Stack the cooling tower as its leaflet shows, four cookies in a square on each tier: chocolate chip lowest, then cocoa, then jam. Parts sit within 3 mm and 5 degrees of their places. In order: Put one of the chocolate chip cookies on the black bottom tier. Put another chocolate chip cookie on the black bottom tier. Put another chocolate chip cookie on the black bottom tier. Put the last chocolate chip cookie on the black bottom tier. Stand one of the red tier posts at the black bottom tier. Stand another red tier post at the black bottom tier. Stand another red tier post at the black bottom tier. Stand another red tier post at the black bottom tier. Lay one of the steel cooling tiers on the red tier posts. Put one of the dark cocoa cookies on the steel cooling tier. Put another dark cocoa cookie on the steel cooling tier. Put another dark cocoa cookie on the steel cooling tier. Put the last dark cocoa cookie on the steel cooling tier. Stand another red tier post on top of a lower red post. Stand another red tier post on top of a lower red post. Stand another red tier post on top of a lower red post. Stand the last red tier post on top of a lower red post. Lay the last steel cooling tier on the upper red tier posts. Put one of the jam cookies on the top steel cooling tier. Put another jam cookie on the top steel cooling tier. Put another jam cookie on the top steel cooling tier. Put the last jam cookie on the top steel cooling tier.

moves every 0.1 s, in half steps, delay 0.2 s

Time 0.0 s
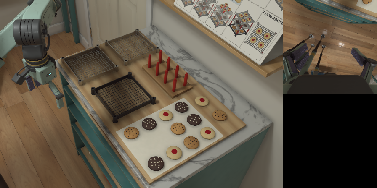C546 R427683421500600499576500435120e413648507

hold
B500499499
B501495497
B502489494
B503483491
B504478488
B505473485
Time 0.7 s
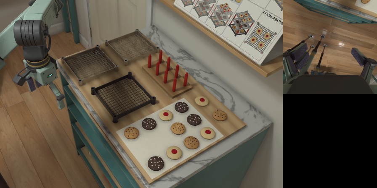C546 R429682418500600499575499434120e418648503

B506469483
B506466481
B506463479
B507461478
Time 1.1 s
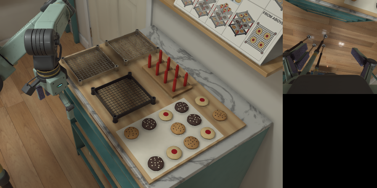C546 R440682407500600499572500430120e434648491

B507459477
B507457476
B507457476
B507458476
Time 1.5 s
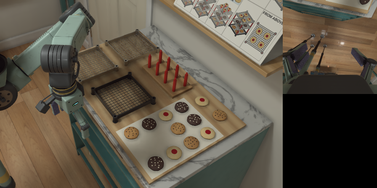C546 R454683389500600499567500426120e454648473

B507459477
B507460478
B507463479
B506466481
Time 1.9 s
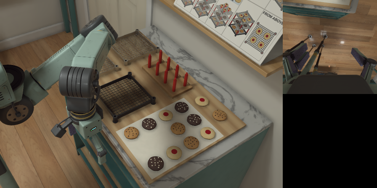C546 R468683369500600500561500421120e474648453

B505470483
B505474486
B504479488
B503484491
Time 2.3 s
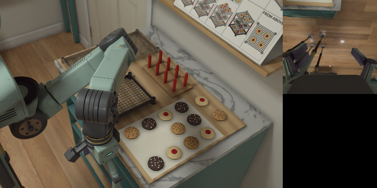C546 R478683353500600500557500418120e487648438

B502490494
B501495497
hold
hold
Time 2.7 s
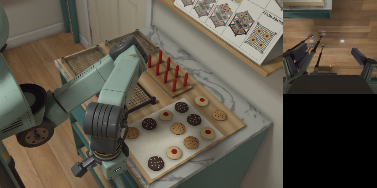C546 R482683346500600500555500416120e492648432

hold
hold
R502506513500500500460
R504514531500500500460
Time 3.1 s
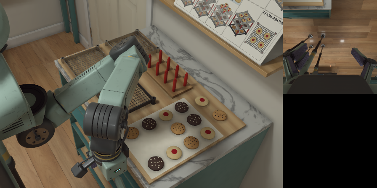C546 R482683346500600499555500416120e492648432

R510526558500500500460
R513536580500500500460
R514542594500500500464e450530598
R514544597e433524602
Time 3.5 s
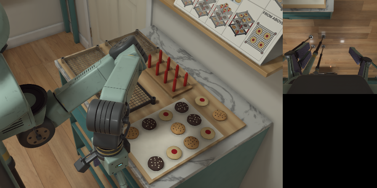C546 R483687355500600499555499416102e489656443

R514544597e421520598
R515544598e408514590
R514546601e399514583
R513546599503498501500e396510571
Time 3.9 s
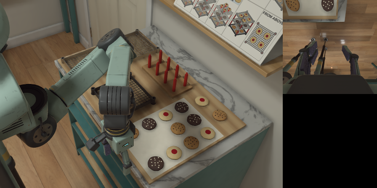C546 R486696376500600499555499416070e472660465

R514544597e403518560
R514546597e400516552
R515548598e403524545
R514548597e409522534
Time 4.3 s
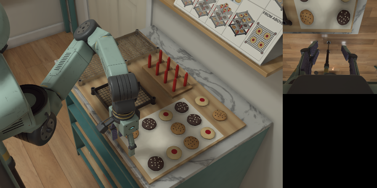C546 R489707398500600500555500417070e450664480

R515548591e416516525
R513546585e430520518
R509536561
R506524534
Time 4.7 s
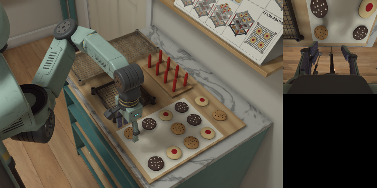C546 R492717418500600500555500417070e431670486

R503512515
hold
hold
R502500499
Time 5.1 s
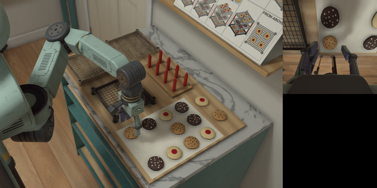C546 R493722425500600500556500417070e428673487

R502502499
R502510499
R500518500
R501530502
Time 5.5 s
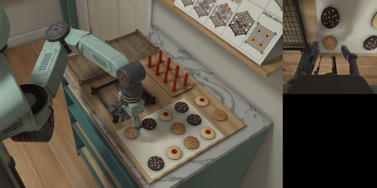C546 R493722425500600500556500417070e428673487

R503536501
R503532501
R500520500500500500482
R500510500
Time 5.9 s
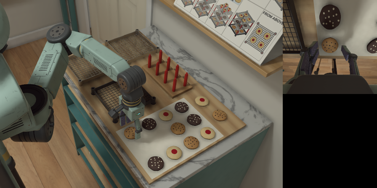C546 R494729425500600500556500417070e429676487

R500506500
hold
hold
hold
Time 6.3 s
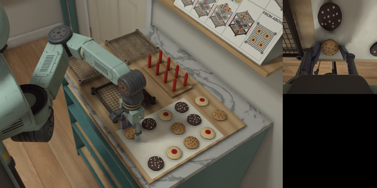C546 R494731425500600500556500417055e429677487

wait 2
R500486500
R499472503
R497458514
R497452531
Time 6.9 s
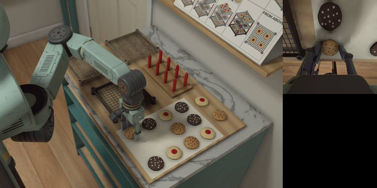C546 R494729425500600500556500417054e428675487

R495458561
R490470586e428484500
R488480601e422476494
R490488600e432490495
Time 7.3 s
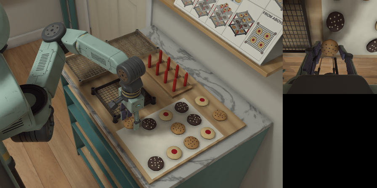C546 R493720435500600500556500417054e418673487

R489494603e442504495
R490498600e447482489
R489500603501500502500e456476488
R489500603
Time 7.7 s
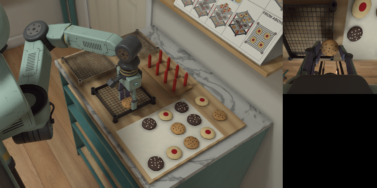C546 R490718457500600500555500417054e404670486

R490504598
R491510585
R494512564502500499500
R497514535
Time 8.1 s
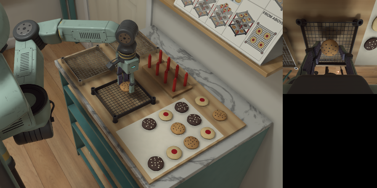C546 R488718479500600500555500417054e399671485

R498510516
hold
hold
hold
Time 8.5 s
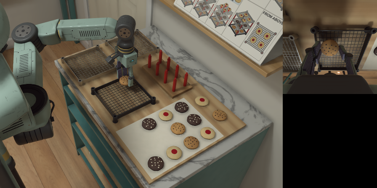C546 R487721486500600500555500417054e398673485

R503510501
R503520501
R503528501500502500500
R501528502
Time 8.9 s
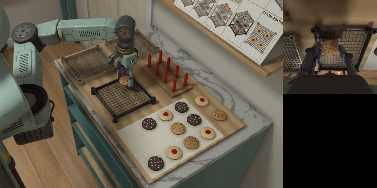C546 R487722486500600500555500417054e398674485

R500522500
R500512500500500500507
R500506500
hold
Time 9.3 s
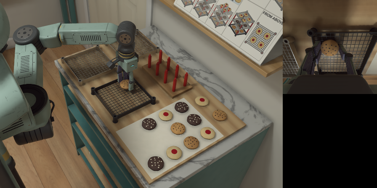C546 R488727486500600500555500416054e398676485

hold
hold
hold
R500486500
R503474498500500500509
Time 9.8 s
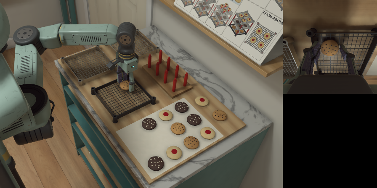C546 R488728486500600500555500416061e398676485

R517472486502500499500
R537476473502500496500
R561482455504500495500
R577490442504500492500
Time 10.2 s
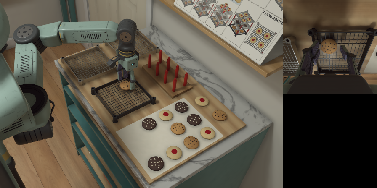C546 R490723484501600501555500416070e401673486

R585494436506500491500
R588496437506500491500
R590498440507500488500
R595498444507500486500
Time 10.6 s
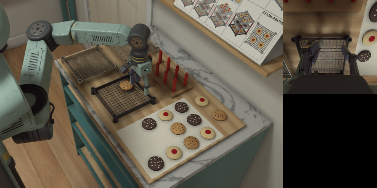C546 R507721472506600505555501416070e418670487

R598498452507500486500
R598498456508500487500
R602498461510500486500
R605496466509500484500
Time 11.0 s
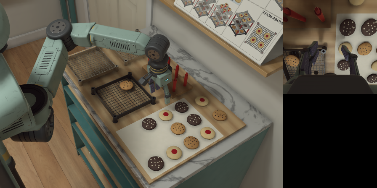C546 R527720461514598510555500416070e436668484

R602496473507500486500
R605498474508500487500
R606500475508500487500
R605500478507502488500
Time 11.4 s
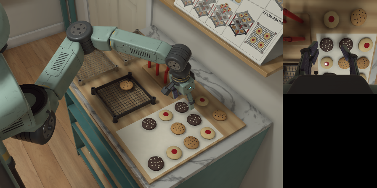C546 R550720453523596516555501417070e455667478

R600504481505502489500
R594508483506500491500
R567512489504500492500
R538512496
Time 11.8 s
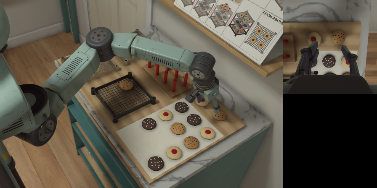C546 R572720448530593520555501416070e472669468

R517508503
hold
hold
hold
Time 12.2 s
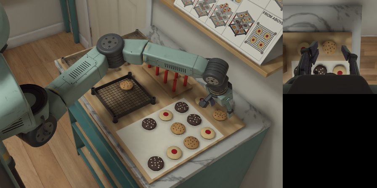C546 R580722447532592521555500416070e476670466

hold
R498512501
R497524502498500504500
R498526501493500512500
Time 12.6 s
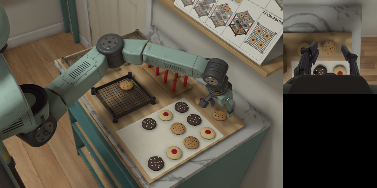C546 R580722447532592521554500416070e475671466

R500518500488500518500
R504514502485498524500
R505514504483498528500
R504516502482500527500
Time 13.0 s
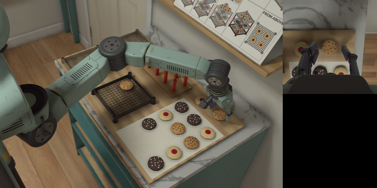C546 R580727448523596515555500416070e480674462

R503514501482500524500
R501508502488500518500
R500504500493500512482
R500502500497500507500
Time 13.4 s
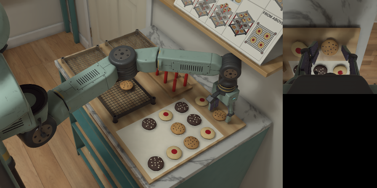C546 R581730448504600502555500416070e489677453

R502502499
R500502500
hold
hold
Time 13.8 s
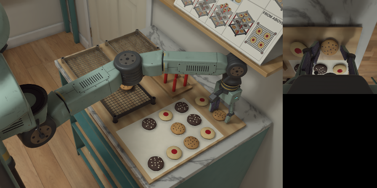C546 R581731448500600500555500416056e491677451

hold
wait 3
R501498502504500495500
R500496500507500488500
R497490499511500481500
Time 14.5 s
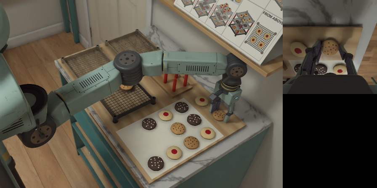C546 R581731448501600501555500416054e490677452

R496484498517500475500
R496482498521500470500
R495482496521500470500
R491480497515500476500
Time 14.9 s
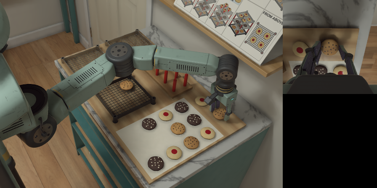C546 R580728448519597513555501417054e481673462

R480476499509502484500
R450472504
R420470513498500501500e437484542
R400474519496500508500
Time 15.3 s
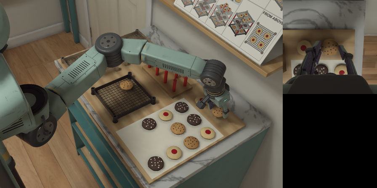C546 R574723448532592521554500416054e471669469

R391482524493500512500
R389488528492500513500
R387492529492498513500
R387496529492498513500
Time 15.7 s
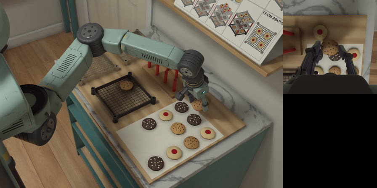C546 R552718452527595518555500416054e453666478

R387496529490500514500
R390498530491500516500
R390500530491500516500
R390500530491500516500
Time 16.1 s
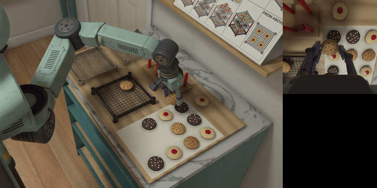C546 R528717459519597512555500417054e433666484

R388500531490500514500
R388500531492500513500
R388500531492500513500
R390502530492500513500
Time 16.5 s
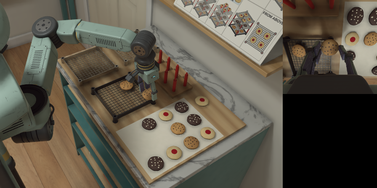C546 R504717465510599507555500417054e411667486

R391504531492500513500
R395504529493500512500
R402508526494500509500
R427512520
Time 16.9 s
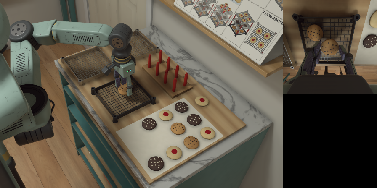C546 R481718471503600502555500417054e390671482

R454512514498500504500
R480506506
R495502503
R501500502499500503500
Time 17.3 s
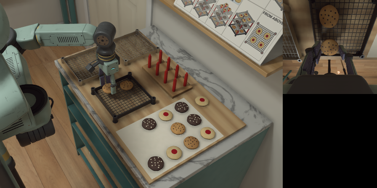C546 R470720474501600500555500417054e380674479

hold
R500502500
R500510500
R501520502500502500500
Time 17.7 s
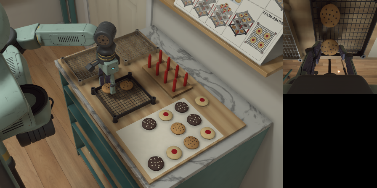C546 R470720474500600500556500417054e381673479

R501526502
R501528502
R500522500
R500514500500500500507
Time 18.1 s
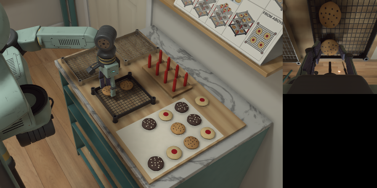C546 R470726475500600500555500416054e381676479

R500506500
hold
hold
hold
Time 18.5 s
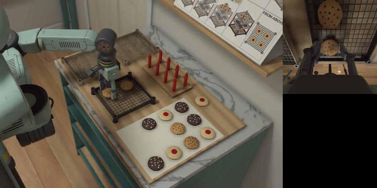C546 R470728475500600500555500416062e381677480

hold
R500488500
R502476499500498500509
R517474489500496500500
R535478477500492500500
R558484464500482500500
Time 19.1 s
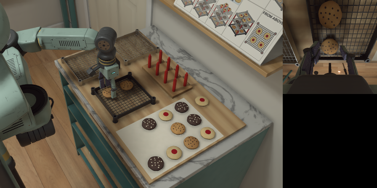C546 R470724474500600500556500417065e382675480

R576488452500476500500
R584492446500470500500
R584494446502466499500
R580494447502464499500
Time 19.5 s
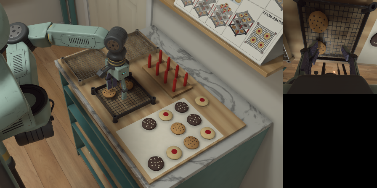C546 R484721466499600500567500425070e399669484

R578494451499464498500
R576496452499464498500
R576498452501466497500
R575498450501466497500
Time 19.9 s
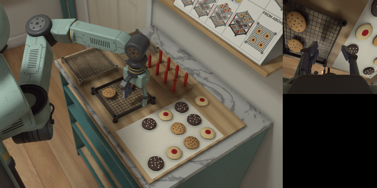C546 R501720455499600500584501446071e420663485

R576498452501464497500
R583500448499464498500
R586502445499466498500
R581504449502472499500
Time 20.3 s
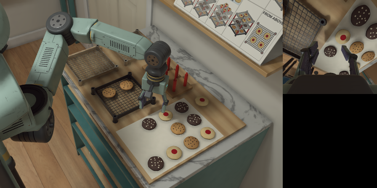C546 R518719444499600500596501471071e439659481

R574506453502478499500
R554510466501484497500
R532512479
R512508492499496498500
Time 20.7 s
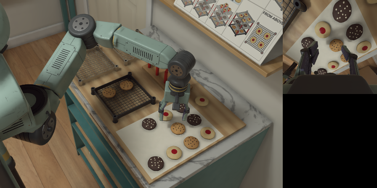C546 R535721433499600500600501490070e457658474

hold
hold
hold
R500510500
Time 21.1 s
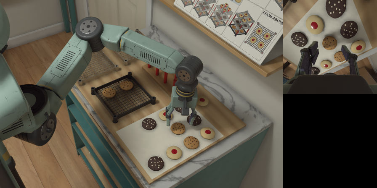C546 R538722431500600500600500494071e458659474

R499520498500502500500
R499530498
R499536498
R500532500
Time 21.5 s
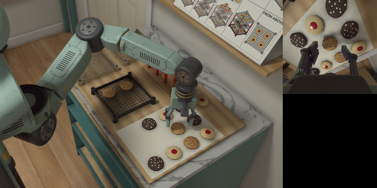C546 R538725431500600500600500493070e458661474

R500520500502500499482
R500510500
R500504500
hold
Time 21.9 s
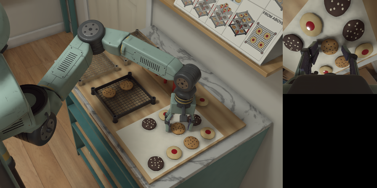C546 R538731431500600501600500493067e459663475

hold
R498488501
R497476502498500501497
R487472506498504501500
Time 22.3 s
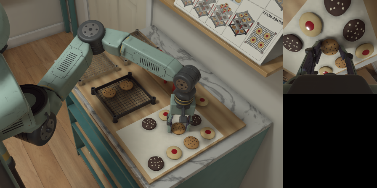C546 R538731431500600501600500493055e459662475

R472474512500510500500
R446476524500520500500
R427478534500530500500
R420484539500536500500
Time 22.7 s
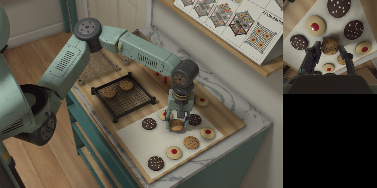C546 R533725433500600500599500487054e452660477

R422488538498538501500
R427490534499538503500
R430490532499540503500
R432492531499540503500
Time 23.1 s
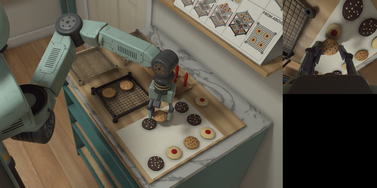C546 R516721441501600500592499462054e434661483

R430492532499538503500
R428494533501538502500
R427494534500538500500e416518503
R422496538498538501500e408520499
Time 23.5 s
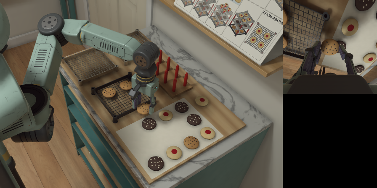C546 R501719448500600500577500437054e417664485

R417500538499534503500
R438506529501522502500
R462510518501514502500
R484508508
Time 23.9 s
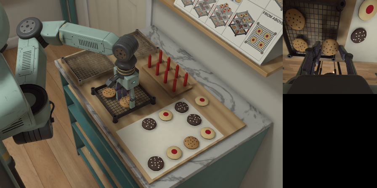C546 R484719456501600500558500419054e398669484

hold
hold
R500500500
R500502500
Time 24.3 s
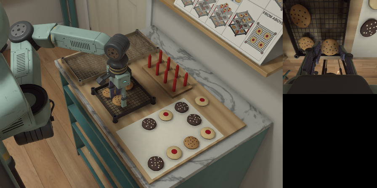C546 R481720457500600501555500416054e396670484

R500510500
R499518498498500501500
R499526498
R500528500
R500522500
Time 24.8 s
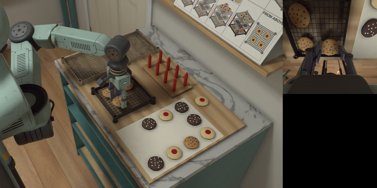C546 R481723457500600500555500416054e396672484

R500516500500500500507
hold
hold
hold
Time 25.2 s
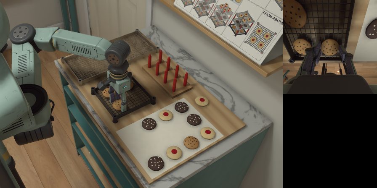C546 R481728457499600500555500416059e396674485

hold
hold
R500486500500500500509
R503470498
R520460487
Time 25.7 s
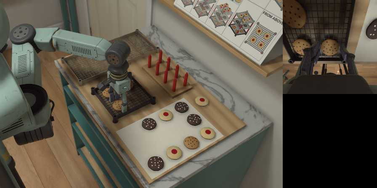C546 R481727457499600500555500416062e396673485

R540460473
R564468460
R583478448
R591488442
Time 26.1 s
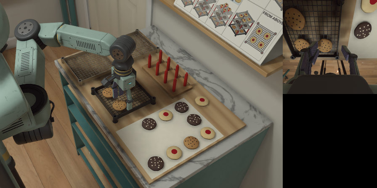C546 R489718452499600500555500416071e407668485

R594496440501500497500
R594500443
R592502444
R593504441
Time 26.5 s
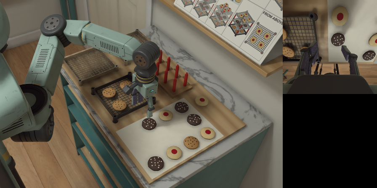C546 R509717439499600500555500416071e432663484

R591506442
R592508444
R592510444
R587512447
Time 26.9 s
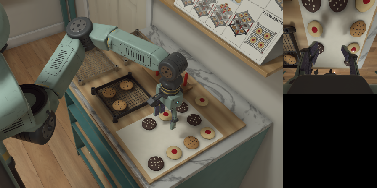C546 R530718426499600500555500416071e455662476

R579514450
R558516464
R536518478
R516512492
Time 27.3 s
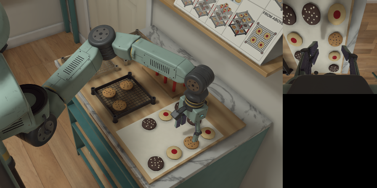C546 R546721416499600500555501416071e472664467

hold
hold
hold
hold
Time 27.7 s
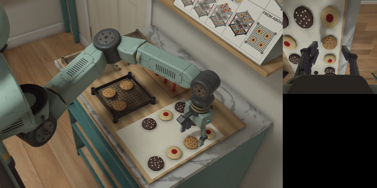C546 R548722415500600500555500416071e474665466

hold
R501510502
R501520502
R501532502
R500536500
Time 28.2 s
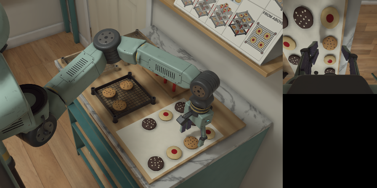C546 R548724415500600500555500416071e474666466

R500530500
R498520501500498500482
R500510500
R500504500500500500500
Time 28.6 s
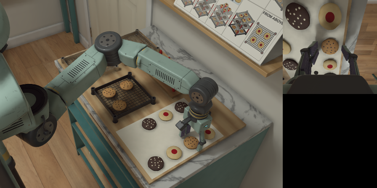C546 R548730415500600500555500417070e474669467

hold
hold
hold
R500488500
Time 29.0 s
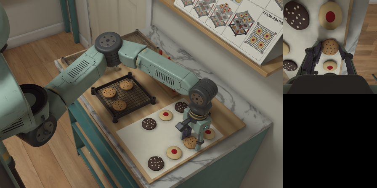C546 R548731415500600500555500417054e474669467

R498476501
R492472510
R481476522
R463478542e454482528
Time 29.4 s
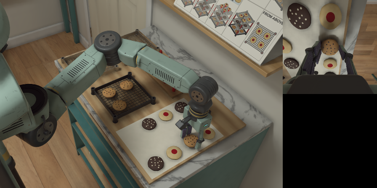C546 R548727416500600500555500417054e473667467

R445480558e433482540
R434484570
R429486578
R428488579
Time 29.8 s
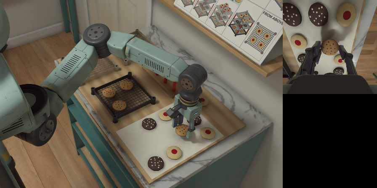C546 R537723427500600500555500417054e459664475

R428488579
R428490579
R428490579
R427492577
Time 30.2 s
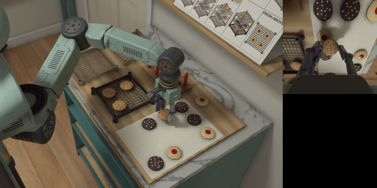C546 R521720444501600500555500417054e439664483

R428494576
R433498573
R439502567
R455506549
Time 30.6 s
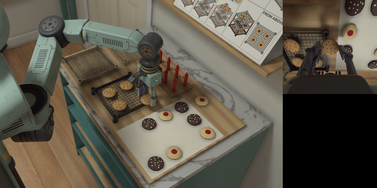C546 R506719461501600500555500417054e419666486

R474510529
R487508513
hold
R500500500
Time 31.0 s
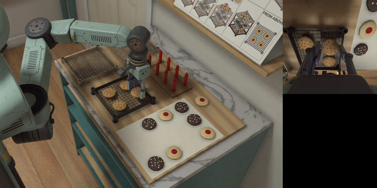C546 R499720469500600500555500417054e410668486

hold
R500502500
R502510499
R502520499
R502526499
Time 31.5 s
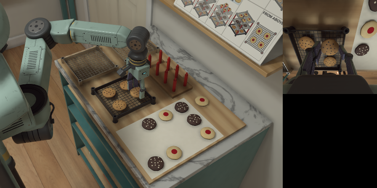C546 R499721469500600500555500417054e410669486

R501528502
R501522502
R500514500500500500507
hold
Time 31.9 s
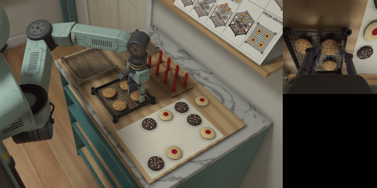C546 R499727469500600500555500417054e410671487

R500502500
hold
hold
hold
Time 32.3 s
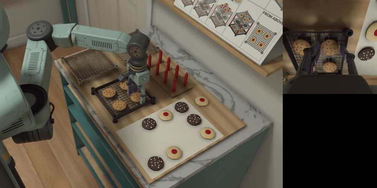C546 R499728469500600500555500417062e410672487

R500484500500500500471
R504468502
R521456517504500492500
R545452535510500486500
R565450551514500478500
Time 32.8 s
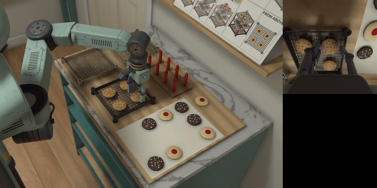C546 R500723469501600501555500417050e411669486

R577450562518500473500
R581454564519500471500
R576462560518500473500
R556482545512500482500
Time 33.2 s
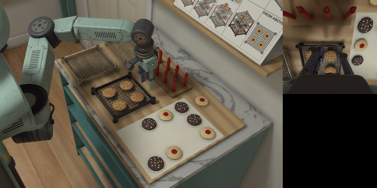C546 R514712481517598512555500417032e416666486

R539498530507500488500
R517506515
hold
R500500500502500499500
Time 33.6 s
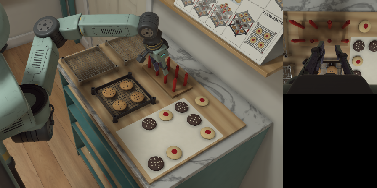C546 R525709489528594518555500417032e419667486

R500500500
R500502500
R504512502
R509524506
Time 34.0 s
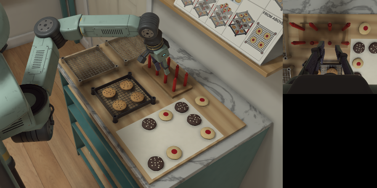C546 R525709489529594519555500417033e419667486

R515542512
R518552512
R514544510
R507526507500500500476
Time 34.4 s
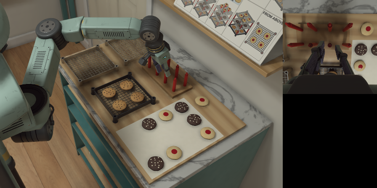C546 R527716491528594519555500417033e421671487

R504514502
hold
R500502500
hold
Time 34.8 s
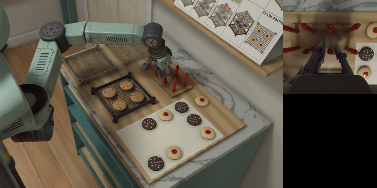C546 R529722492528594519555500417022e422673487

hold
hold
R500486500500500500494
R499472498
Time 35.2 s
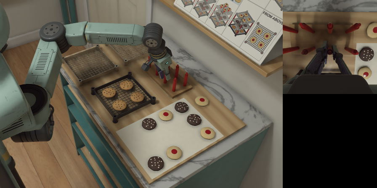C546 R529722492528594519555500417013e422673487

R489468488500494500500
R476470475500486500500
R459478460500476500500
R448484450500468500500
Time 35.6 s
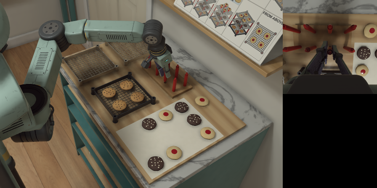C546 R527716491528594520558500419013e420669487

R449488448500464500500
R451492451498462501500
R454494452498460501500
R457494457499460503500
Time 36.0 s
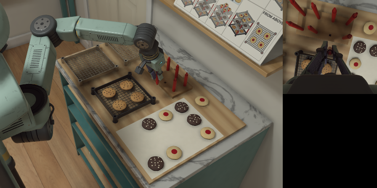C546 R517713480523594526576500435013e415663485

R460496457499462503500
R460496457500462500500
R459496460500462500500
R459496460498462501500
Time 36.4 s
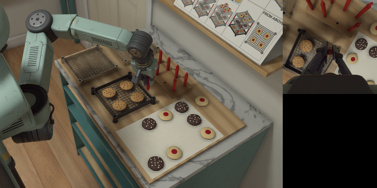C546 R507712470514594532591500460013e414656483

R460496457498460501500
R460496457500460500500
R458498458500462500500e513504501
R457498457498460501500e514514507
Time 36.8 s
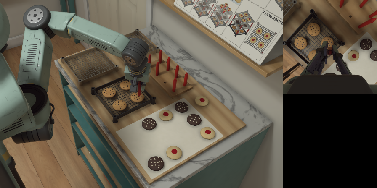C546 R499711462505594534599500488013e415650480

R456498455498460501500e511496498
R451498451501460502500
R447502446501464502500
R447504446498466501500
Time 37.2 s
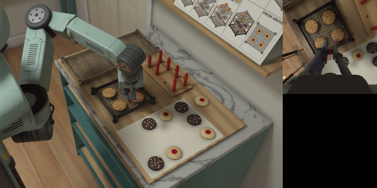C546 R489710452494594534598500517013e417650480

R459508456497474499500
R473512470498484501500
R486510486498492501500
hold
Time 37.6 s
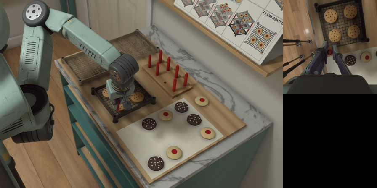C546 R479712441487594532592499538013e417646478

hold
hold
R500508500
R500516500
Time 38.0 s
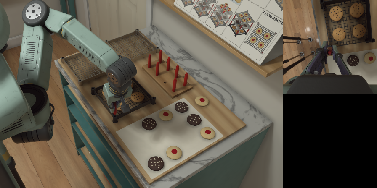C546 R478712440486594531592500540013e416646478

R500520500e508516509
R499520498e512526514
R499520498e512530514
R500516500e511528512
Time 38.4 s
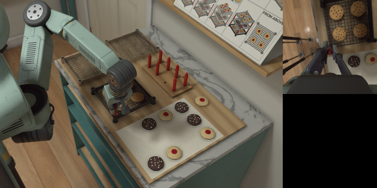C546 R478716440486594531592500540013e418649480

Re506518508
R500504500
hold
hold
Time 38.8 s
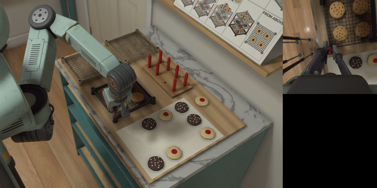C546 R478718440486594532592500540013e419653481

R500504500500500500513
hold
hold
hold
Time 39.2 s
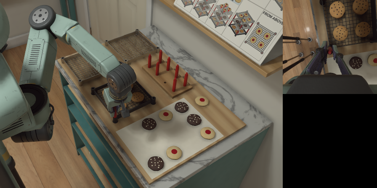C546 R478719440486594532591500540021e419653481

hold
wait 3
R502486496
R506468491500502500506
R513440487500510500500
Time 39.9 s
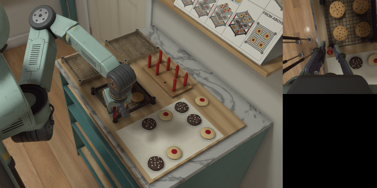C546 R478718440486594531591500540026e419652481

R520420487500520500500
R530422506500528500500
R539438530501532502500
R543458551501536502500
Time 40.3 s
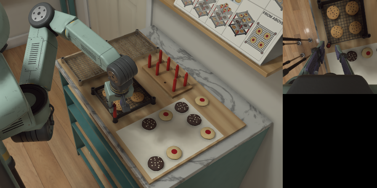C546 R481704438490594533595499530032e421648479

R541476562500538500500e479518509
R539492566500538500500e466508503
R536500565500540500500e471518507
R533504564500540500500
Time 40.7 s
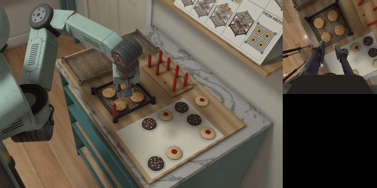C546 R490696449499594534600500504032e417651481

R533510564502538499500
R532512563502538499500e469516504
R528512561502538499500e466506499
R528514561502540499500e473522506
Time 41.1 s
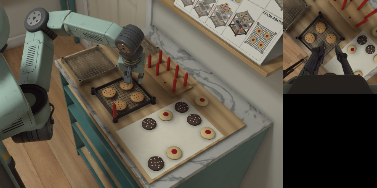C546 R497697462508594533597500475032e413657483

R530516564500538500500
R530518564500538500500
R531518566501538497500
R534518569501538497500
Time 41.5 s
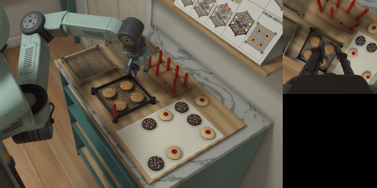C546 R504700476517594529586501448032e409663485

R536522572500538500500
R539526577500536500500
R538528576502534499500
R529524558502524499500
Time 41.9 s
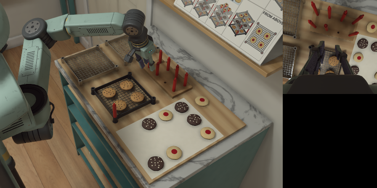C546 R511704491524594522568500426032e410671487

R519520536502514499500
R510512515
R503504505
hold
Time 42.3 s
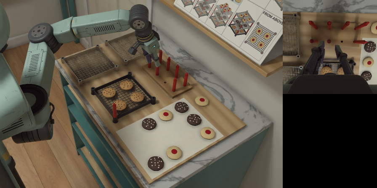C546 R516709502528594519555500417032e412675487

hold
R503512505
R508524509
R515542512
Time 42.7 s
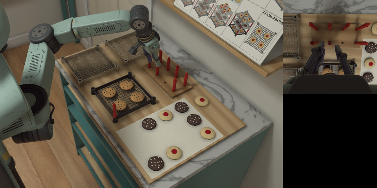C546 R517709502528594519555500417032e412676488

R517552511
R513544508
R509528506499500498476
R505512504
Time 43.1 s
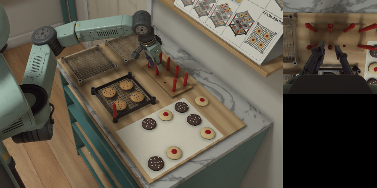C546 R520719504528594519555500417032e414680488

R501506502
R500502500
hold
hold
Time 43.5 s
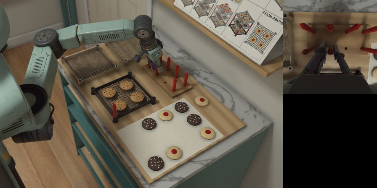C546 R521722505529594519555500417014e414681488

R500486500
R499474498500500500494
R487470494
R472470490
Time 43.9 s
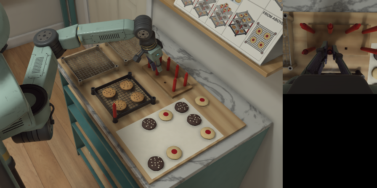C546 R521720505529594519555499417013e415680488

R445476479e449498495
R421482468e430502491
R409488464e416504486
R404490460e413506481
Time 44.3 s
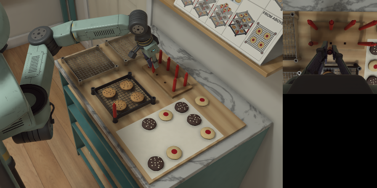C546 R512714501529594519556500417013e404679487

R401490460
R402492461
R400494461
R401496460
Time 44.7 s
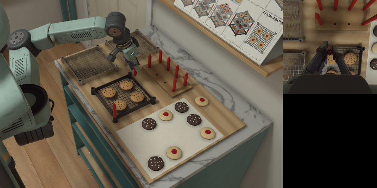C546 R491711493530594520556500417013e384680482

R400496461
R402498461
R408502463
R415504465
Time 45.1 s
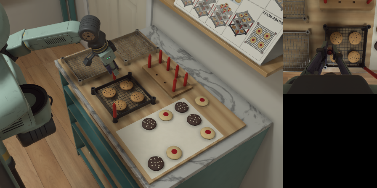C546 R470710485530593520556500417013e364684471

R437508474
R464512485
R484510494
hold
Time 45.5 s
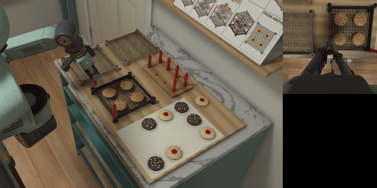C546 R454711478529594519556500417013e352690460

hold
hold
R502508503
R503516505
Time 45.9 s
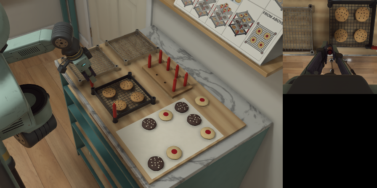C546 R453712478529594519555500417013e352690460

R502520503
R500520500
R500518500
R500516500
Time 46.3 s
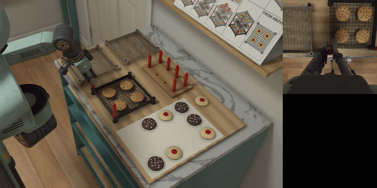C546 R453716478529594519555499417013e352693460

hold
hold
R500504500498500501513
hold
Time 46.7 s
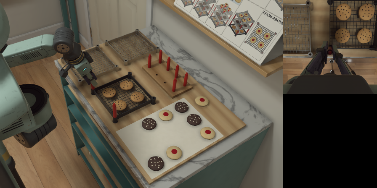C546 R453718478529594519555500417013e352694459

R500504500500500500500
hold
hold
hold
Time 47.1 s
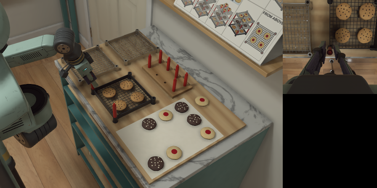C546 R453718478529594519555500417026e352694459

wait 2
R496486498
R492470496500500500506
R492448496
R500432500
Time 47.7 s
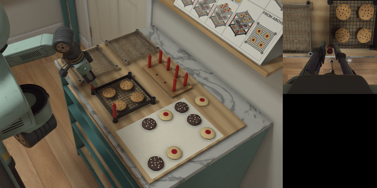C546 R452715478529594519555500417026e351692459

R524434515
R554448534
R576466550
R587482555
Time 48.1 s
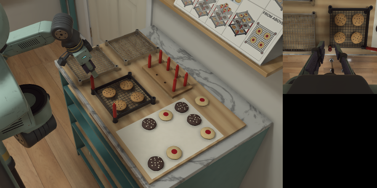C546 R457702481529594519555500417032e358682465

R592492559
R593500561
R591504562
R592508559
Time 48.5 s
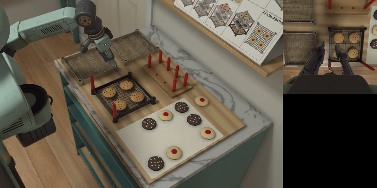C546 R477699494528594518555499417032e376675477

R592514559
R589518558
R585528556
R573534548
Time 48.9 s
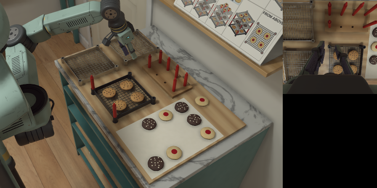C546 R497702507528594518555499417032e395673484

R549534535
R528530520
R510518508
hold
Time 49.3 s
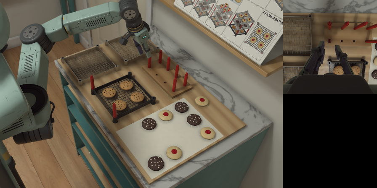C546 R508709514528594518555499417032e405676487

R500502500
hold
hold
hold
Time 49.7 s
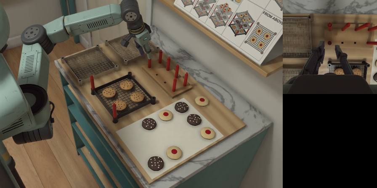C546 R508709514529594519555500417032e405676487

R503510505
R508524509
R514542510
R517552511501500502500
R514544510
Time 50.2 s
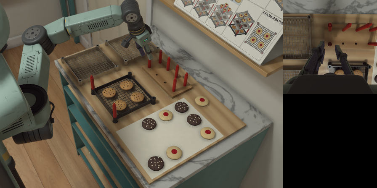C546 R510713516529594519555500417032e406678487

R509528506500500500476
R504514502
hold
hold
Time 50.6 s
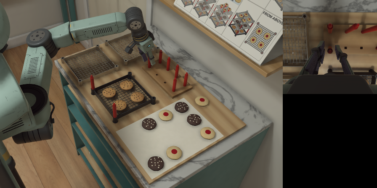C546 R512721517528594519555500417032e408682488

R500500500
hold
hold
hold
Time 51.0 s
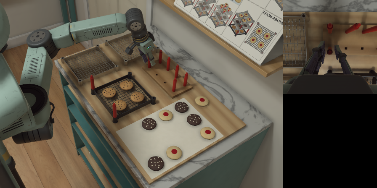C546 R512722517528594519555500417022e408682488

hold
R500488500
R497474499500500500494
R488464493
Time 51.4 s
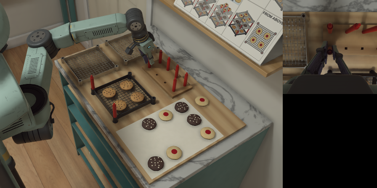C546 R512722517528594519555500417013e408681488

R476462485
R453466469
R431472454
R422482448
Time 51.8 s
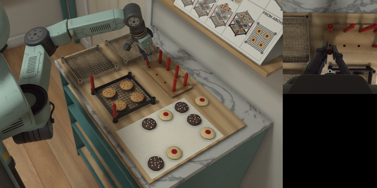C546 R509714515529594519555500417013e403677487

R425492449e427508481
R448504465
R471514481
R488512493
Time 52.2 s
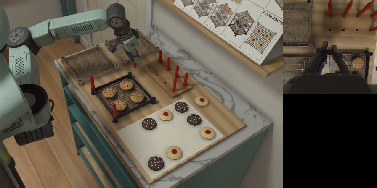C546 R493710504529594520555500417013e388678483

R496504498
hold
hold
R500508500
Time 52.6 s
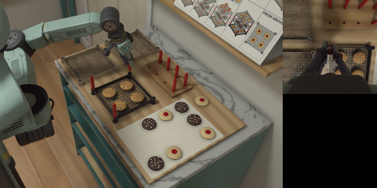C546 R491712503528594519555500417013e387679482

R501516502
R501520502
R500520500
R500520500
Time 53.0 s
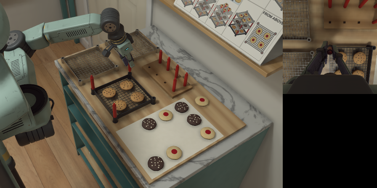C546 R491714503528594519555500417013e386680483

R500516500
hold
R500504500
hold
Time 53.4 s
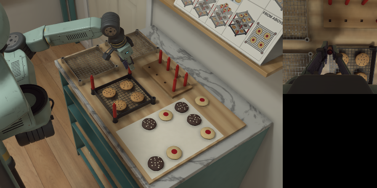C546 R491718503529594519555500417013e386682482

hold
R500504500500500500513
hold
hold
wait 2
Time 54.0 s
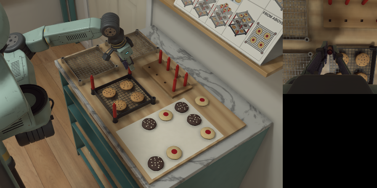C546 R491718503529594519555500417019e386682482

hold
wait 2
R496488498
R492472496500500500506
R491446487
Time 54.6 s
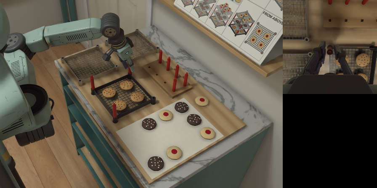C546 R491718503529594519555500417026e386682482

R496428479
R519430471
R547442462
R571464455
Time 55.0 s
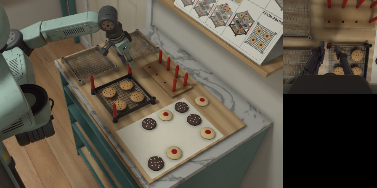C546 R489706500529594519555500417032e387674482

R585480451
R588494449
R588502449
R591510449
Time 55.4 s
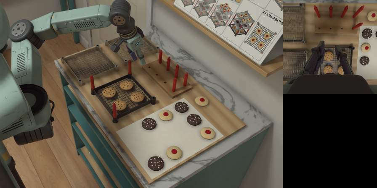C546 R505699490528594519555500417032e404667485

R589518453
R581532463
R571542472
R544540487
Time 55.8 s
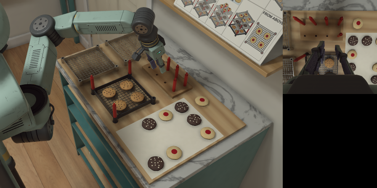C546 R525702479528594519555500417032e423665485

R523530499
R508516502
hold
hold
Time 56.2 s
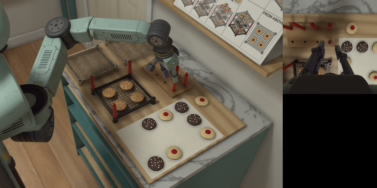C546 R533709477528594519555500417032e429667485

hold
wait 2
R498500501
hold
hold
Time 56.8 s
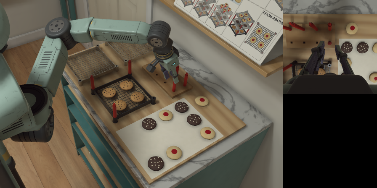C546 R533709477529594519555500417032e429667485

hold
R505512504
R510526508
R515542512
R518552512
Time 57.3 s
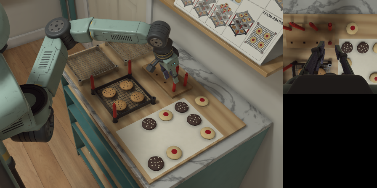C546 R534711478529594519555500417032e429668486

R513542508e512528504
R508528504500500500476
R504514502
R501506502
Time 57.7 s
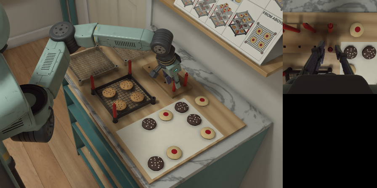C546 R537720480528594519555500417032e432674486

R501502502
hold
R500500500
hold
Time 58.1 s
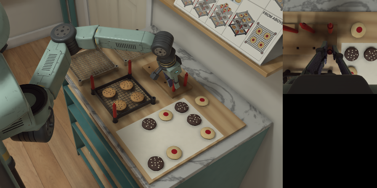C546 R537722480528594519555500417013e432674486

hold
hold
R500486500
R499474498
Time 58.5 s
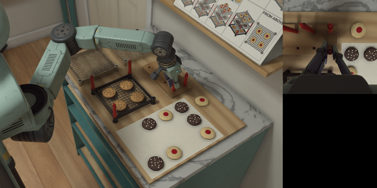C546 R537722480528594519555500417013e432674487

R488464493
R476464485
R451466470
R431474454
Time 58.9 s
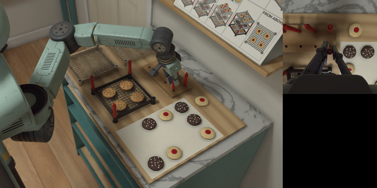C546 R534715478529594519555500417013e430671486

R421482449
R427492452
R449504467
R471512481
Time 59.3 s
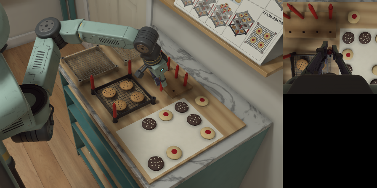C546 R519711468529594519555500417013e417668486

R487512492
hold
hold
hold
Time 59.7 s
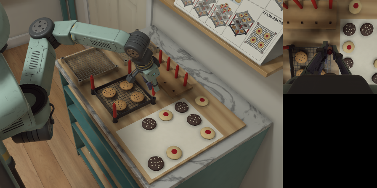C546 R515712466528594519555500417013e414668486

R502508499
R503516498
R502520499
R500520500
R500518500
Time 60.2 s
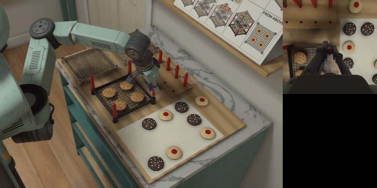C546 R516715465528594519555500417013e415669487

R500518500
R500510500
hold
hold
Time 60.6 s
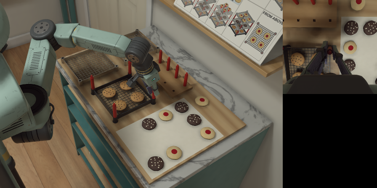C546 R515718465528594519555500417013e414671487

R500506500500500500513
hold
hold
hold
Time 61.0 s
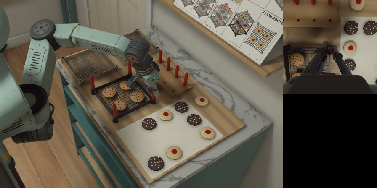C546 R515719465528594519555500417017e414671487

hold
hold
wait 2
R496486498
R492470496500498500490
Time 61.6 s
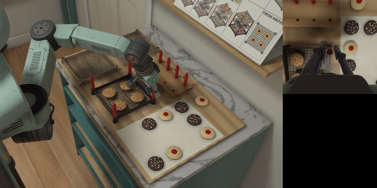C546 R515719465529594519555500417026e414671487

R482444495498492501500
R470428498496484501500
R461428517494476502500e475472491
R455440537492470503500
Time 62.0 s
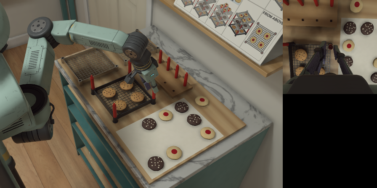C546 R512708465527594519560499420016e412665485

R457460555492466503500
R458478564492464503500
R462492569491464501500
R467500565491464501500
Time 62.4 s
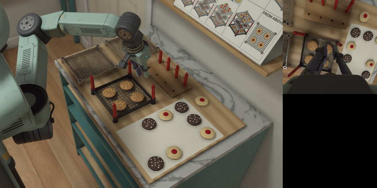C546 R502698475521596520578496438016e404662484

R468504564491464504500
R470508560492466503500
R475510560494466502500
R475512560492464503500
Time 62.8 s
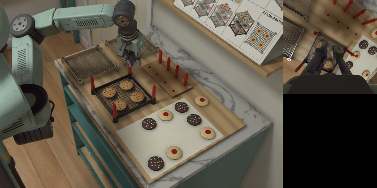C546 R495699489515597517592493461016e399663483

R474514558492464503500
R475516560492464503500
R475516560493464500500
R477516559493464500500
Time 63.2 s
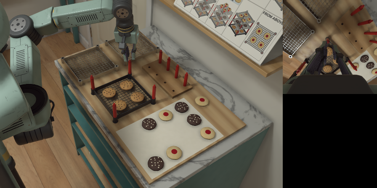C546 R489702502509599514599493487016e397664483

R476516562492464503500
R476518562492464503500
R474520565492464503500
R473520568492464503500
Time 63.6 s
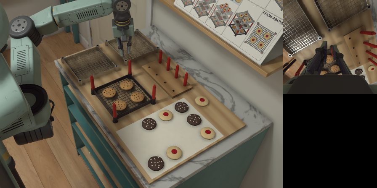C546 R484705515504599509599494515016e398665483

R473520571494466502500
R470524575494466502500
R469528576494468502500
R470532578494470502500
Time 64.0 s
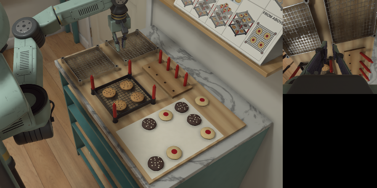C546 R478710531501600504591498540016e401667484

R478528558496478501500
R488520532500490500500
R493510514503496501500
R499504506
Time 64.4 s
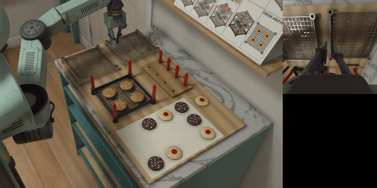C546 R473716543500600499584500555016e405671486

hold
R502500499
R502502499
R500514500
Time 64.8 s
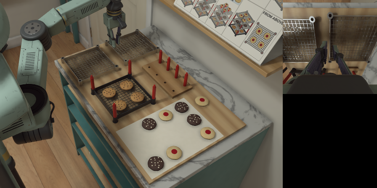C546 R473717544500600500583500555016e405671486

R500530500
R500546500
R500550500
R500540500
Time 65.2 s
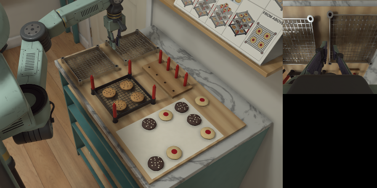C546 R473722544500600500583500555016e404674486

R500524500499500498484
R500512500
R500506500
hold
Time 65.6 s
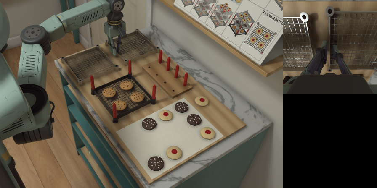C546 R473729544500600500583500555011e403677487

hold
hold
hold
R500492500
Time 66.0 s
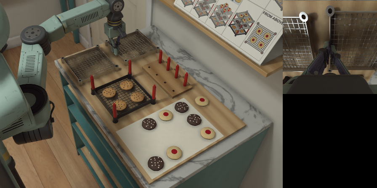C546 R473729544500600500583500555003e403677487

R500482500502502499500
R500466500504500495500
R500458500506500494500
R500460500504500495500
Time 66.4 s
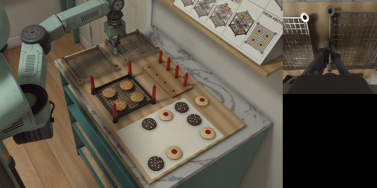C546 R473726544501600501584499555003e403675486

R500472500502500496500
R501486502
hold
R500498500501500497500
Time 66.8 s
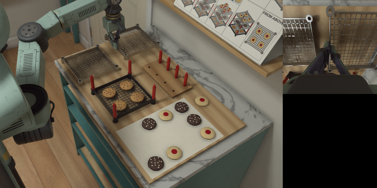C546 R473720544503600502584496555003e402673486

hold
R500496500
R500484500502500499500
R501466497
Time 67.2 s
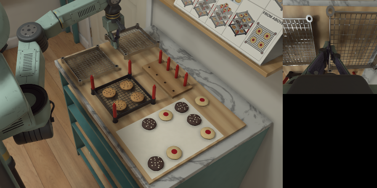C546 R473720544504600502583495555003e402673486

R498438487
R497420471
R495420446
R492432423
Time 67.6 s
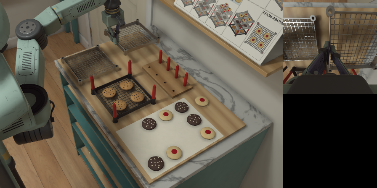C546 R473708541504600503583495555003e401667484

R491448410
R490462398
R490478394
R490488394
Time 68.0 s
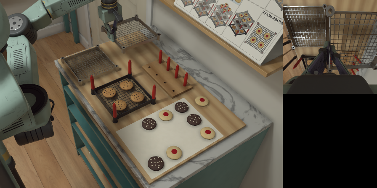C546 R471696522504600504583494555003e391660480

R491496393
R491502393
R490504391
R489506390
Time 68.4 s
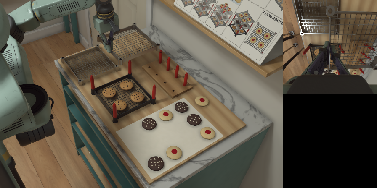C546 R469695499504600504583495555003e382658475

R489506390
R491508393
R493510395498500497500
R490512406
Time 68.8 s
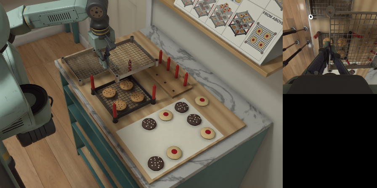C546 R467696475504600504583495555003e376656472

R492514431
R498514461
R499510481
hold
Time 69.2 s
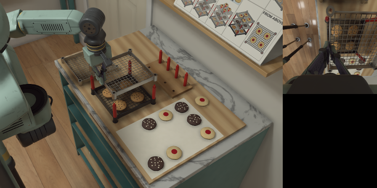C546 R465699460505600503583494555003e374656470

hold
hold
R502510499
R501518497
R499522498
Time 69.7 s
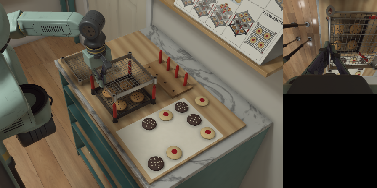C546 R465700459505600502583495555003e374656470

R498518501502498499500
R500516500
R500514500
hold
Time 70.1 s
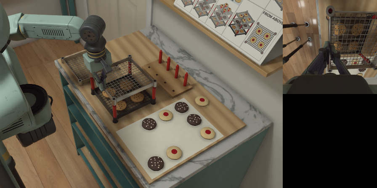C546 R465705459505600503583495556003e374658471

hold
hold
R500500500500500500510
R500500500500500500508
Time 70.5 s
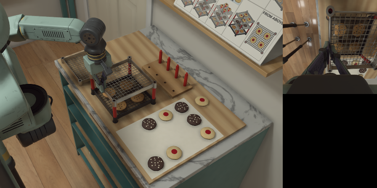C546 R465706459505600503583494556003e374658471

R500498500
R500496500
hold
hold
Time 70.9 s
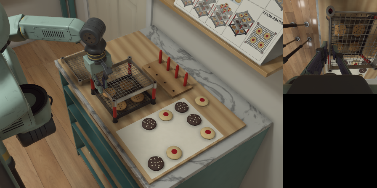C546 R465706459505600503583494556014e374658471

hold
R500486500
R504474499500500500540
R522470490500504500540
R543476478500506500540
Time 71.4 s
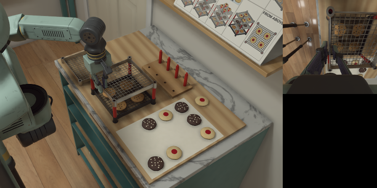C546 R465703459505600503583494556014e374657471

R566480466499510503540
R584484456499516503540e610488540
R593488453499518503532e622496539
R598494452498520501500
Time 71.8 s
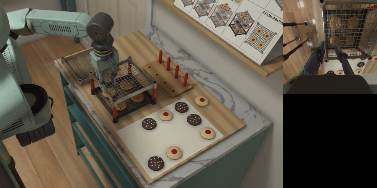C546 R476698454504600502586496550042e391652476

R595504451498522501500e623502519
R593520453498524501500e626526520
R580550461498522501500e605536514
R563572468500520500500
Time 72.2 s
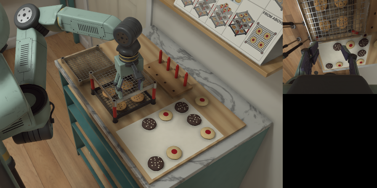C546 R497698443502600501593498536070e419653481

R543586478500518500500
R526588488500514500500
R511570495500510500500
R502544499
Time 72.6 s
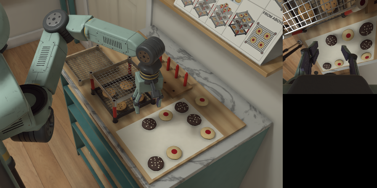C546 R509714437500600500597500522070e433661483

R498520501499502498500
hold
R500502500
hold
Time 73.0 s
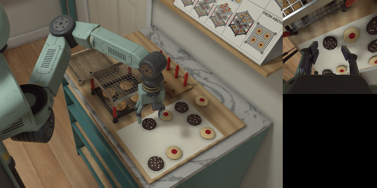C546 R510722436500600500598500519070e433664484

R500500500
hold
R500504500
R500512500
R500524500
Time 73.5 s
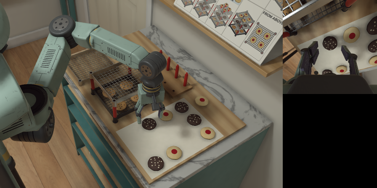C546 R510722436500600500598500519070e433664484

R500534500
R499534498
R502524499
R500514500500500500482
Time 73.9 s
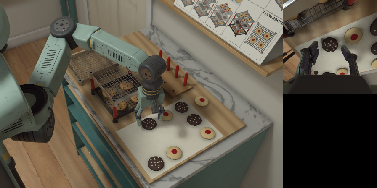C546 R510728436500600500598500519070e434667485

R500508500
hold
hold
hold
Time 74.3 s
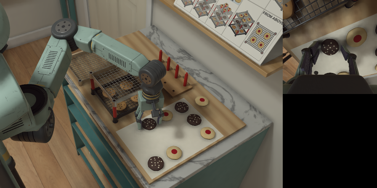C546 R510731436500600500598500519060e434668485

hold
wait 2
R500488500
R498470501500502500500
R498442501500510500500
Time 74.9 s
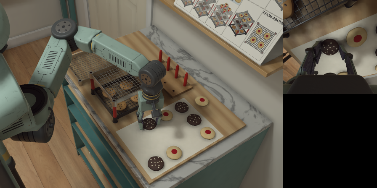C546 R510731436500600500598500519054e434667485

R497420502500520500500
R491414508500528500500
R487412513501534502500
R481422518501534502500
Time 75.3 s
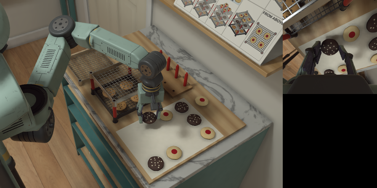C546 R510717437501600500600499509054e432662484

R475430524500536500500
R469444530498536501500
R466454535499536503500
R461466538501536502500e451488499
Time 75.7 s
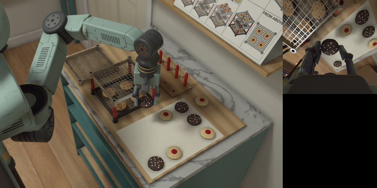C546 R505700441501600500598499482054e426660483

R454474543501536502500e438486498
R451484545500536500500e437498499
R452494546498536501500e435498495
R448500549501536502500e431498493
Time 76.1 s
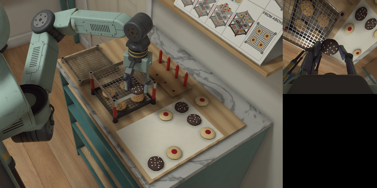C546 R496693450500600500590500456054e414659483

R447502550501534502500e430496489
R444506554500534500500e426502486
R443510555500536500500e426504482
R439514557501534502500e424498476
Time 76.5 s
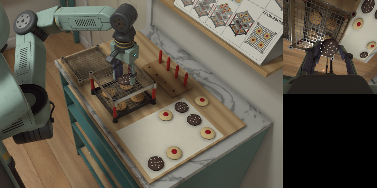C546 R484693461500600500575500434054e398659481

R441516556501528502500e430498474
R457516540500520500500e451508484
R475518524500512500500
R489512509
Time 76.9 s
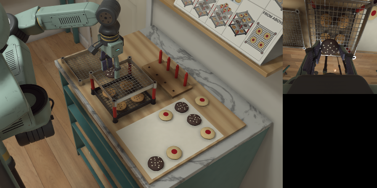C546 R472696473501600500558500419054e384660477

R497504502501500502500
hold
hold
R503508501
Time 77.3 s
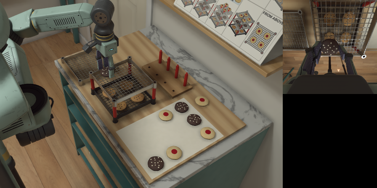C546 R469699474500600500555500417054e382661477

R504518502
R501526502
R501530502
R500524500
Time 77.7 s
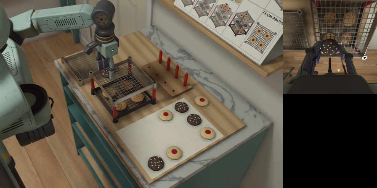C546 R470701475500600500555500417054e382663477

R500514500500500500507
hold
R500502500
hold
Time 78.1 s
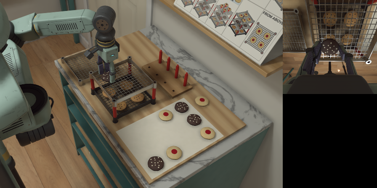C546 R470705475500600500555500417055e382665478

hold
hold
R500486500
R501474497500500500509
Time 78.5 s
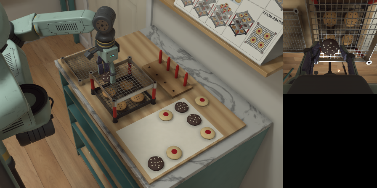C546 R470706475500600500555500417062e382665478

R509470482
R522474461
R536478435
R544484418e553460503
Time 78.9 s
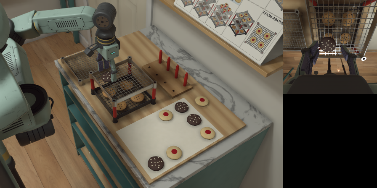C546 R472700471500600500555500417070e385661478

R550488409e562456502
R552492405e569458502
R552498408e577470504
R551504406e591496514
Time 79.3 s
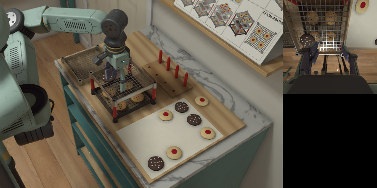C546 R483697452500600501555501417070e398652479

R552512408e596500511
R552520408e603504506
R550526409e606512504
R550532409e613524500
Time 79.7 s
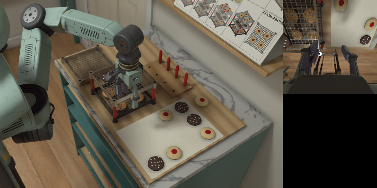C546 R494699432499600501555501417070e419651480

R548540413e611528494
R547544416e602516483
R546546417e595508473
R545548420e599532473
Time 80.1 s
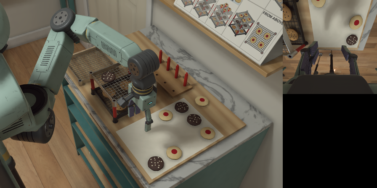C546 R504707413499600500555501417071e443654478

R542550426e594540471
R538550431
R527540453
R515530476
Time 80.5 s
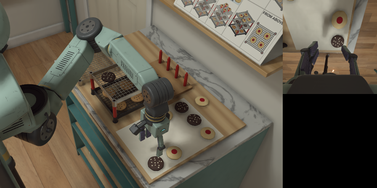C546 R513718396499600500555501417071e464660471

R506516491
hold
hold
hold
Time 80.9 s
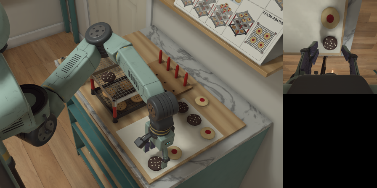C546 R515722393499600500555500417071e467661469

R501508502
R500518500
R498530501
R498538501
R500532500
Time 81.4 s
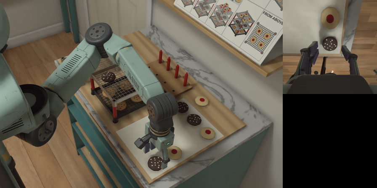C546 R515725393500600500555500417070e467663470

R500520500499500498482
R500508500
R498504501
R500502500
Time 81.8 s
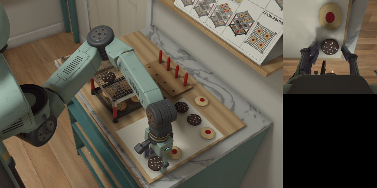C546 R515731393500600500555500417067e468665470

hold
hold
R500488500501500502497
R499472503
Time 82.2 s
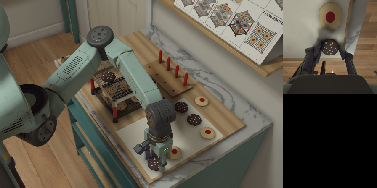C546 R515731393500600499555499417054e468665470

R496460515
R490456535
R482448560
R477444578
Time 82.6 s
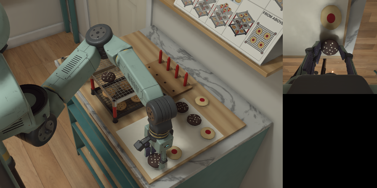C546 R514724395500600500555500417054e464662472

R473442590
R471442594
R473446593
R473448597
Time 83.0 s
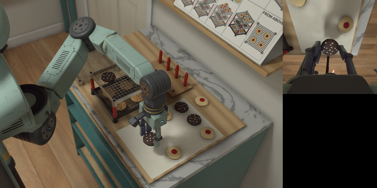C546 R509712412500600500555500417054e446661480

R471454598
R471460598e417486509
R470466604e412474501
R469472602e423488500
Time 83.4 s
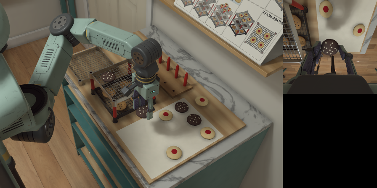C546 R503701433500600499555499417054e428661484

R470480604e435504503
R468486608e432492495
R468492608e437490492
R468496608e449504495
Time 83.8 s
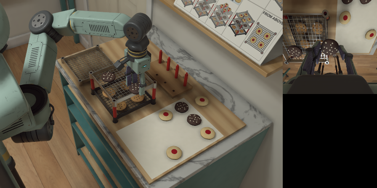C546 R496696456500600499555499417054e412659483

R470504604e460510498
R472510595e460492490
R481514565e472488490
R489516538e486500497
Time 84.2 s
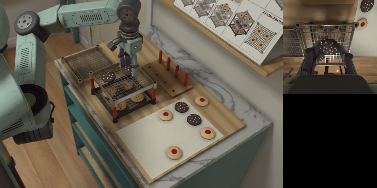C546 R489696479500600499555499417054e402659482

R496512519e496504501
hold
hold
hold
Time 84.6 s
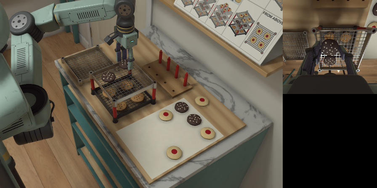C546 R487698487500600500555500417054e400659482

hold
hold
R502510499
R502520499
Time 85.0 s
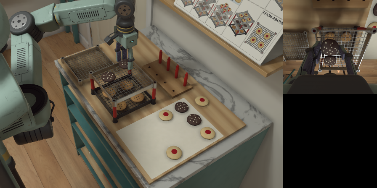C546 R487698486500600500555500417054e400659482

R500528500
R500528500
R500522500
R500514500500500500507
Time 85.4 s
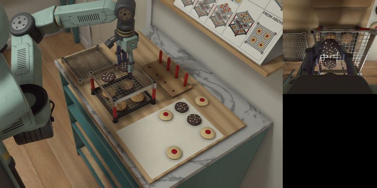C546 R487703486500600500555500417054e399662482

R500508500
hold
hold
hold
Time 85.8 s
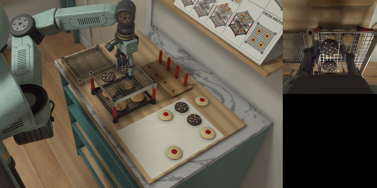C546 R487706486500600500555500417061e399663483

hold
R500486500
R502474499500500500509
R514464488500498500500
R531464475500494500500
R551464457500490500500
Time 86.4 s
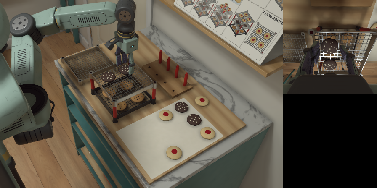C546 R488702486500600500556500417064e401660482

R563462444500486500500
R570464439500484500500
R574468439499482498500e574460485
R577478439499480498500
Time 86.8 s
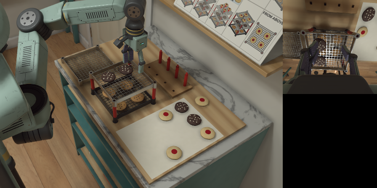C546 R499693476500600500562500422070e414653481

R583488440500478500500
R584508454500478500500
R586528463501478497500e587524497
R580550476501480497500e579542503
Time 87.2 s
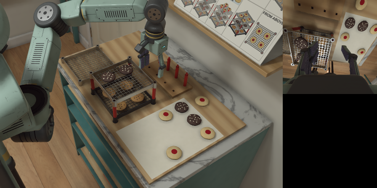C546 R517690463499600500574501433070e433647477

R574566489499480498500
R565576497501480497500
R558582500502482499500
R547586502502486499500
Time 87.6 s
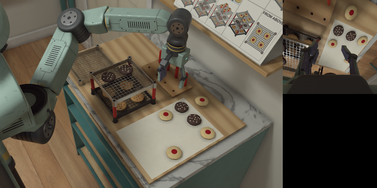C546 R534701458499600500584500445070e448655477

R537582502501488497500
R519562504501492497500
R507538503499496498500
R501520502
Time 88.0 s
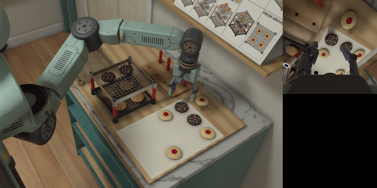C546 R543718458499600500589501454070e455663477

hold
hold
hold
R500508500
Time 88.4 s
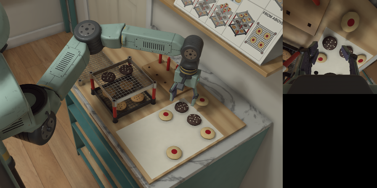C546 R544722459500600500589500455070e455664477

R499518498
R499530498
R498536501502500499500
R498532501
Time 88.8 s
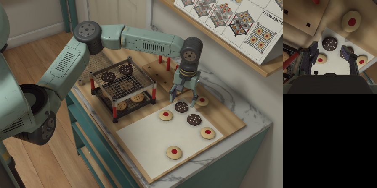C546 R544726458500600500589500455070e455666478

R500520500500500500482
R500510500
R500504500
hold
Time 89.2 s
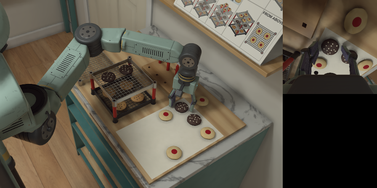C546 R544731459500600500589500455064e455668478

hold
hold
R500486500
R499468498
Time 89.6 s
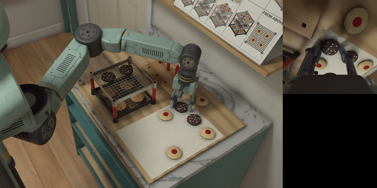C546 R544731459500600500589500455054e455668478

R494440499500504500500
R488420496500510500500
R470410491500514500500
R452414486500518500500
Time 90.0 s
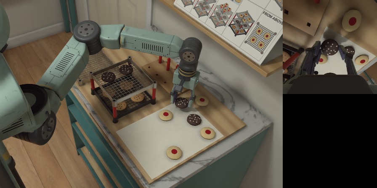C546 R542719458500600500588500452054e454663477

R434424484498520501500
R422440480499522503500
R410452483499524503500
R403460488499524503500
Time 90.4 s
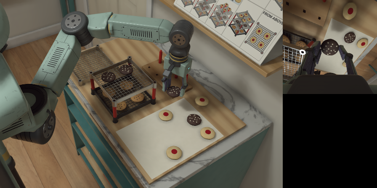C546 R529703455501600500580500440054e443655479

R397472496498524501500
R395482505498524501500
R394490510499522503500
R395496515499522503500e402516505
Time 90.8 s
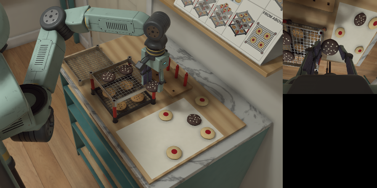C546 R508696454501600500568500427054e423654482

R400504516499518503500
R409510515498514501500
R435514510498510501500
R466516506499506503500e461502492
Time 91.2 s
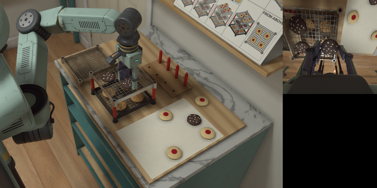C546 R486696457501600501557500418054e402659482

R485514503e480488492
hold
hold
hold
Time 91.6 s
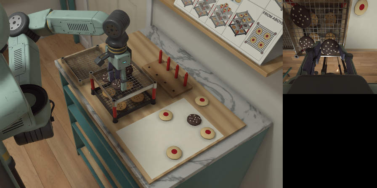C546 R481698457500600501555500417054e397659481

R502510499
R502520499498500501500
R502528499
R500528500
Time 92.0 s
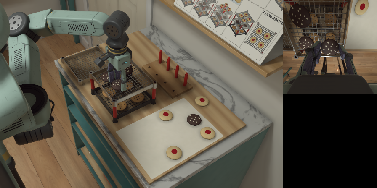C546 R481700457500600500555500417054e397660482

R500522500
R500514500500500500507
R500506500
R500502500
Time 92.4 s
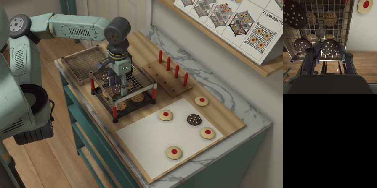C546 R482705457500600500555500417055e397663482

hold
hold
hold
R500486500500500500509
R503472498
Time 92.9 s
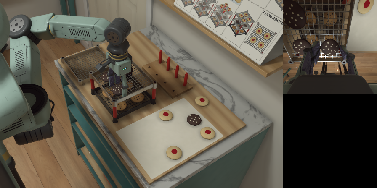C546 R482706457500600500555500417062e397663482

R521468488500502500500
R544474476500506500500
R569484464500512500500
R589492453502518499500e601474500
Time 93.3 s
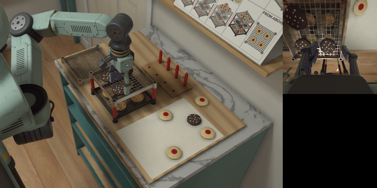C546 R486699455500600500553500415071e403659482

R598502456502520499500e608480496
R603512463500522500500e609494495
R603524475499524498500e605510493
R608532481501524497500e600516489
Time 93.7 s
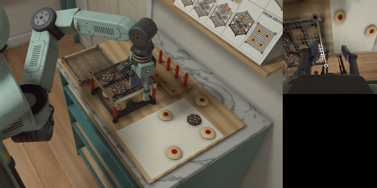C546 R507700446499600500541501409071e426655482

R603538489501524497500
R601542493501524497500
R600546499501524497500
R601548500501522497500
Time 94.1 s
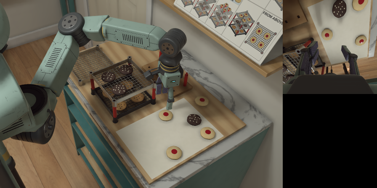C546 R529707443499600500523500403071e448660479

R594550500501518497500
R584550500501516497500
R560542501501510497500
R533530502501504497500
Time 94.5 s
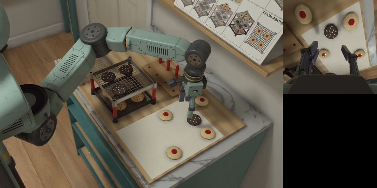C546 R550718442499600500509500400071e466667472

R514516503501502497500
hold
R500502500
hold
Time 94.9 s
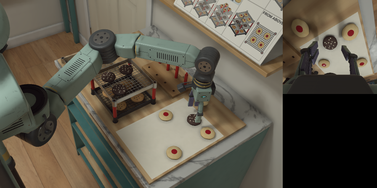C546 R554722442500600500506500400071e469669471

R500502500
R500508500
R500518500
R501532502
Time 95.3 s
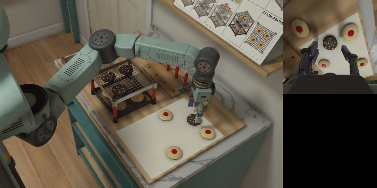C546 R554723442500600500506500400071e469670471

R501538502
R500530500
R500520500500502500482
R500510500
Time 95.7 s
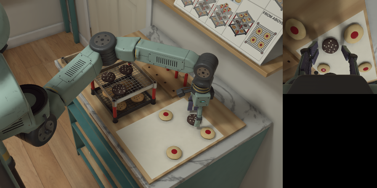C546 R554730442500600500506500400071e469673472

R500506500
hold
hold
hold
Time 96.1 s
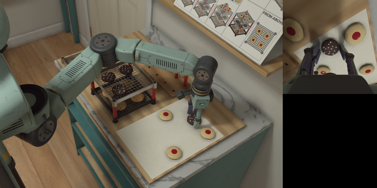C546 R554731442500600500506500400055e469674472

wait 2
R500488500
R498474501500498500500
R489458505500496500500
R476450511500494500500
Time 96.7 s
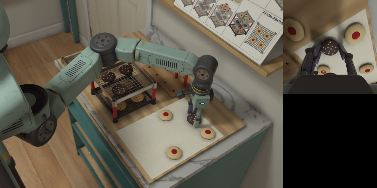C546 R554728443500600500506500400054e469673472

R458440520500488500500
R444432528500484500500
R436430530501480502500
R432430531499478503500
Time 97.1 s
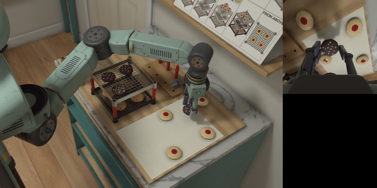C546 R546716447501600500514500401054e460666475

R428436533498476501500
R426444537498474501500
R418452540499474503500
R416462539499476503500
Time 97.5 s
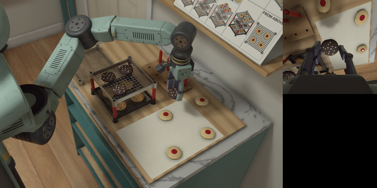C546 R530702454501600500532500405054e445658479

R412474541500476500500
R412486544500478500500e406490510
R413498543499482503500e408496506
R422508538499484503500
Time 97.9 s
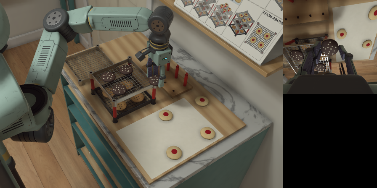C546 R512695463501600500548500412054e425655482

R446514524498490501500
R471516514498496501500
R487512506
R497506502
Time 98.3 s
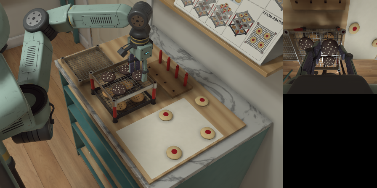C546 R499698469501600500555500416054e412657483

hold
hold
R500510500501498502500
R502520499
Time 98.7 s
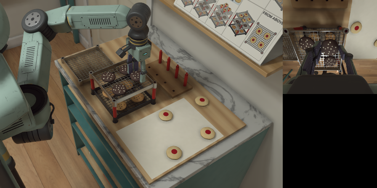C546 R499699469500600500555500416054e412658483

R503526501
R501528502
R500522500
R500514500499500498507
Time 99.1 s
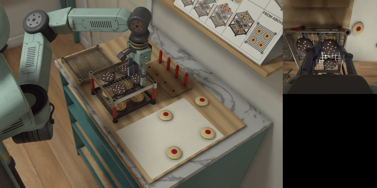C546 R499704469499600500556501417054e412660484

R500506500
hold
hold
hold
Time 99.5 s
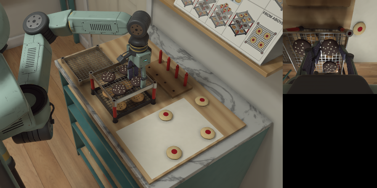C546 R499706469500600500556500417062e411661484

hold
R500488500
R501474502500500500471
R513462508503500498500
R528462520504500495500
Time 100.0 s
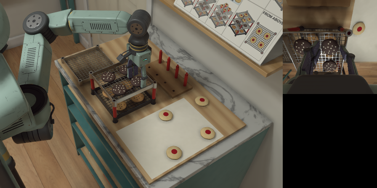C546 R499703469500600500556500417061e412660484

R549478537506500491500
R568496551510500486500
R580510560512500482500
R581520561513500480500
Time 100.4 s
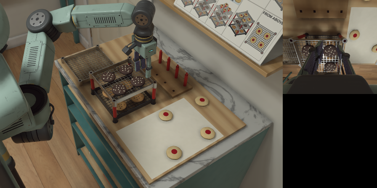C546 R509698477507600505556500417033e418658483

R582526563514500478500
R581530561514500478500
R575532556514500481500
R565534548511500483500
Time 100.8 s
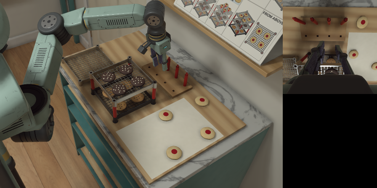C546 R527703490520597514556500417032e426663485

R547528534507500488500
R527522523504500492500
R511512509
hold
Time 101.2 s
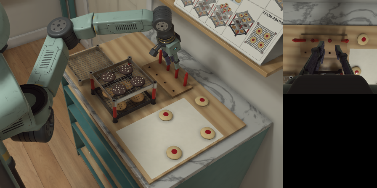C546 R537709498528594518556500417032e431667485

hold
R505512504
R512526507500502500500
R516542509
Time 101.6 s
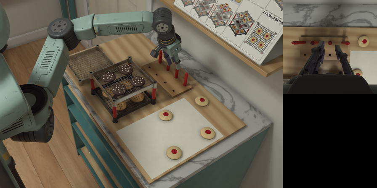C546 R538710498529594519556500417032e431668485

R515552512
R513542508
R509528506500500500476
R504514502
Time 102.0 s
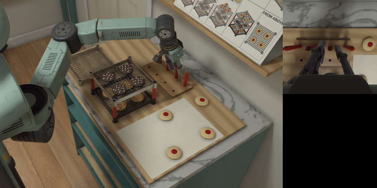C546 R541720500528594519555500416032e434673486

R501506502
hold
hold
hold
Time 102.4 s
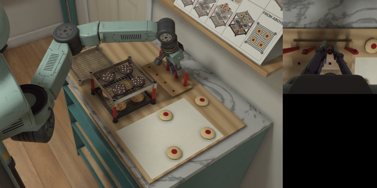C546 R541722501529594519555500416013e434674486

R500486500
R500472500500500500494
R498452497
R494438494
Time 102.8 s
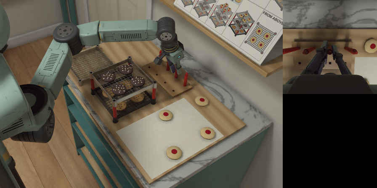C546 R541719501529594518555500416013e434672486

R482424483
R467416469
R452422453
R438438443
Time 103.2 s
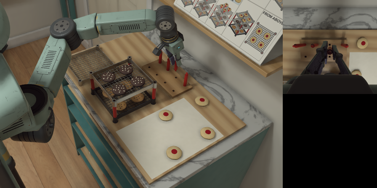C546 R538703497529594519555500416013e431664484

R430454434
R426466432
R425478430
R424484428
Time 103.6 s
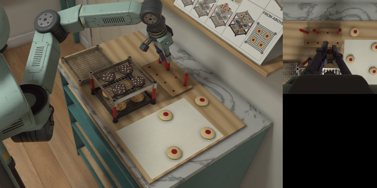C546 R523692483529594519555500416013e418657483

R423490427
R423494427
R421496425
R421496425
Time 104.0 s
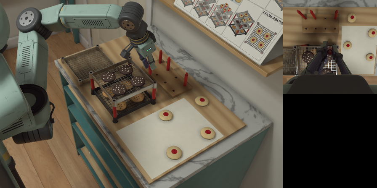C546 R506689468529594519555500416013e405655481

R423498427
R424500428
R426504432
R430506434498498501500
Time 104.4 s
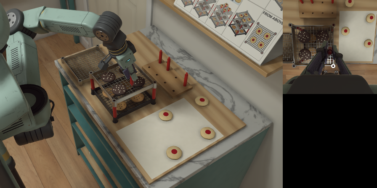C546 R490688452529594519555500416013e393655478

R452510453
R471512471
R486510486e489498495
R495504496e495496496
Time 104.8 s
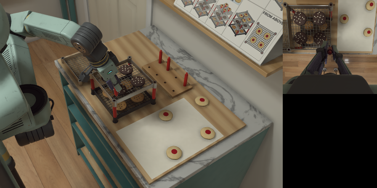C546 R479690441529594519556500417013e387655476

hold
hold
R500506500498500504500
R502510499496500505500
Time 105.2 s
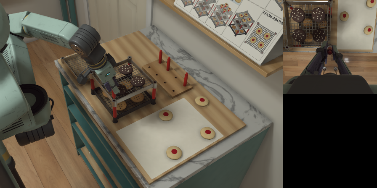C546 R478690441529594519556500417013e386655476

R503516501496500505500
R501520502
R500522500
R500518500500500500500
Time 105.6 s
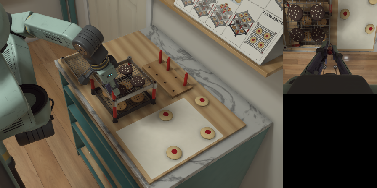C546 R478694441525595517556500417013e388656477

R500510500
hold
hold
R500504500498500501513
hold
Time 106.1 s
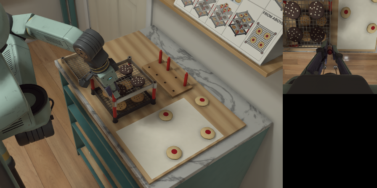C546 R478696441526595517556500417013e388656477

R500502500
hold
hold
hold
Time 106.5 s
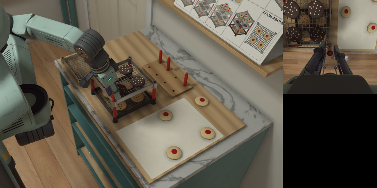C546 R478696441525595516556499417026e388657477

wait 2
R496484498
R492466496500500500506
R491442497
R491426501
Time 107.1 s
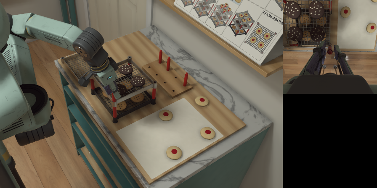C546 R477693440525595516556499417026e387656477

R504434521e503478491
R523452542502500499500
R543480565
R559502581
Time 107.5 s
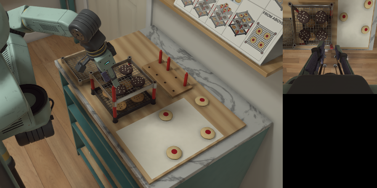C546 R478679444526595516556499417032e388652475

R565520587502500499500
R566530588e531518518
R565536587503500498500e532516515
R565540584
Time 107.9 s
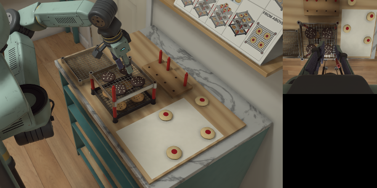C546 R492682463526595516556499417032e396655479

R568544584502500496500
R564544582502500496500
R563544581
R564546582503500498500
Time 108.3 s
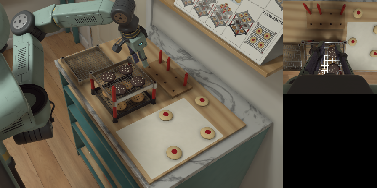C546 R506691481527595517556499417032e404660483

R567548583503500498500
R564546578
R562548576502500496500
R557546572
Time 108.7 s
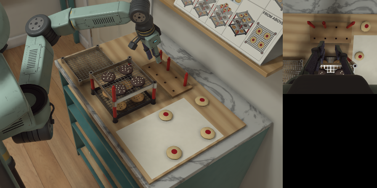C546 R519701498527595517555500417032e415666486

R541538552503500498500
R528528532
R513514513
hold
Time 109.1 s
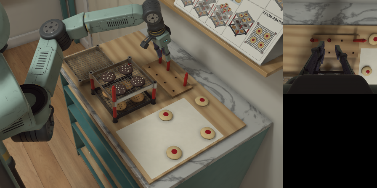C546 R529709510528594518555500417032e424670487

hold
hold
hold
R505512504
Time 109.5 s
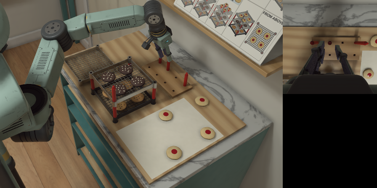C546 R529709510528594519555500417032e424671487

R510524508
R514542510
R517552511
R514546510
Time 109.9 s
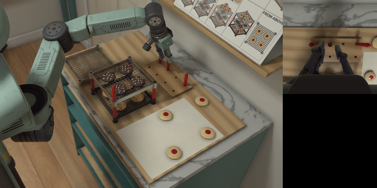C546 R531714512528594519555500417032e426673487

R509528506502500499476
R504512502
R501506502
hold
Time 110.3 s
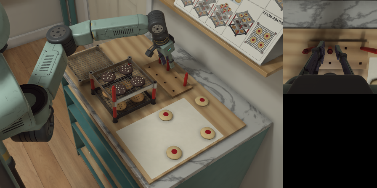C546 R533721513529594519555500417025e427676487

hold
hold
R500486500
R500470500
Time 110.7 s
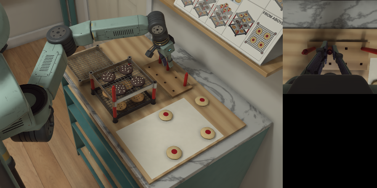C546 R533722513529594519555500417013e427677487

R499452498
R492438496
R476424489
R456414481
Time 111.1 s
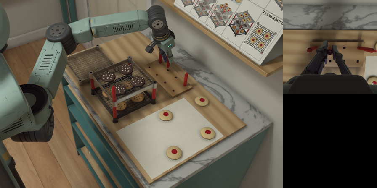C546 R533712513529594519555500417013e427672487

R438422472
R426440468
R412454462
R406466459e418496492
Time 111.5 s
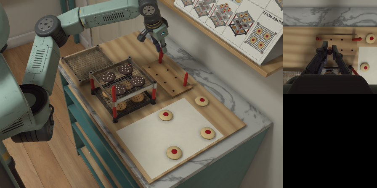C546 R520696507529594520555501417013e416664485

R406476459e416502489
R402484457497500502500
R403490459
R400494458
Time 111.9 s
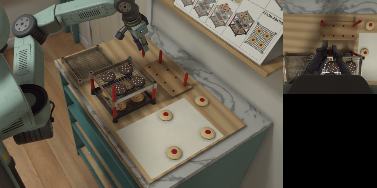C546 R500690498529594520555500417013e397663482

R400496458
R402496457
R401498455
R402500457
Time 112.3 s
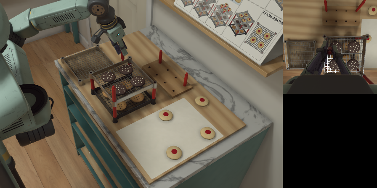C546 R478688489529594520556500417013e377666476

R406504459
R412506462
R436510473
R463512484
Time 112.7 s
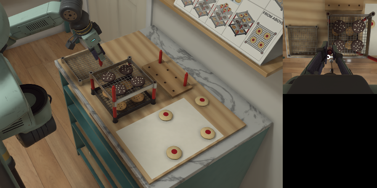C546 R458689480529594520555500417013e360673466

R484510494
hold
hold
hold
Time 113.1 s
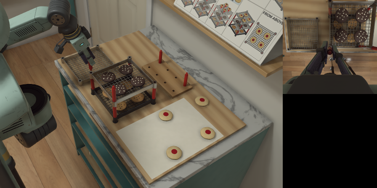C546 R453690478529594519555500417013e356676463

R500508500
R500516500e495506496
R500520500e491508494
R499520498
R500520500
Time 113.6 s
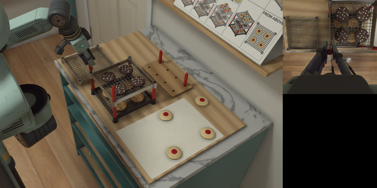C546 R453693478528594519555500417013e356677462

R500516500
R500508500
R500506500
hold
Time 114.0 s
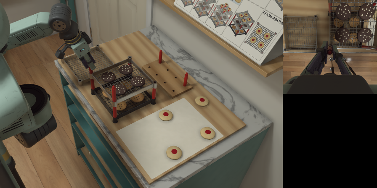C546 R453696478529594519555500417013e355679462

hold
R500506500500500500513
hold
hold
hold
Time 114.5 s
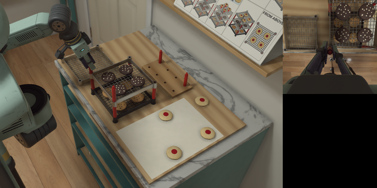C546 R453697478529594519555500417018e355679462

hold
hold
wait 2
R496486498
R491468494500500500506
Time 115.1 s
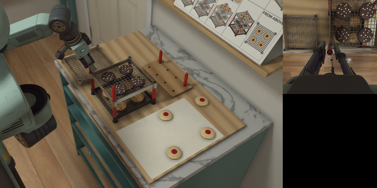C546 R453697478529594519555500417026e355679462

R488444493
R491430494
R509432506
R533450521
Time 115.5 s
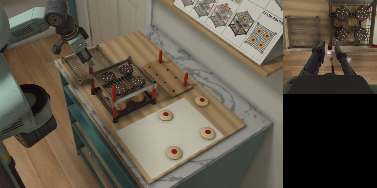C546 R451686477529594519555500417032e355674461

R561478538e554460534
R580500552e563468540
R586518558e568484544
R586530558e568492541
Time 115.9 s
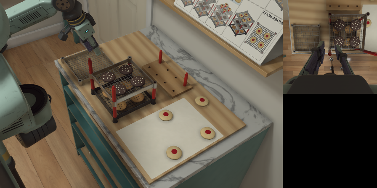C546 R463679485528594519555500417032e366665468

R588536557
R584540555
R585542556
R585544556
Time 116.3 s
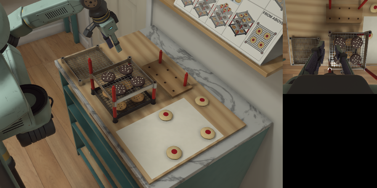C546 R481686497528594518555500417032e381664477

R585544556
R584546555
R585548556
R583548556
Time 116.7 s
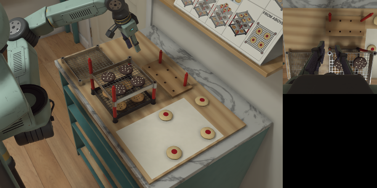C546 R500696509528594518555500417032e398667484

R578546552
R571546546
R552538535
R532528522
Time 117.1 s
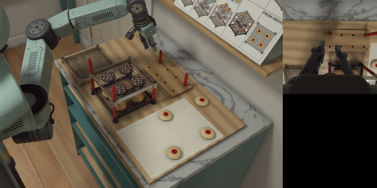C546 R517706520528594518555500417032e415671487

R514514510
hold
hold
hold
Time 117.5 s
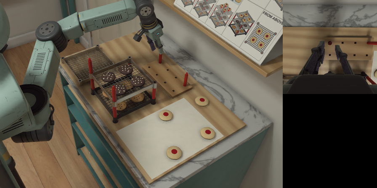C546 R521709523528594519555500417032e419672487

R504512502
R509524506
R516542509
R518552512
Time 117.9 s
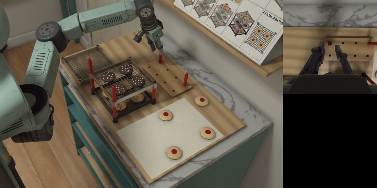C546 R522712524528594519555500417032e419674487

R514544510
R509528506500500500476
R504514502
hold
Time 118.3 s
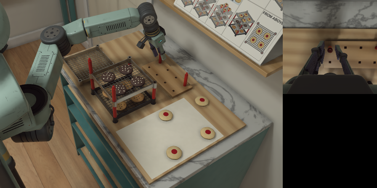C546 R525721526528594519555500417032e422678488

R500500500
hold
hold
hold
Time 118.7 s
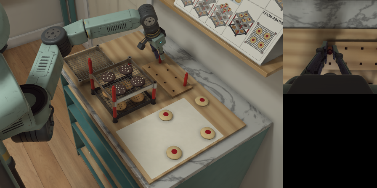C546 R525722526528594519555500417013e422678488

R500500500
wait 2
R500488500
R499474498
R495456496
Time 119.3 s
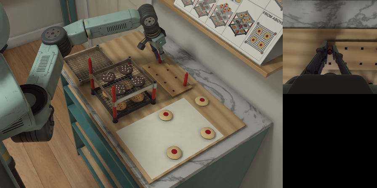C546 R525721526528594519555500417013e422678488

R487444492
R467434479
R446432466
R434436458
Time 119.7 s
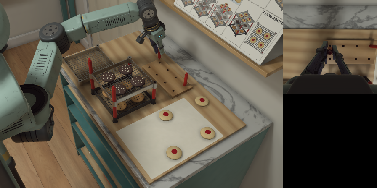C546 R521709523529594519555500417013e419672487

R427444452
R425450452
R422454451
R425460452
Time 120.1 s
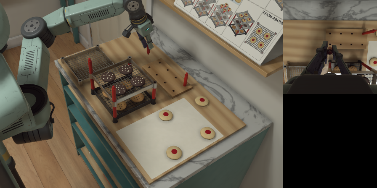C546 R506696513529594520555500417013e404666485

R435470457
R453486469
R471500481
R486504490
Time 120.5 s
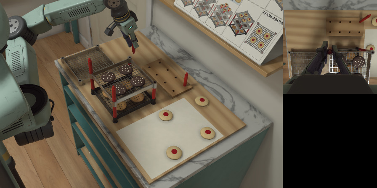C546 R492690504529594520555501417013e391663481

hold
hold
hold
R498508501
R497516499
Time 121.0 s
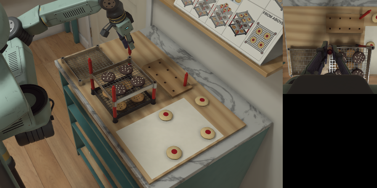C546 R491690503529594519555500417013e389664480

R499522498
R500520500
R500518500
R500516500
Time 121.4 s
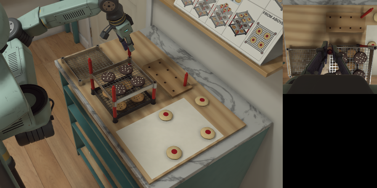C546 R490694503528594519555500417013e388666480

R500510500
hold
hold
R500504500500500500513
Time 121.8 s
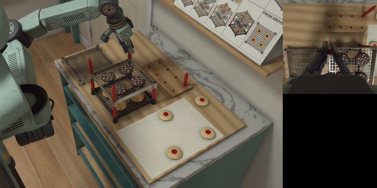C546 R490696503529594519555500417013e388667481

hold
hold
hold
hold
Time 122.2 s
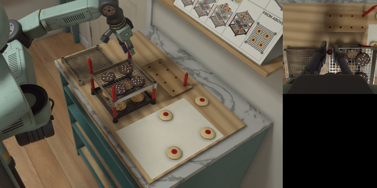C546 R490696503529594519555500417026e388667481

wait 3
R494486499
R491468494500500500506
R488440486
R490422478
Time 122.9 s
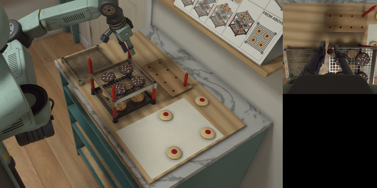C546 R490694503529594519555500417026e387666480

R509432475
R538454470
R568490469
R588518470
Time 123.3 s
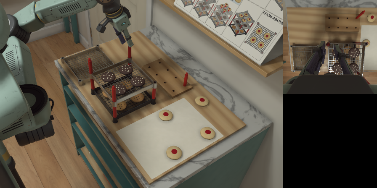C546 R490680498529594519555500417032e391658479

R596540475
R595548478
R597554479
R593558481
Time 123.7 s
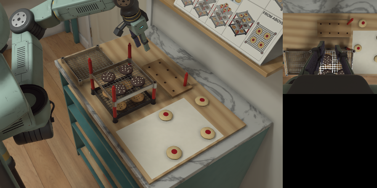C546 R509685492528594519555500417032e409656482

R594560483
R593560484
R588562485
R581560485
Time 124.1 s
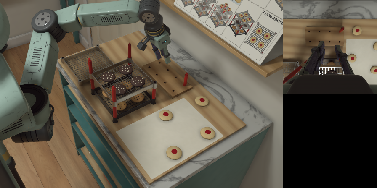C546 R530697488528594519555500417032e427659483

R559546492
R534532497
R514518500
hold
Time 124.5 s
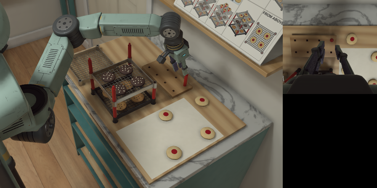C546 R545708485528594519555500417032e439664483

hold
hold
R505512504
R509524506
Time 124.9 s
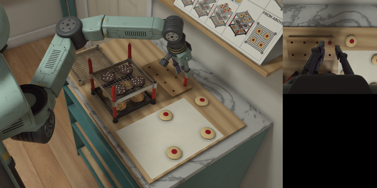C546 R546709485529594519555500417032e439664483

R514542510
R516552513
R514544510
R508526504500500500476
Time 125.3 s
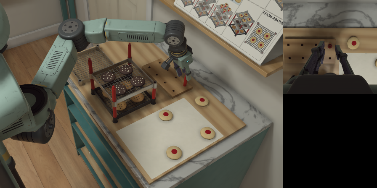C546 R548718487528594519555500417032e441668483

R504514502
R501506502
hold
hold
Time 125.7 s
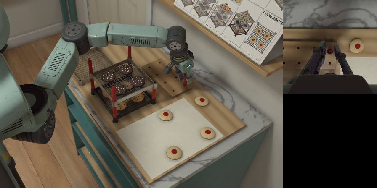C546 R550722488528594519555500417018e442670483

R500500500
hold
hold
hold
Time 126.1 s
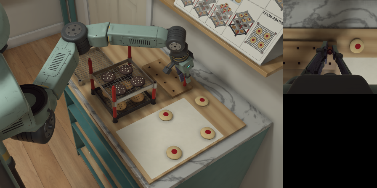C546 R550722488528594519555500417013e442670483

R500488500
R499472498
R495456496
R487446492
R467436479
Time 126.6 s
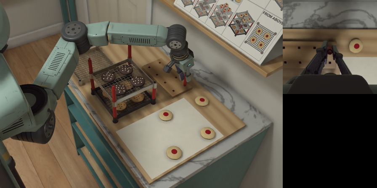C546 R549718488528594519555500417013e442668483

R446432466e458470502
R434434458
R427442452
R424450450
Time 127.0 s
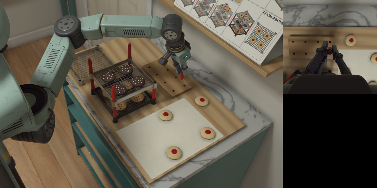C546 R541704482529594519555500417013e433661483

R422454448
R426460450
R432470456
R452486467
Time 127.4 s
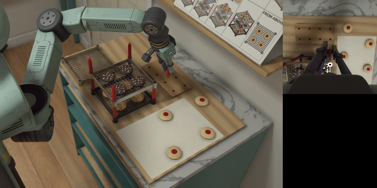C546 R525693472529594520555500417013e420655482

R470500479
R487504492
hold
R500500500
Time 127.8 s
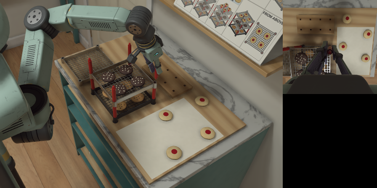C546 R515690466529594519555500417013e414654482

hold
R500502500
R500508500
R501516497
R501520497
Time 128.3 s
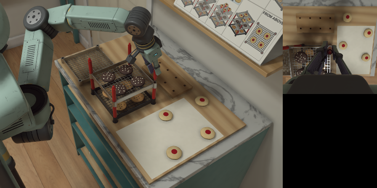C546 R515691466528594519555500417013e414654482

R500520500
R500518500
R500516500
R500510500
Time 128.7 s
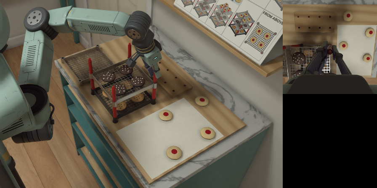C546 R515695465528594519555500417013e414656482

hold
hold
R500506500500500500513
hold
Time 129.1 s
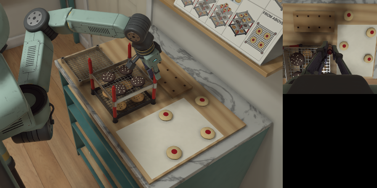C546 R515696465529594519555500417013e414656483

hold
hold
hold
hold
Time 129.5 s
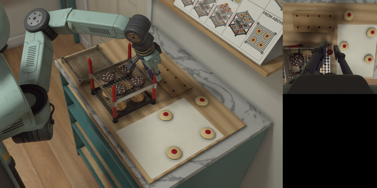C546 R515697465529594519555500417026e414657483

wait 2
R496486498
R489468495498498501490
R476446492498492501500
R461434495496484501500
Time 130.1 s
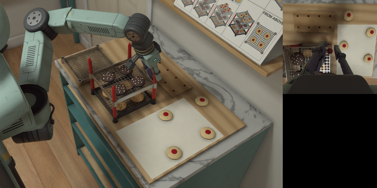C546 R514693465528594519556500417026e414655482

R441442508494476502500
R423460525492470503500
R415482535492466503500
R417502541492464503500
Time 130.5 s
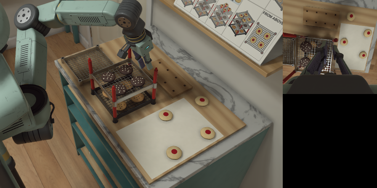C546 R502681466525595520569497427016e404650479

R422514542491464501500
R427520541489464502500
R432522538491464504500
R433522537491462504500
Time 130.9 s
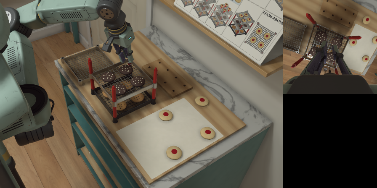C546 R485683475519596519585493448016e389653476

R437524535492462503500
R438524536492464503500
R439524535492464503500e454506478
R441526534491464504500e457506478
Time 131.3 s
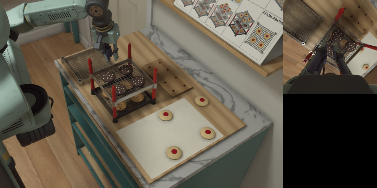C546 R471688483512598517596492474016e378656472

R440528533491464504500e457510478
R438530534491464501500
R441530534491464501500
R439532535492464503500
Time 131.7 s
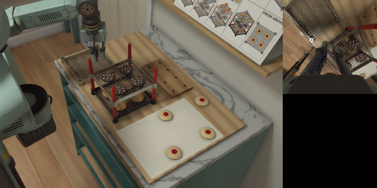C546 R458694490507599512600493502016e368659467

R438534536492464503500
R435538536492464503500
R432542538492466503500
R427546541492466503500
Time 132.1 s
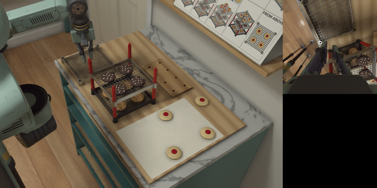C546 R444702498503600507595495529016e360663463

R427548541492468503500
R433548537494472502500
R453542527496480501500
R474530515498490501500
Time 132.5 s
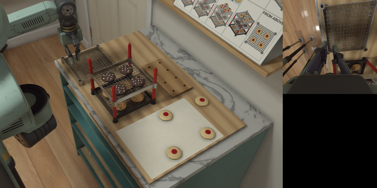C546 R429713507501600501586499551016e354669458

R488516508
R497506502501498502500
hold
hold
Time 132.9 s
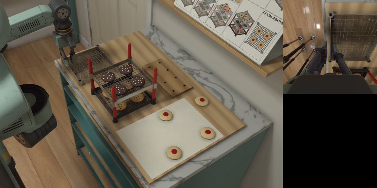C546 R425717509500600500583500556016e352671457

R500514500500502500500
R501530502
R501544502
R501548502500502500500
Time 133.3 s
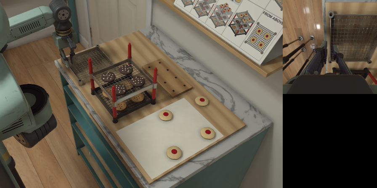C546 R425720509500600500583500555016e352672458

R501540502
R500524500500500500484
R500512500
R500506500
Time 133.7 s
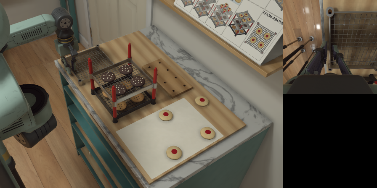C546 R425728509500600500584500555015e352676458

hold
hold
R500492500
R500482500501500497500
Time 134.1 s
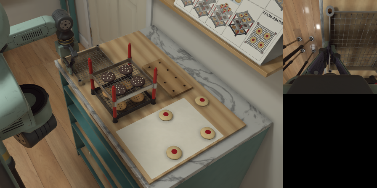C546 R425729509500600500584500555003e351677458

R500468500504500495500
R500458500506500494500
R500460500504500495500
R500472500502500496500
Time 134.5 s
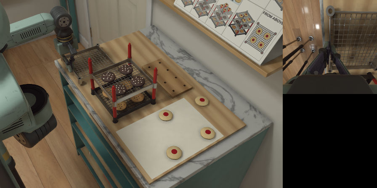C546 R425723509502600502584497555003e351675457

R500486500
hold
R501498502501500497500
hold
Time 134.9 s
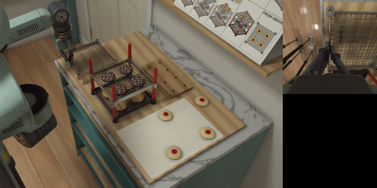C546 R425719509503600502584496555003e351673456

R500496500
R500484500
R500466500
R502438496
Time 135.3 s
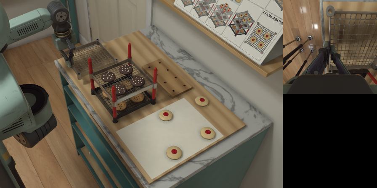C546 R425718509504600502584496555003e351673456

R504412495
R508396490
R512392485502498499500e518440495
R519396478e520442494
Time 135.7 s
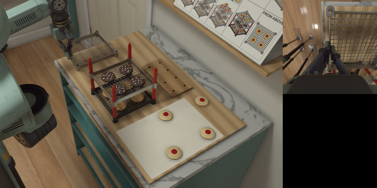C546 R426701508504600502584495555003e353664456

R525398469e526442495
R536410457e527458504
R547422445e529476514
R556446432e530492523
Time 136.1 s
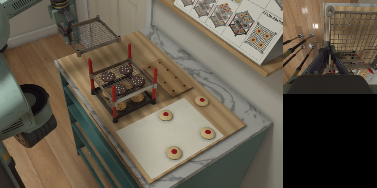C546 R432679501504600503583495555003e358653456

R562466423e530500528
R566486418e530498528
R566502415e531496525
R566510415e536500529
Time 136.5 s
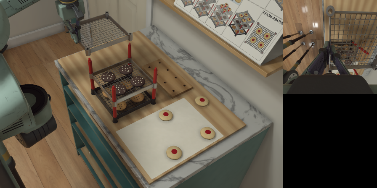C546 R445671485503600503583495555003e365651461

R567514417e545506535
R567518420e549502535
R560520427e548498528
R542520448
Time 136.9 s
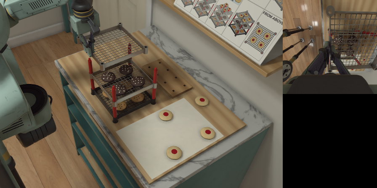C546 R459674467503600503583495555003e375650467

R525518469499500496500
R511510488
hold
hold
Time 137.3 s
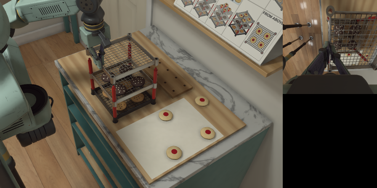C546 R465678459504600503583495555003e380649470

hold
R498510501
R498518501
R498520501
R500520500
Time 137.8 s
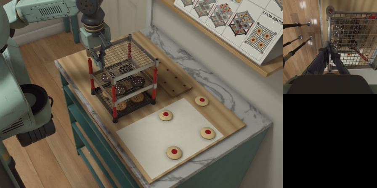C546 R465679459505600503583495555003e379651470

R500518500
R500514500
R500506500
hold
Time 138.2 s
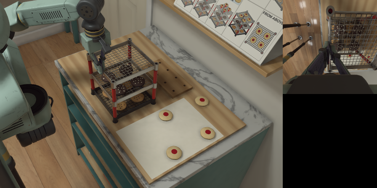C546 R465684459505600503583495555003e378653471

hold
R500500500500500500510
R500498500500500500508
R500496500
R500496500
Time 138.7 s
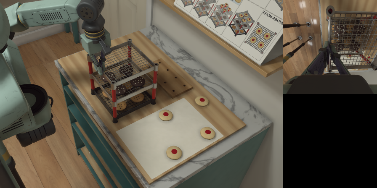C546 R465684459504600503583495555005e378653471

hold
hold
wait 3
R500496500
R500482500e500482500
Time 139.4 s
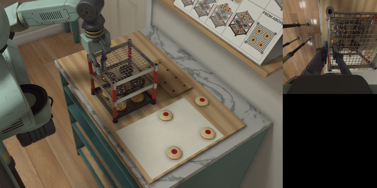C546 R465683459505600503583495555014e378653471

R500468500e500466500
R500464500e500460500
R500470500e500468500
R500484500e500482500
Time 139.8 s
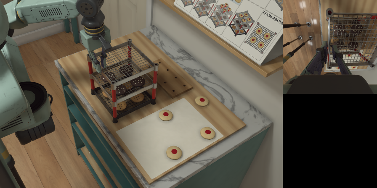C546 R465678459505600503583495555014e378647471

hold
hold
hold
hold
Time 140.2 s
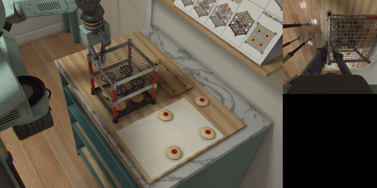C546 R465676459505600503583495555014e378644471

R514494496500500500540
R534490490500500500540
R562486481500500500540e571486525
R588484473498500501540e603486532
R601490471499500503540e610472521
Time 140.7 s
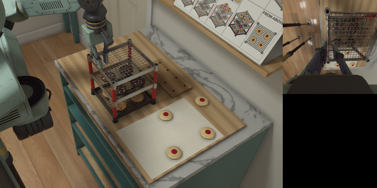C546 R470674458504600503583495556025e387642474

R605500471501500502532
R607518473500500500500e611494515
R603536478e610522521
R593558484e594528515
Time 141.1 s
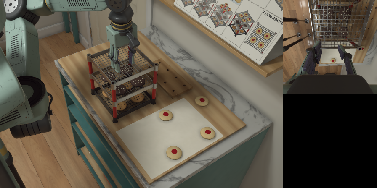C546 R492673451502600502583497555060e412637477

R580574487500500500500
R569588492498500501500
R559596499
R553602501
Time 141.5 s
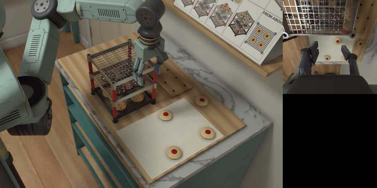C546 R512686448501600501583499556070e430643480

R548600500499500498500
R540602500
R533598500
R520574501500500500500
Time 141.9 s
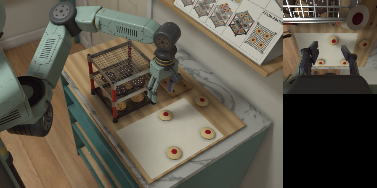C546 R523708448500600500583500556070e440653481

R508546502
R503522501
R500508500
hold
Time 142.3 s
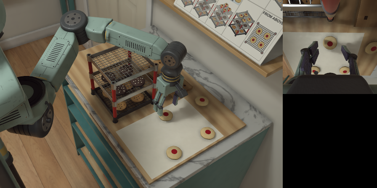C546 R527722448499600500583500556070e444658482

hold
R500508500
R499520498
R501532497
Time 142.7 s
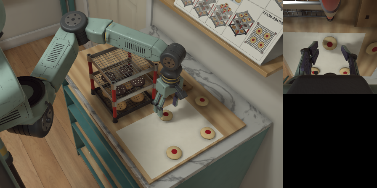C546 R527723448500600500583500556070e444659482

R501536497499502498500
R500530500
R498520501500500500482
R500510500
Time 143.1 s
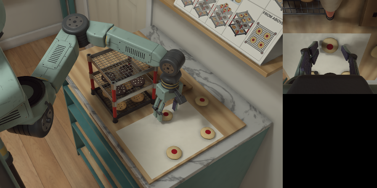C546 R527730447500600500584500555070e444662483

hold
hold
R500500500
hold
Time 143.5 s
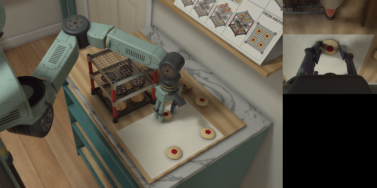C546 R527731447500600500583500555054e444663483

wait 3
R500486500
R500470500
R500442500
R497418499
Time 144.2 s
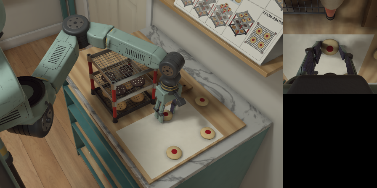C546 R527729447500600500583500555054e444661483

R494404502
R488400503
R483398504
R477400505
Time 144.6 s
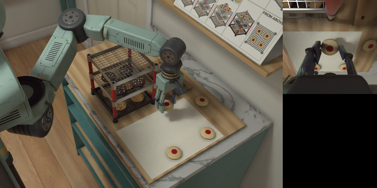C546 R526711447500600500583500555054e441652481

R468404507
R459406510
R444416518
R432428528
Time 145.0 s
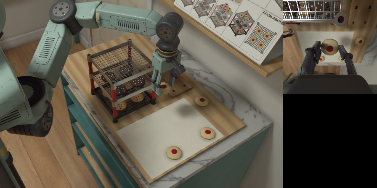C546 R520689449501600500583499555054e435643479

R422448538
R415464542
R411480547
R411492550
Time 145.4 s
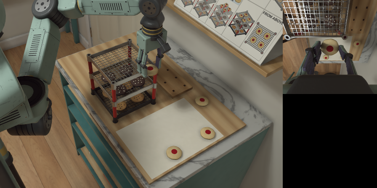C546 R505675455501600500583499555054e418640479

R410500552
R410504552e410524495
R413510550e406504478
R420514546e416502474
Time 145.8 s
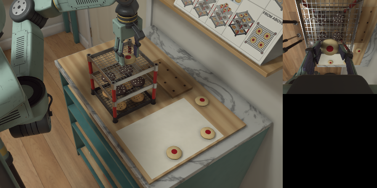C546 R485673466501600500583499555054e399645479

R444516532
R467516519
R487512509
hold
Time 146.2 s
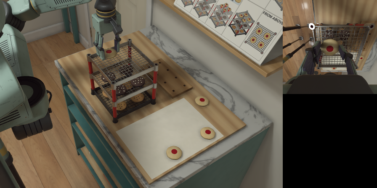C546 R471676474501600500583499555054e385647476

hold
hold
hold
R500508500
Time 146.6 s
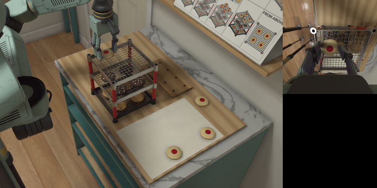C546 R470677475500600500583500555054e385648476

R499520498
R499528498
R500528500
R502522499
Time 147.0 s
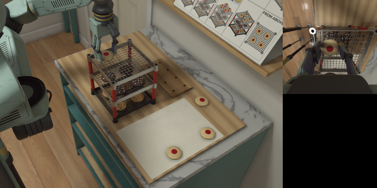C546 R470680475500600500583500555054e384649476

R500512500500500500507
R500506500
hold
hold
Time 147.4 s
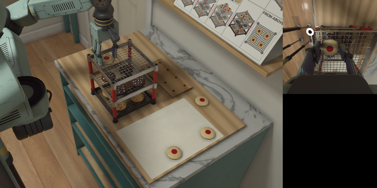C546 R470684475500600500583500555058e384651476

hold
hold
R500488500
R502474496500500500509
R515470483
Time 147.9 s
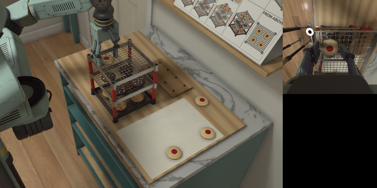C546 R470683475500600500583500555061e384651476

R530474466
R548482446
R562486430
R570490420
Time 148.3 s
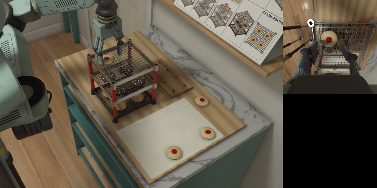C546 R476677468500600500583500555070e391645477

R571496419e576456495
R568504421e582480504
R568514421e594502512
R567528427e590508510
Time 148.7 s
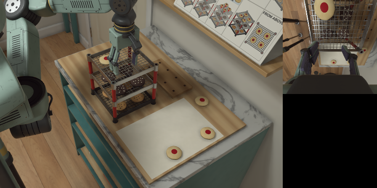C546 R491676450500600501583500555070e408637477

R567536427e598522510
R562546427e594524505
R558554432e583514495
R556560436e584528497
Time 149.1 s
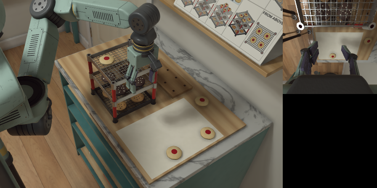C546 R505684434499600500583501555070e429641479

R555564437e588546499
R552570441e581540492
R551574442e575530484
R551574442
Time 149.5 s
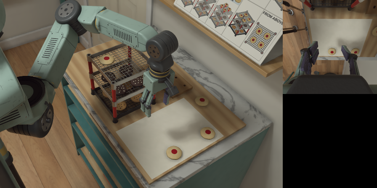C546 R517698420499600500583501555070e448647477

R548572446
R546572450
R541568456
R528554470
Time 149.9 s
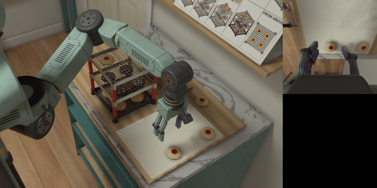C546 R528714408499600500583501555070e463653472

R516536485
R507518496
R502504499
hold
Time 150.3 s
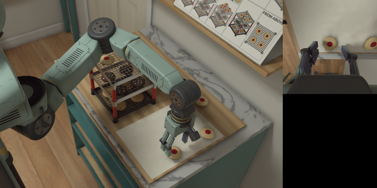C546 R532722404499600500583500555070e470657469

hold
R500508500
R500520500
R499532498
R499536498
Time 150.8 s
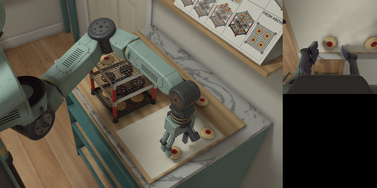C546 R532723404500600500583500555070e470658469

R500530500
R501520502500500500482
R500510500
hold
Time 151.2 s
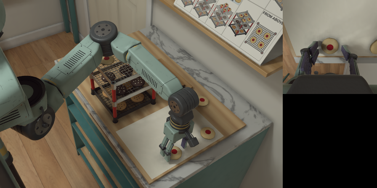C546 R532730404500600500583500555070e470661469

hold
R500500500
hold
hold
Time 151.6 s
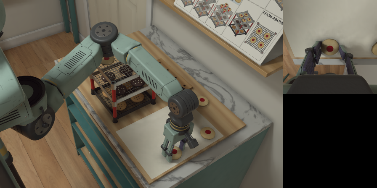C546 R532731404500600500583500555054e470661469

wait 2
R500486500
R498472501
R491456511
R479444523
R464432536
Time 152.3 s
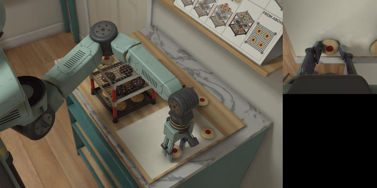C546 R531727404500600500583500555054e469658470

R454422547
R450418552
R448418556
R450422555
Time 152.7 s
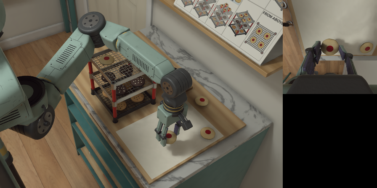C546 R523711412500600500583500555054e455651475

R448420556
R448424559
R449428565
R449432572
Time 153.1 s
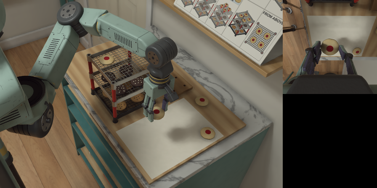C546 R512694424501600500583500555054e439646479

R453440577
R454446586
R457456591
R461468598e438500500
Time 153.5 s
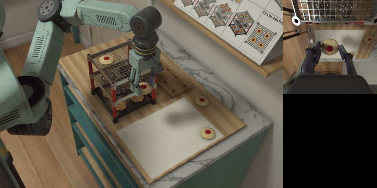C546 R501680440501600500583500555054e423645481

R466480604e436492494
R470492606e447502497
R474498609e453498495
R475504603e458492492
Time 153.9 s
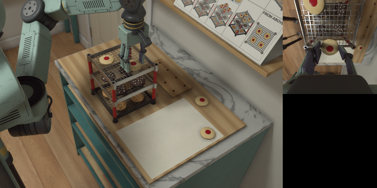C546 R493673462500600499583500555054e410646481

R475510596e468500495
R483514572
R493516543
R498512516
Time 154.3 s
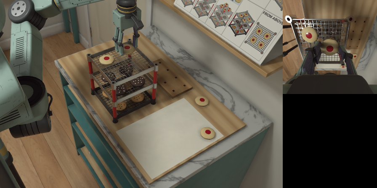C546 R488675483500600499583500555054e403646480

hold
R500500500
hold
R500502500
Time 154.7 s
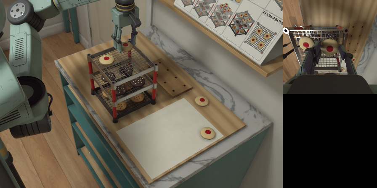C546 R487676486500600500583500555054e403647481

R500510500
R500520500
R502526499
R500528500
R500522500
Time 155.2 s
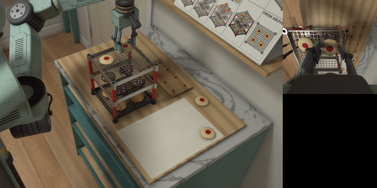C546 R487679486500600500583500555054e402649481

R500514500500500500507
R500506500
hold
hold
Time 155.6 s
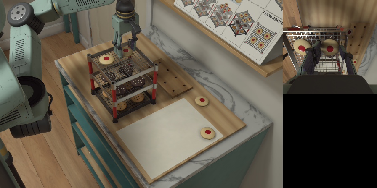C546 R487684486500600500583500555057e402651482

hold
hold
R500486500500500500509
R504470499
R521460496501500497500
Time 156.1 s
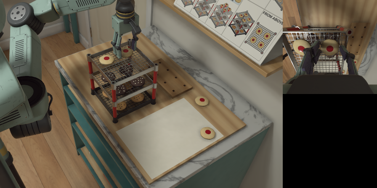C546 R487683486500600500583500555061e402650482

R542460494502500496500
R570474490504500495500
R595490485506500494500
R607504484506500491500
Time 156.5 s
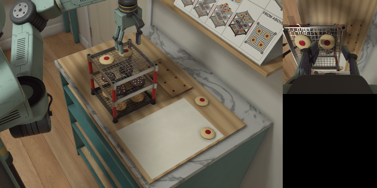C546 R493675485502600501583498555070e410646481

R607510484506500491500
R604518484508500490500
R603524482508500487500
R602534480507500486500
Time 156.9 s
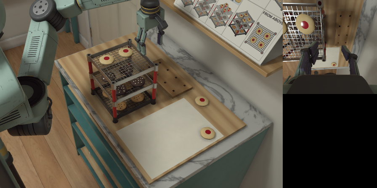C546 R516676482507600505583492555070e428645480

R599544480507500486500
R593554477508500487500
R584562475508500487500
R574574475508500487500
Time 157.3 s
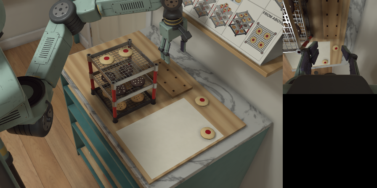C546 R538684478515598510582482554070e443648479

R564584474508500487500
R556588472507500488500
R551592471505502489500
R544590476505502489500
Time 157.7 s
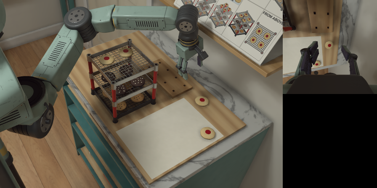C546 R553700472523596516580472553070e452655478

R539586479504500492500
R530566487504500495500
R518542495
R507520500501500497500
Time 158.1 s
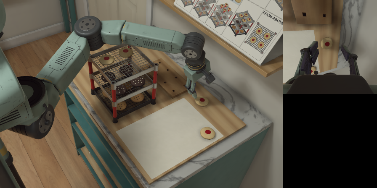C546 R563719467528594519578466552070e458663477

R502506499
hold
hold
R499512498
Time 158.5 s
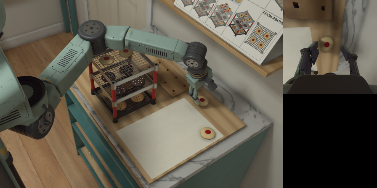C546 R564722467529594520578465552070e459664477

R499524498498500501500
R502528499496500508500
R503522501492500513500
R503518501486500522500
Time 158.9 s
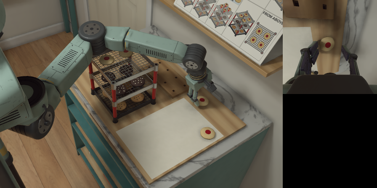C546 R564726466528594519578466552070e460666477

R502514503482500527500
R503512501482500527500
R503510501483500525500
R502508499489500519500
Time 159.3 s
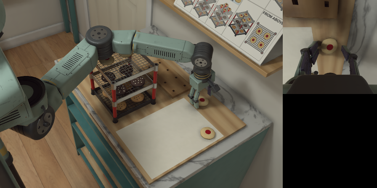C546 R565729467512599508582485555070e469669472

R502504499493500512482
R500502500
R501502502
hold
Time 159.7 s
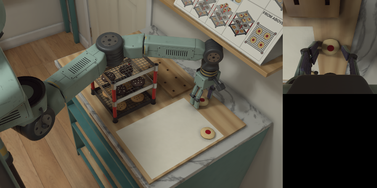C546 R565731467500600500583500555068e475671468

hold
hold
hold
R500500500500500500497
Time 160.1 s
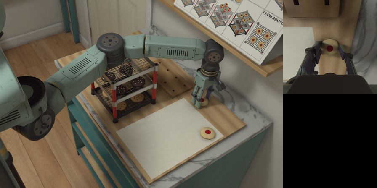C546 R565731467500600500583500555054e475671468

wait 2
R500498500502500496500
R500496500506500491500
R497492499512500482500
R496488498517500475500
R496486498521500470500
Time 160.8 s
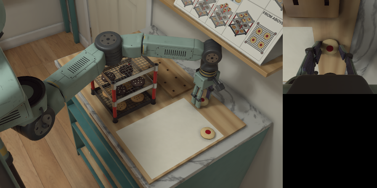C546 R565730467507600505583491555054e471670471

R493480497519500471500
R478462488513500480500
R461442480
R445426474500500500500
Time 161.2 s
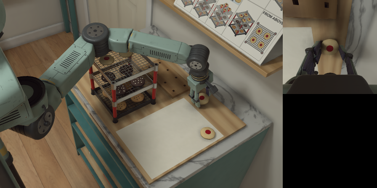C546 R563725466527595518579468552054e459665477

R435422471494500506500
R430420470492500510500
R428422471493500512500
R425422470493500512500
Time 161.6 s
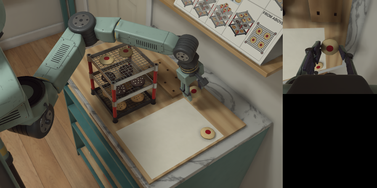C546 R550709459525595516580470553054e449655479

R424424472492500513500
R423426474490500514500
R421430475490500514500e461474499
R415430480492500513500e454476499
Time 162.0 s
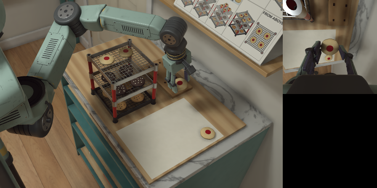C546 R533692453518598511581479554054e439646479

R409438486492500513500
R402446493493500514500
R398456503493500514500
R396468514492502513500
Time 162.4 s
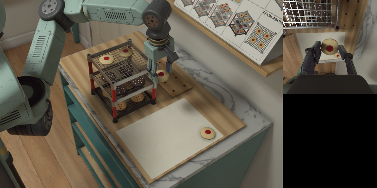C546 R514679450510599507583488555054e427642479

R395482522491502511500
R395494526492500510500
R405500527494500509500
R432508521496500508500
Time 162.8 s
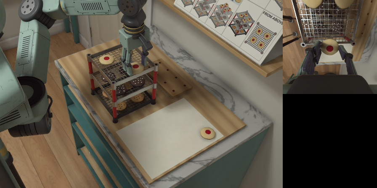C546 R491674454504600502583496555054e409644480

R460514512e460502493
R483510504e478492493
R494502502e495494496
hold
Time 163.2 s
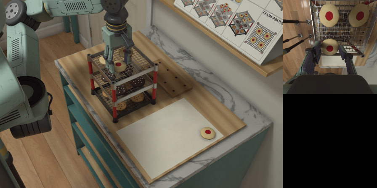C546 R481677457501600500583499555054e399646479

hold
R500510500
R500520500
R501526502
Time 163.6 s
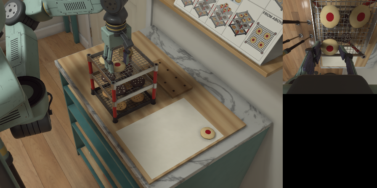C546 R481677457500600500583500555054e399646480

R500528500
R500524500
R500514500500500500507
R500506500
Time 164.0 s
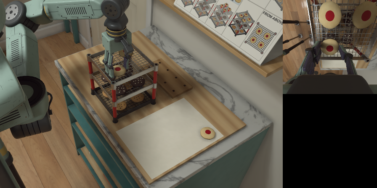C546 R481683457500600500583500555054e398649481

hold
hold
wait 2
R500486500500500500509
R503472498
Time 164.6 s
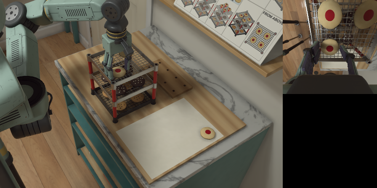C546 R481684457500600500583500555062e398649481

R522466490
R547470483
R572480474
R591494466
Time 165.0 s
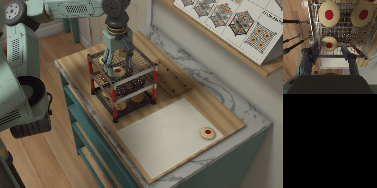C546 R484678456500600500583500555071e404645480

R600514463
R597532465
R593544467
R591550466
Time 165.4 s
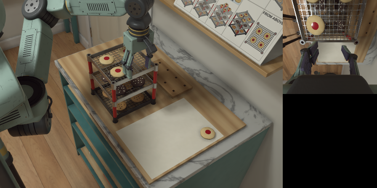C546 R504678449499600500583501555071e425640479

R592556465
R591558466
R587560469
R584560468
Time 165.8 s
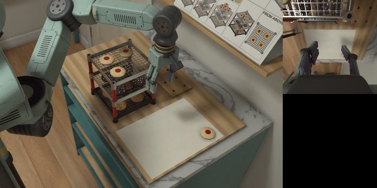C546 R524689442499600500583501555071e445643476

R584562468
R586562470
R586564470
R583566469
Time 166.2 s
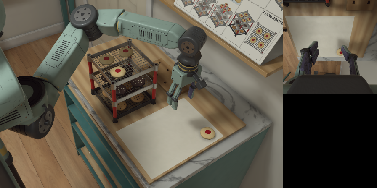C546 R542702435499600500583501555071e463650471

R577566471
R570562475
R551550483
R529534490
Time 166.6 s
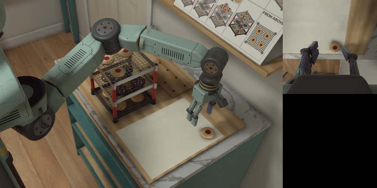C546 R559716428499600500583501555071e478658462

R511518495
hold
hold
hold
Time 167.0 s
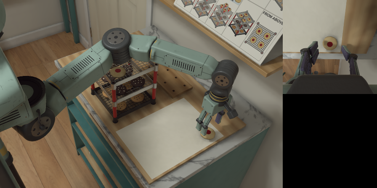C546 R565722426500600500583500555071e481661460

R500508500
R502520499
R502532499
R501536497
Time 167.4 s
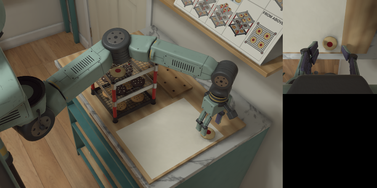C546 R565723426500600500583500555071e481662460

R499530498
R500520500500500500482
R500510500
R500506500
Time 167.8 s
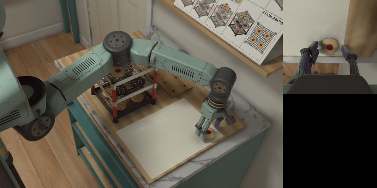C546 R565730426500600500583500555071e482665461

hold
hold
hold
hold
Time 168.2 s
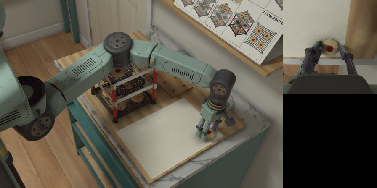C546 R565731426500600500583500555054e482665461

hold
R500486500
R498468501
R488446508
R475430517
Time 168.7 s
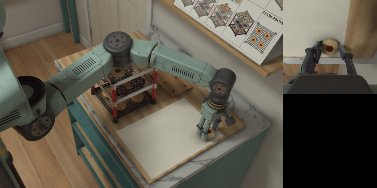C546 R565728426500600500583500555054e482663460

R457424526
R447422535
R438424541
R437428542
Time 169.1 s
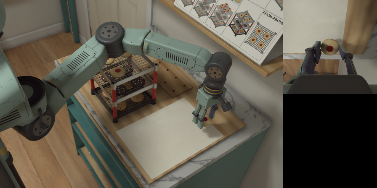C546 R557712431500600500583500555054e473655465

R433430544
R432432545
R432434545
R431436544
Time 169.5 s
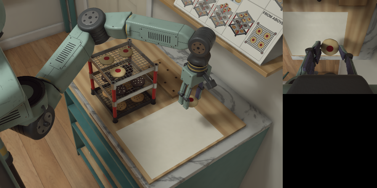C546 R542697440501600500583499555054e458647472

R429436545
R428438548
R428442548
R427448549
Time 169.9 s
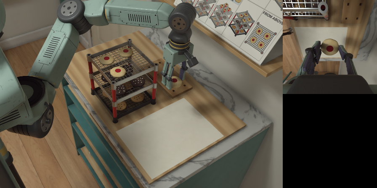C546 R527683450501600500583499555054e442641476

R422456552
R420466553
R420488553
R427508549
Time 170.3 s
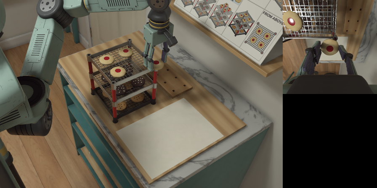C546 R510673461501600500583499555054e425639478

R448522534
R475522517
R493514507
hold
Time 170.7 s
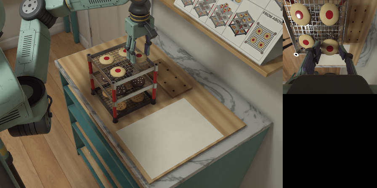C546 R499676468501600500583500555054e414643480

R498500501
hold
R500502500
R500510500
R500520500
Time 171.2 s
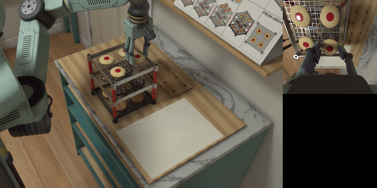C546 R499677469500600500583500555054e413643480

R500526500e494506502
R500528500
R500522500
R500514500500500500507
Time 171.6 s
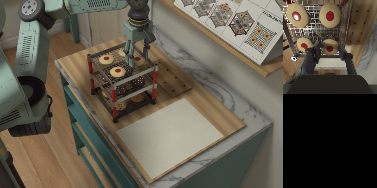C546 R499681469500600500583500555054e412645481

R500506500
hold
hold
hold
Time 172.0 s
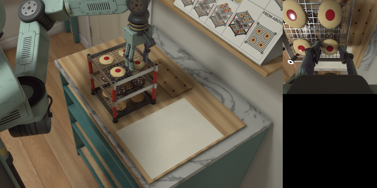C546 R499684469500600500583500555061e412646481

hold
R500488500500500500539
R498470501
R486444500
R473426499
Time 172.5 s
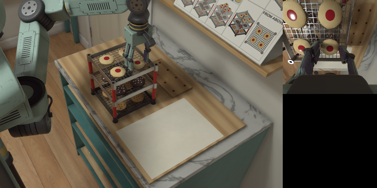C546 R499682469500600500583500555063e412644481

R463424498
R463434498
R470460498
R480488499
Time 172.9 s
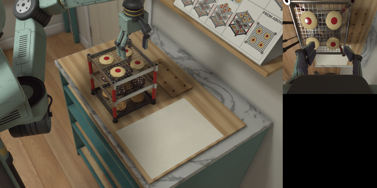C546 R492667469500600500583500555095e408638477

hold
R498500501
R500500500
hold
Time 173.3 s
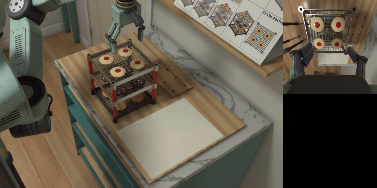C546 R489663469500600500583500555100e406638477

hold
hold
hold
hold
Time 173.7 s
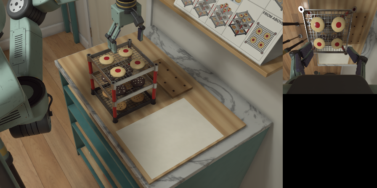C546 R489663469500600500583500555100e406638477

hold
hold
hold
hold
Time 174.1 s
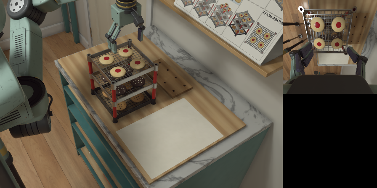C546 R489663469500600500583500555100e406638477

done
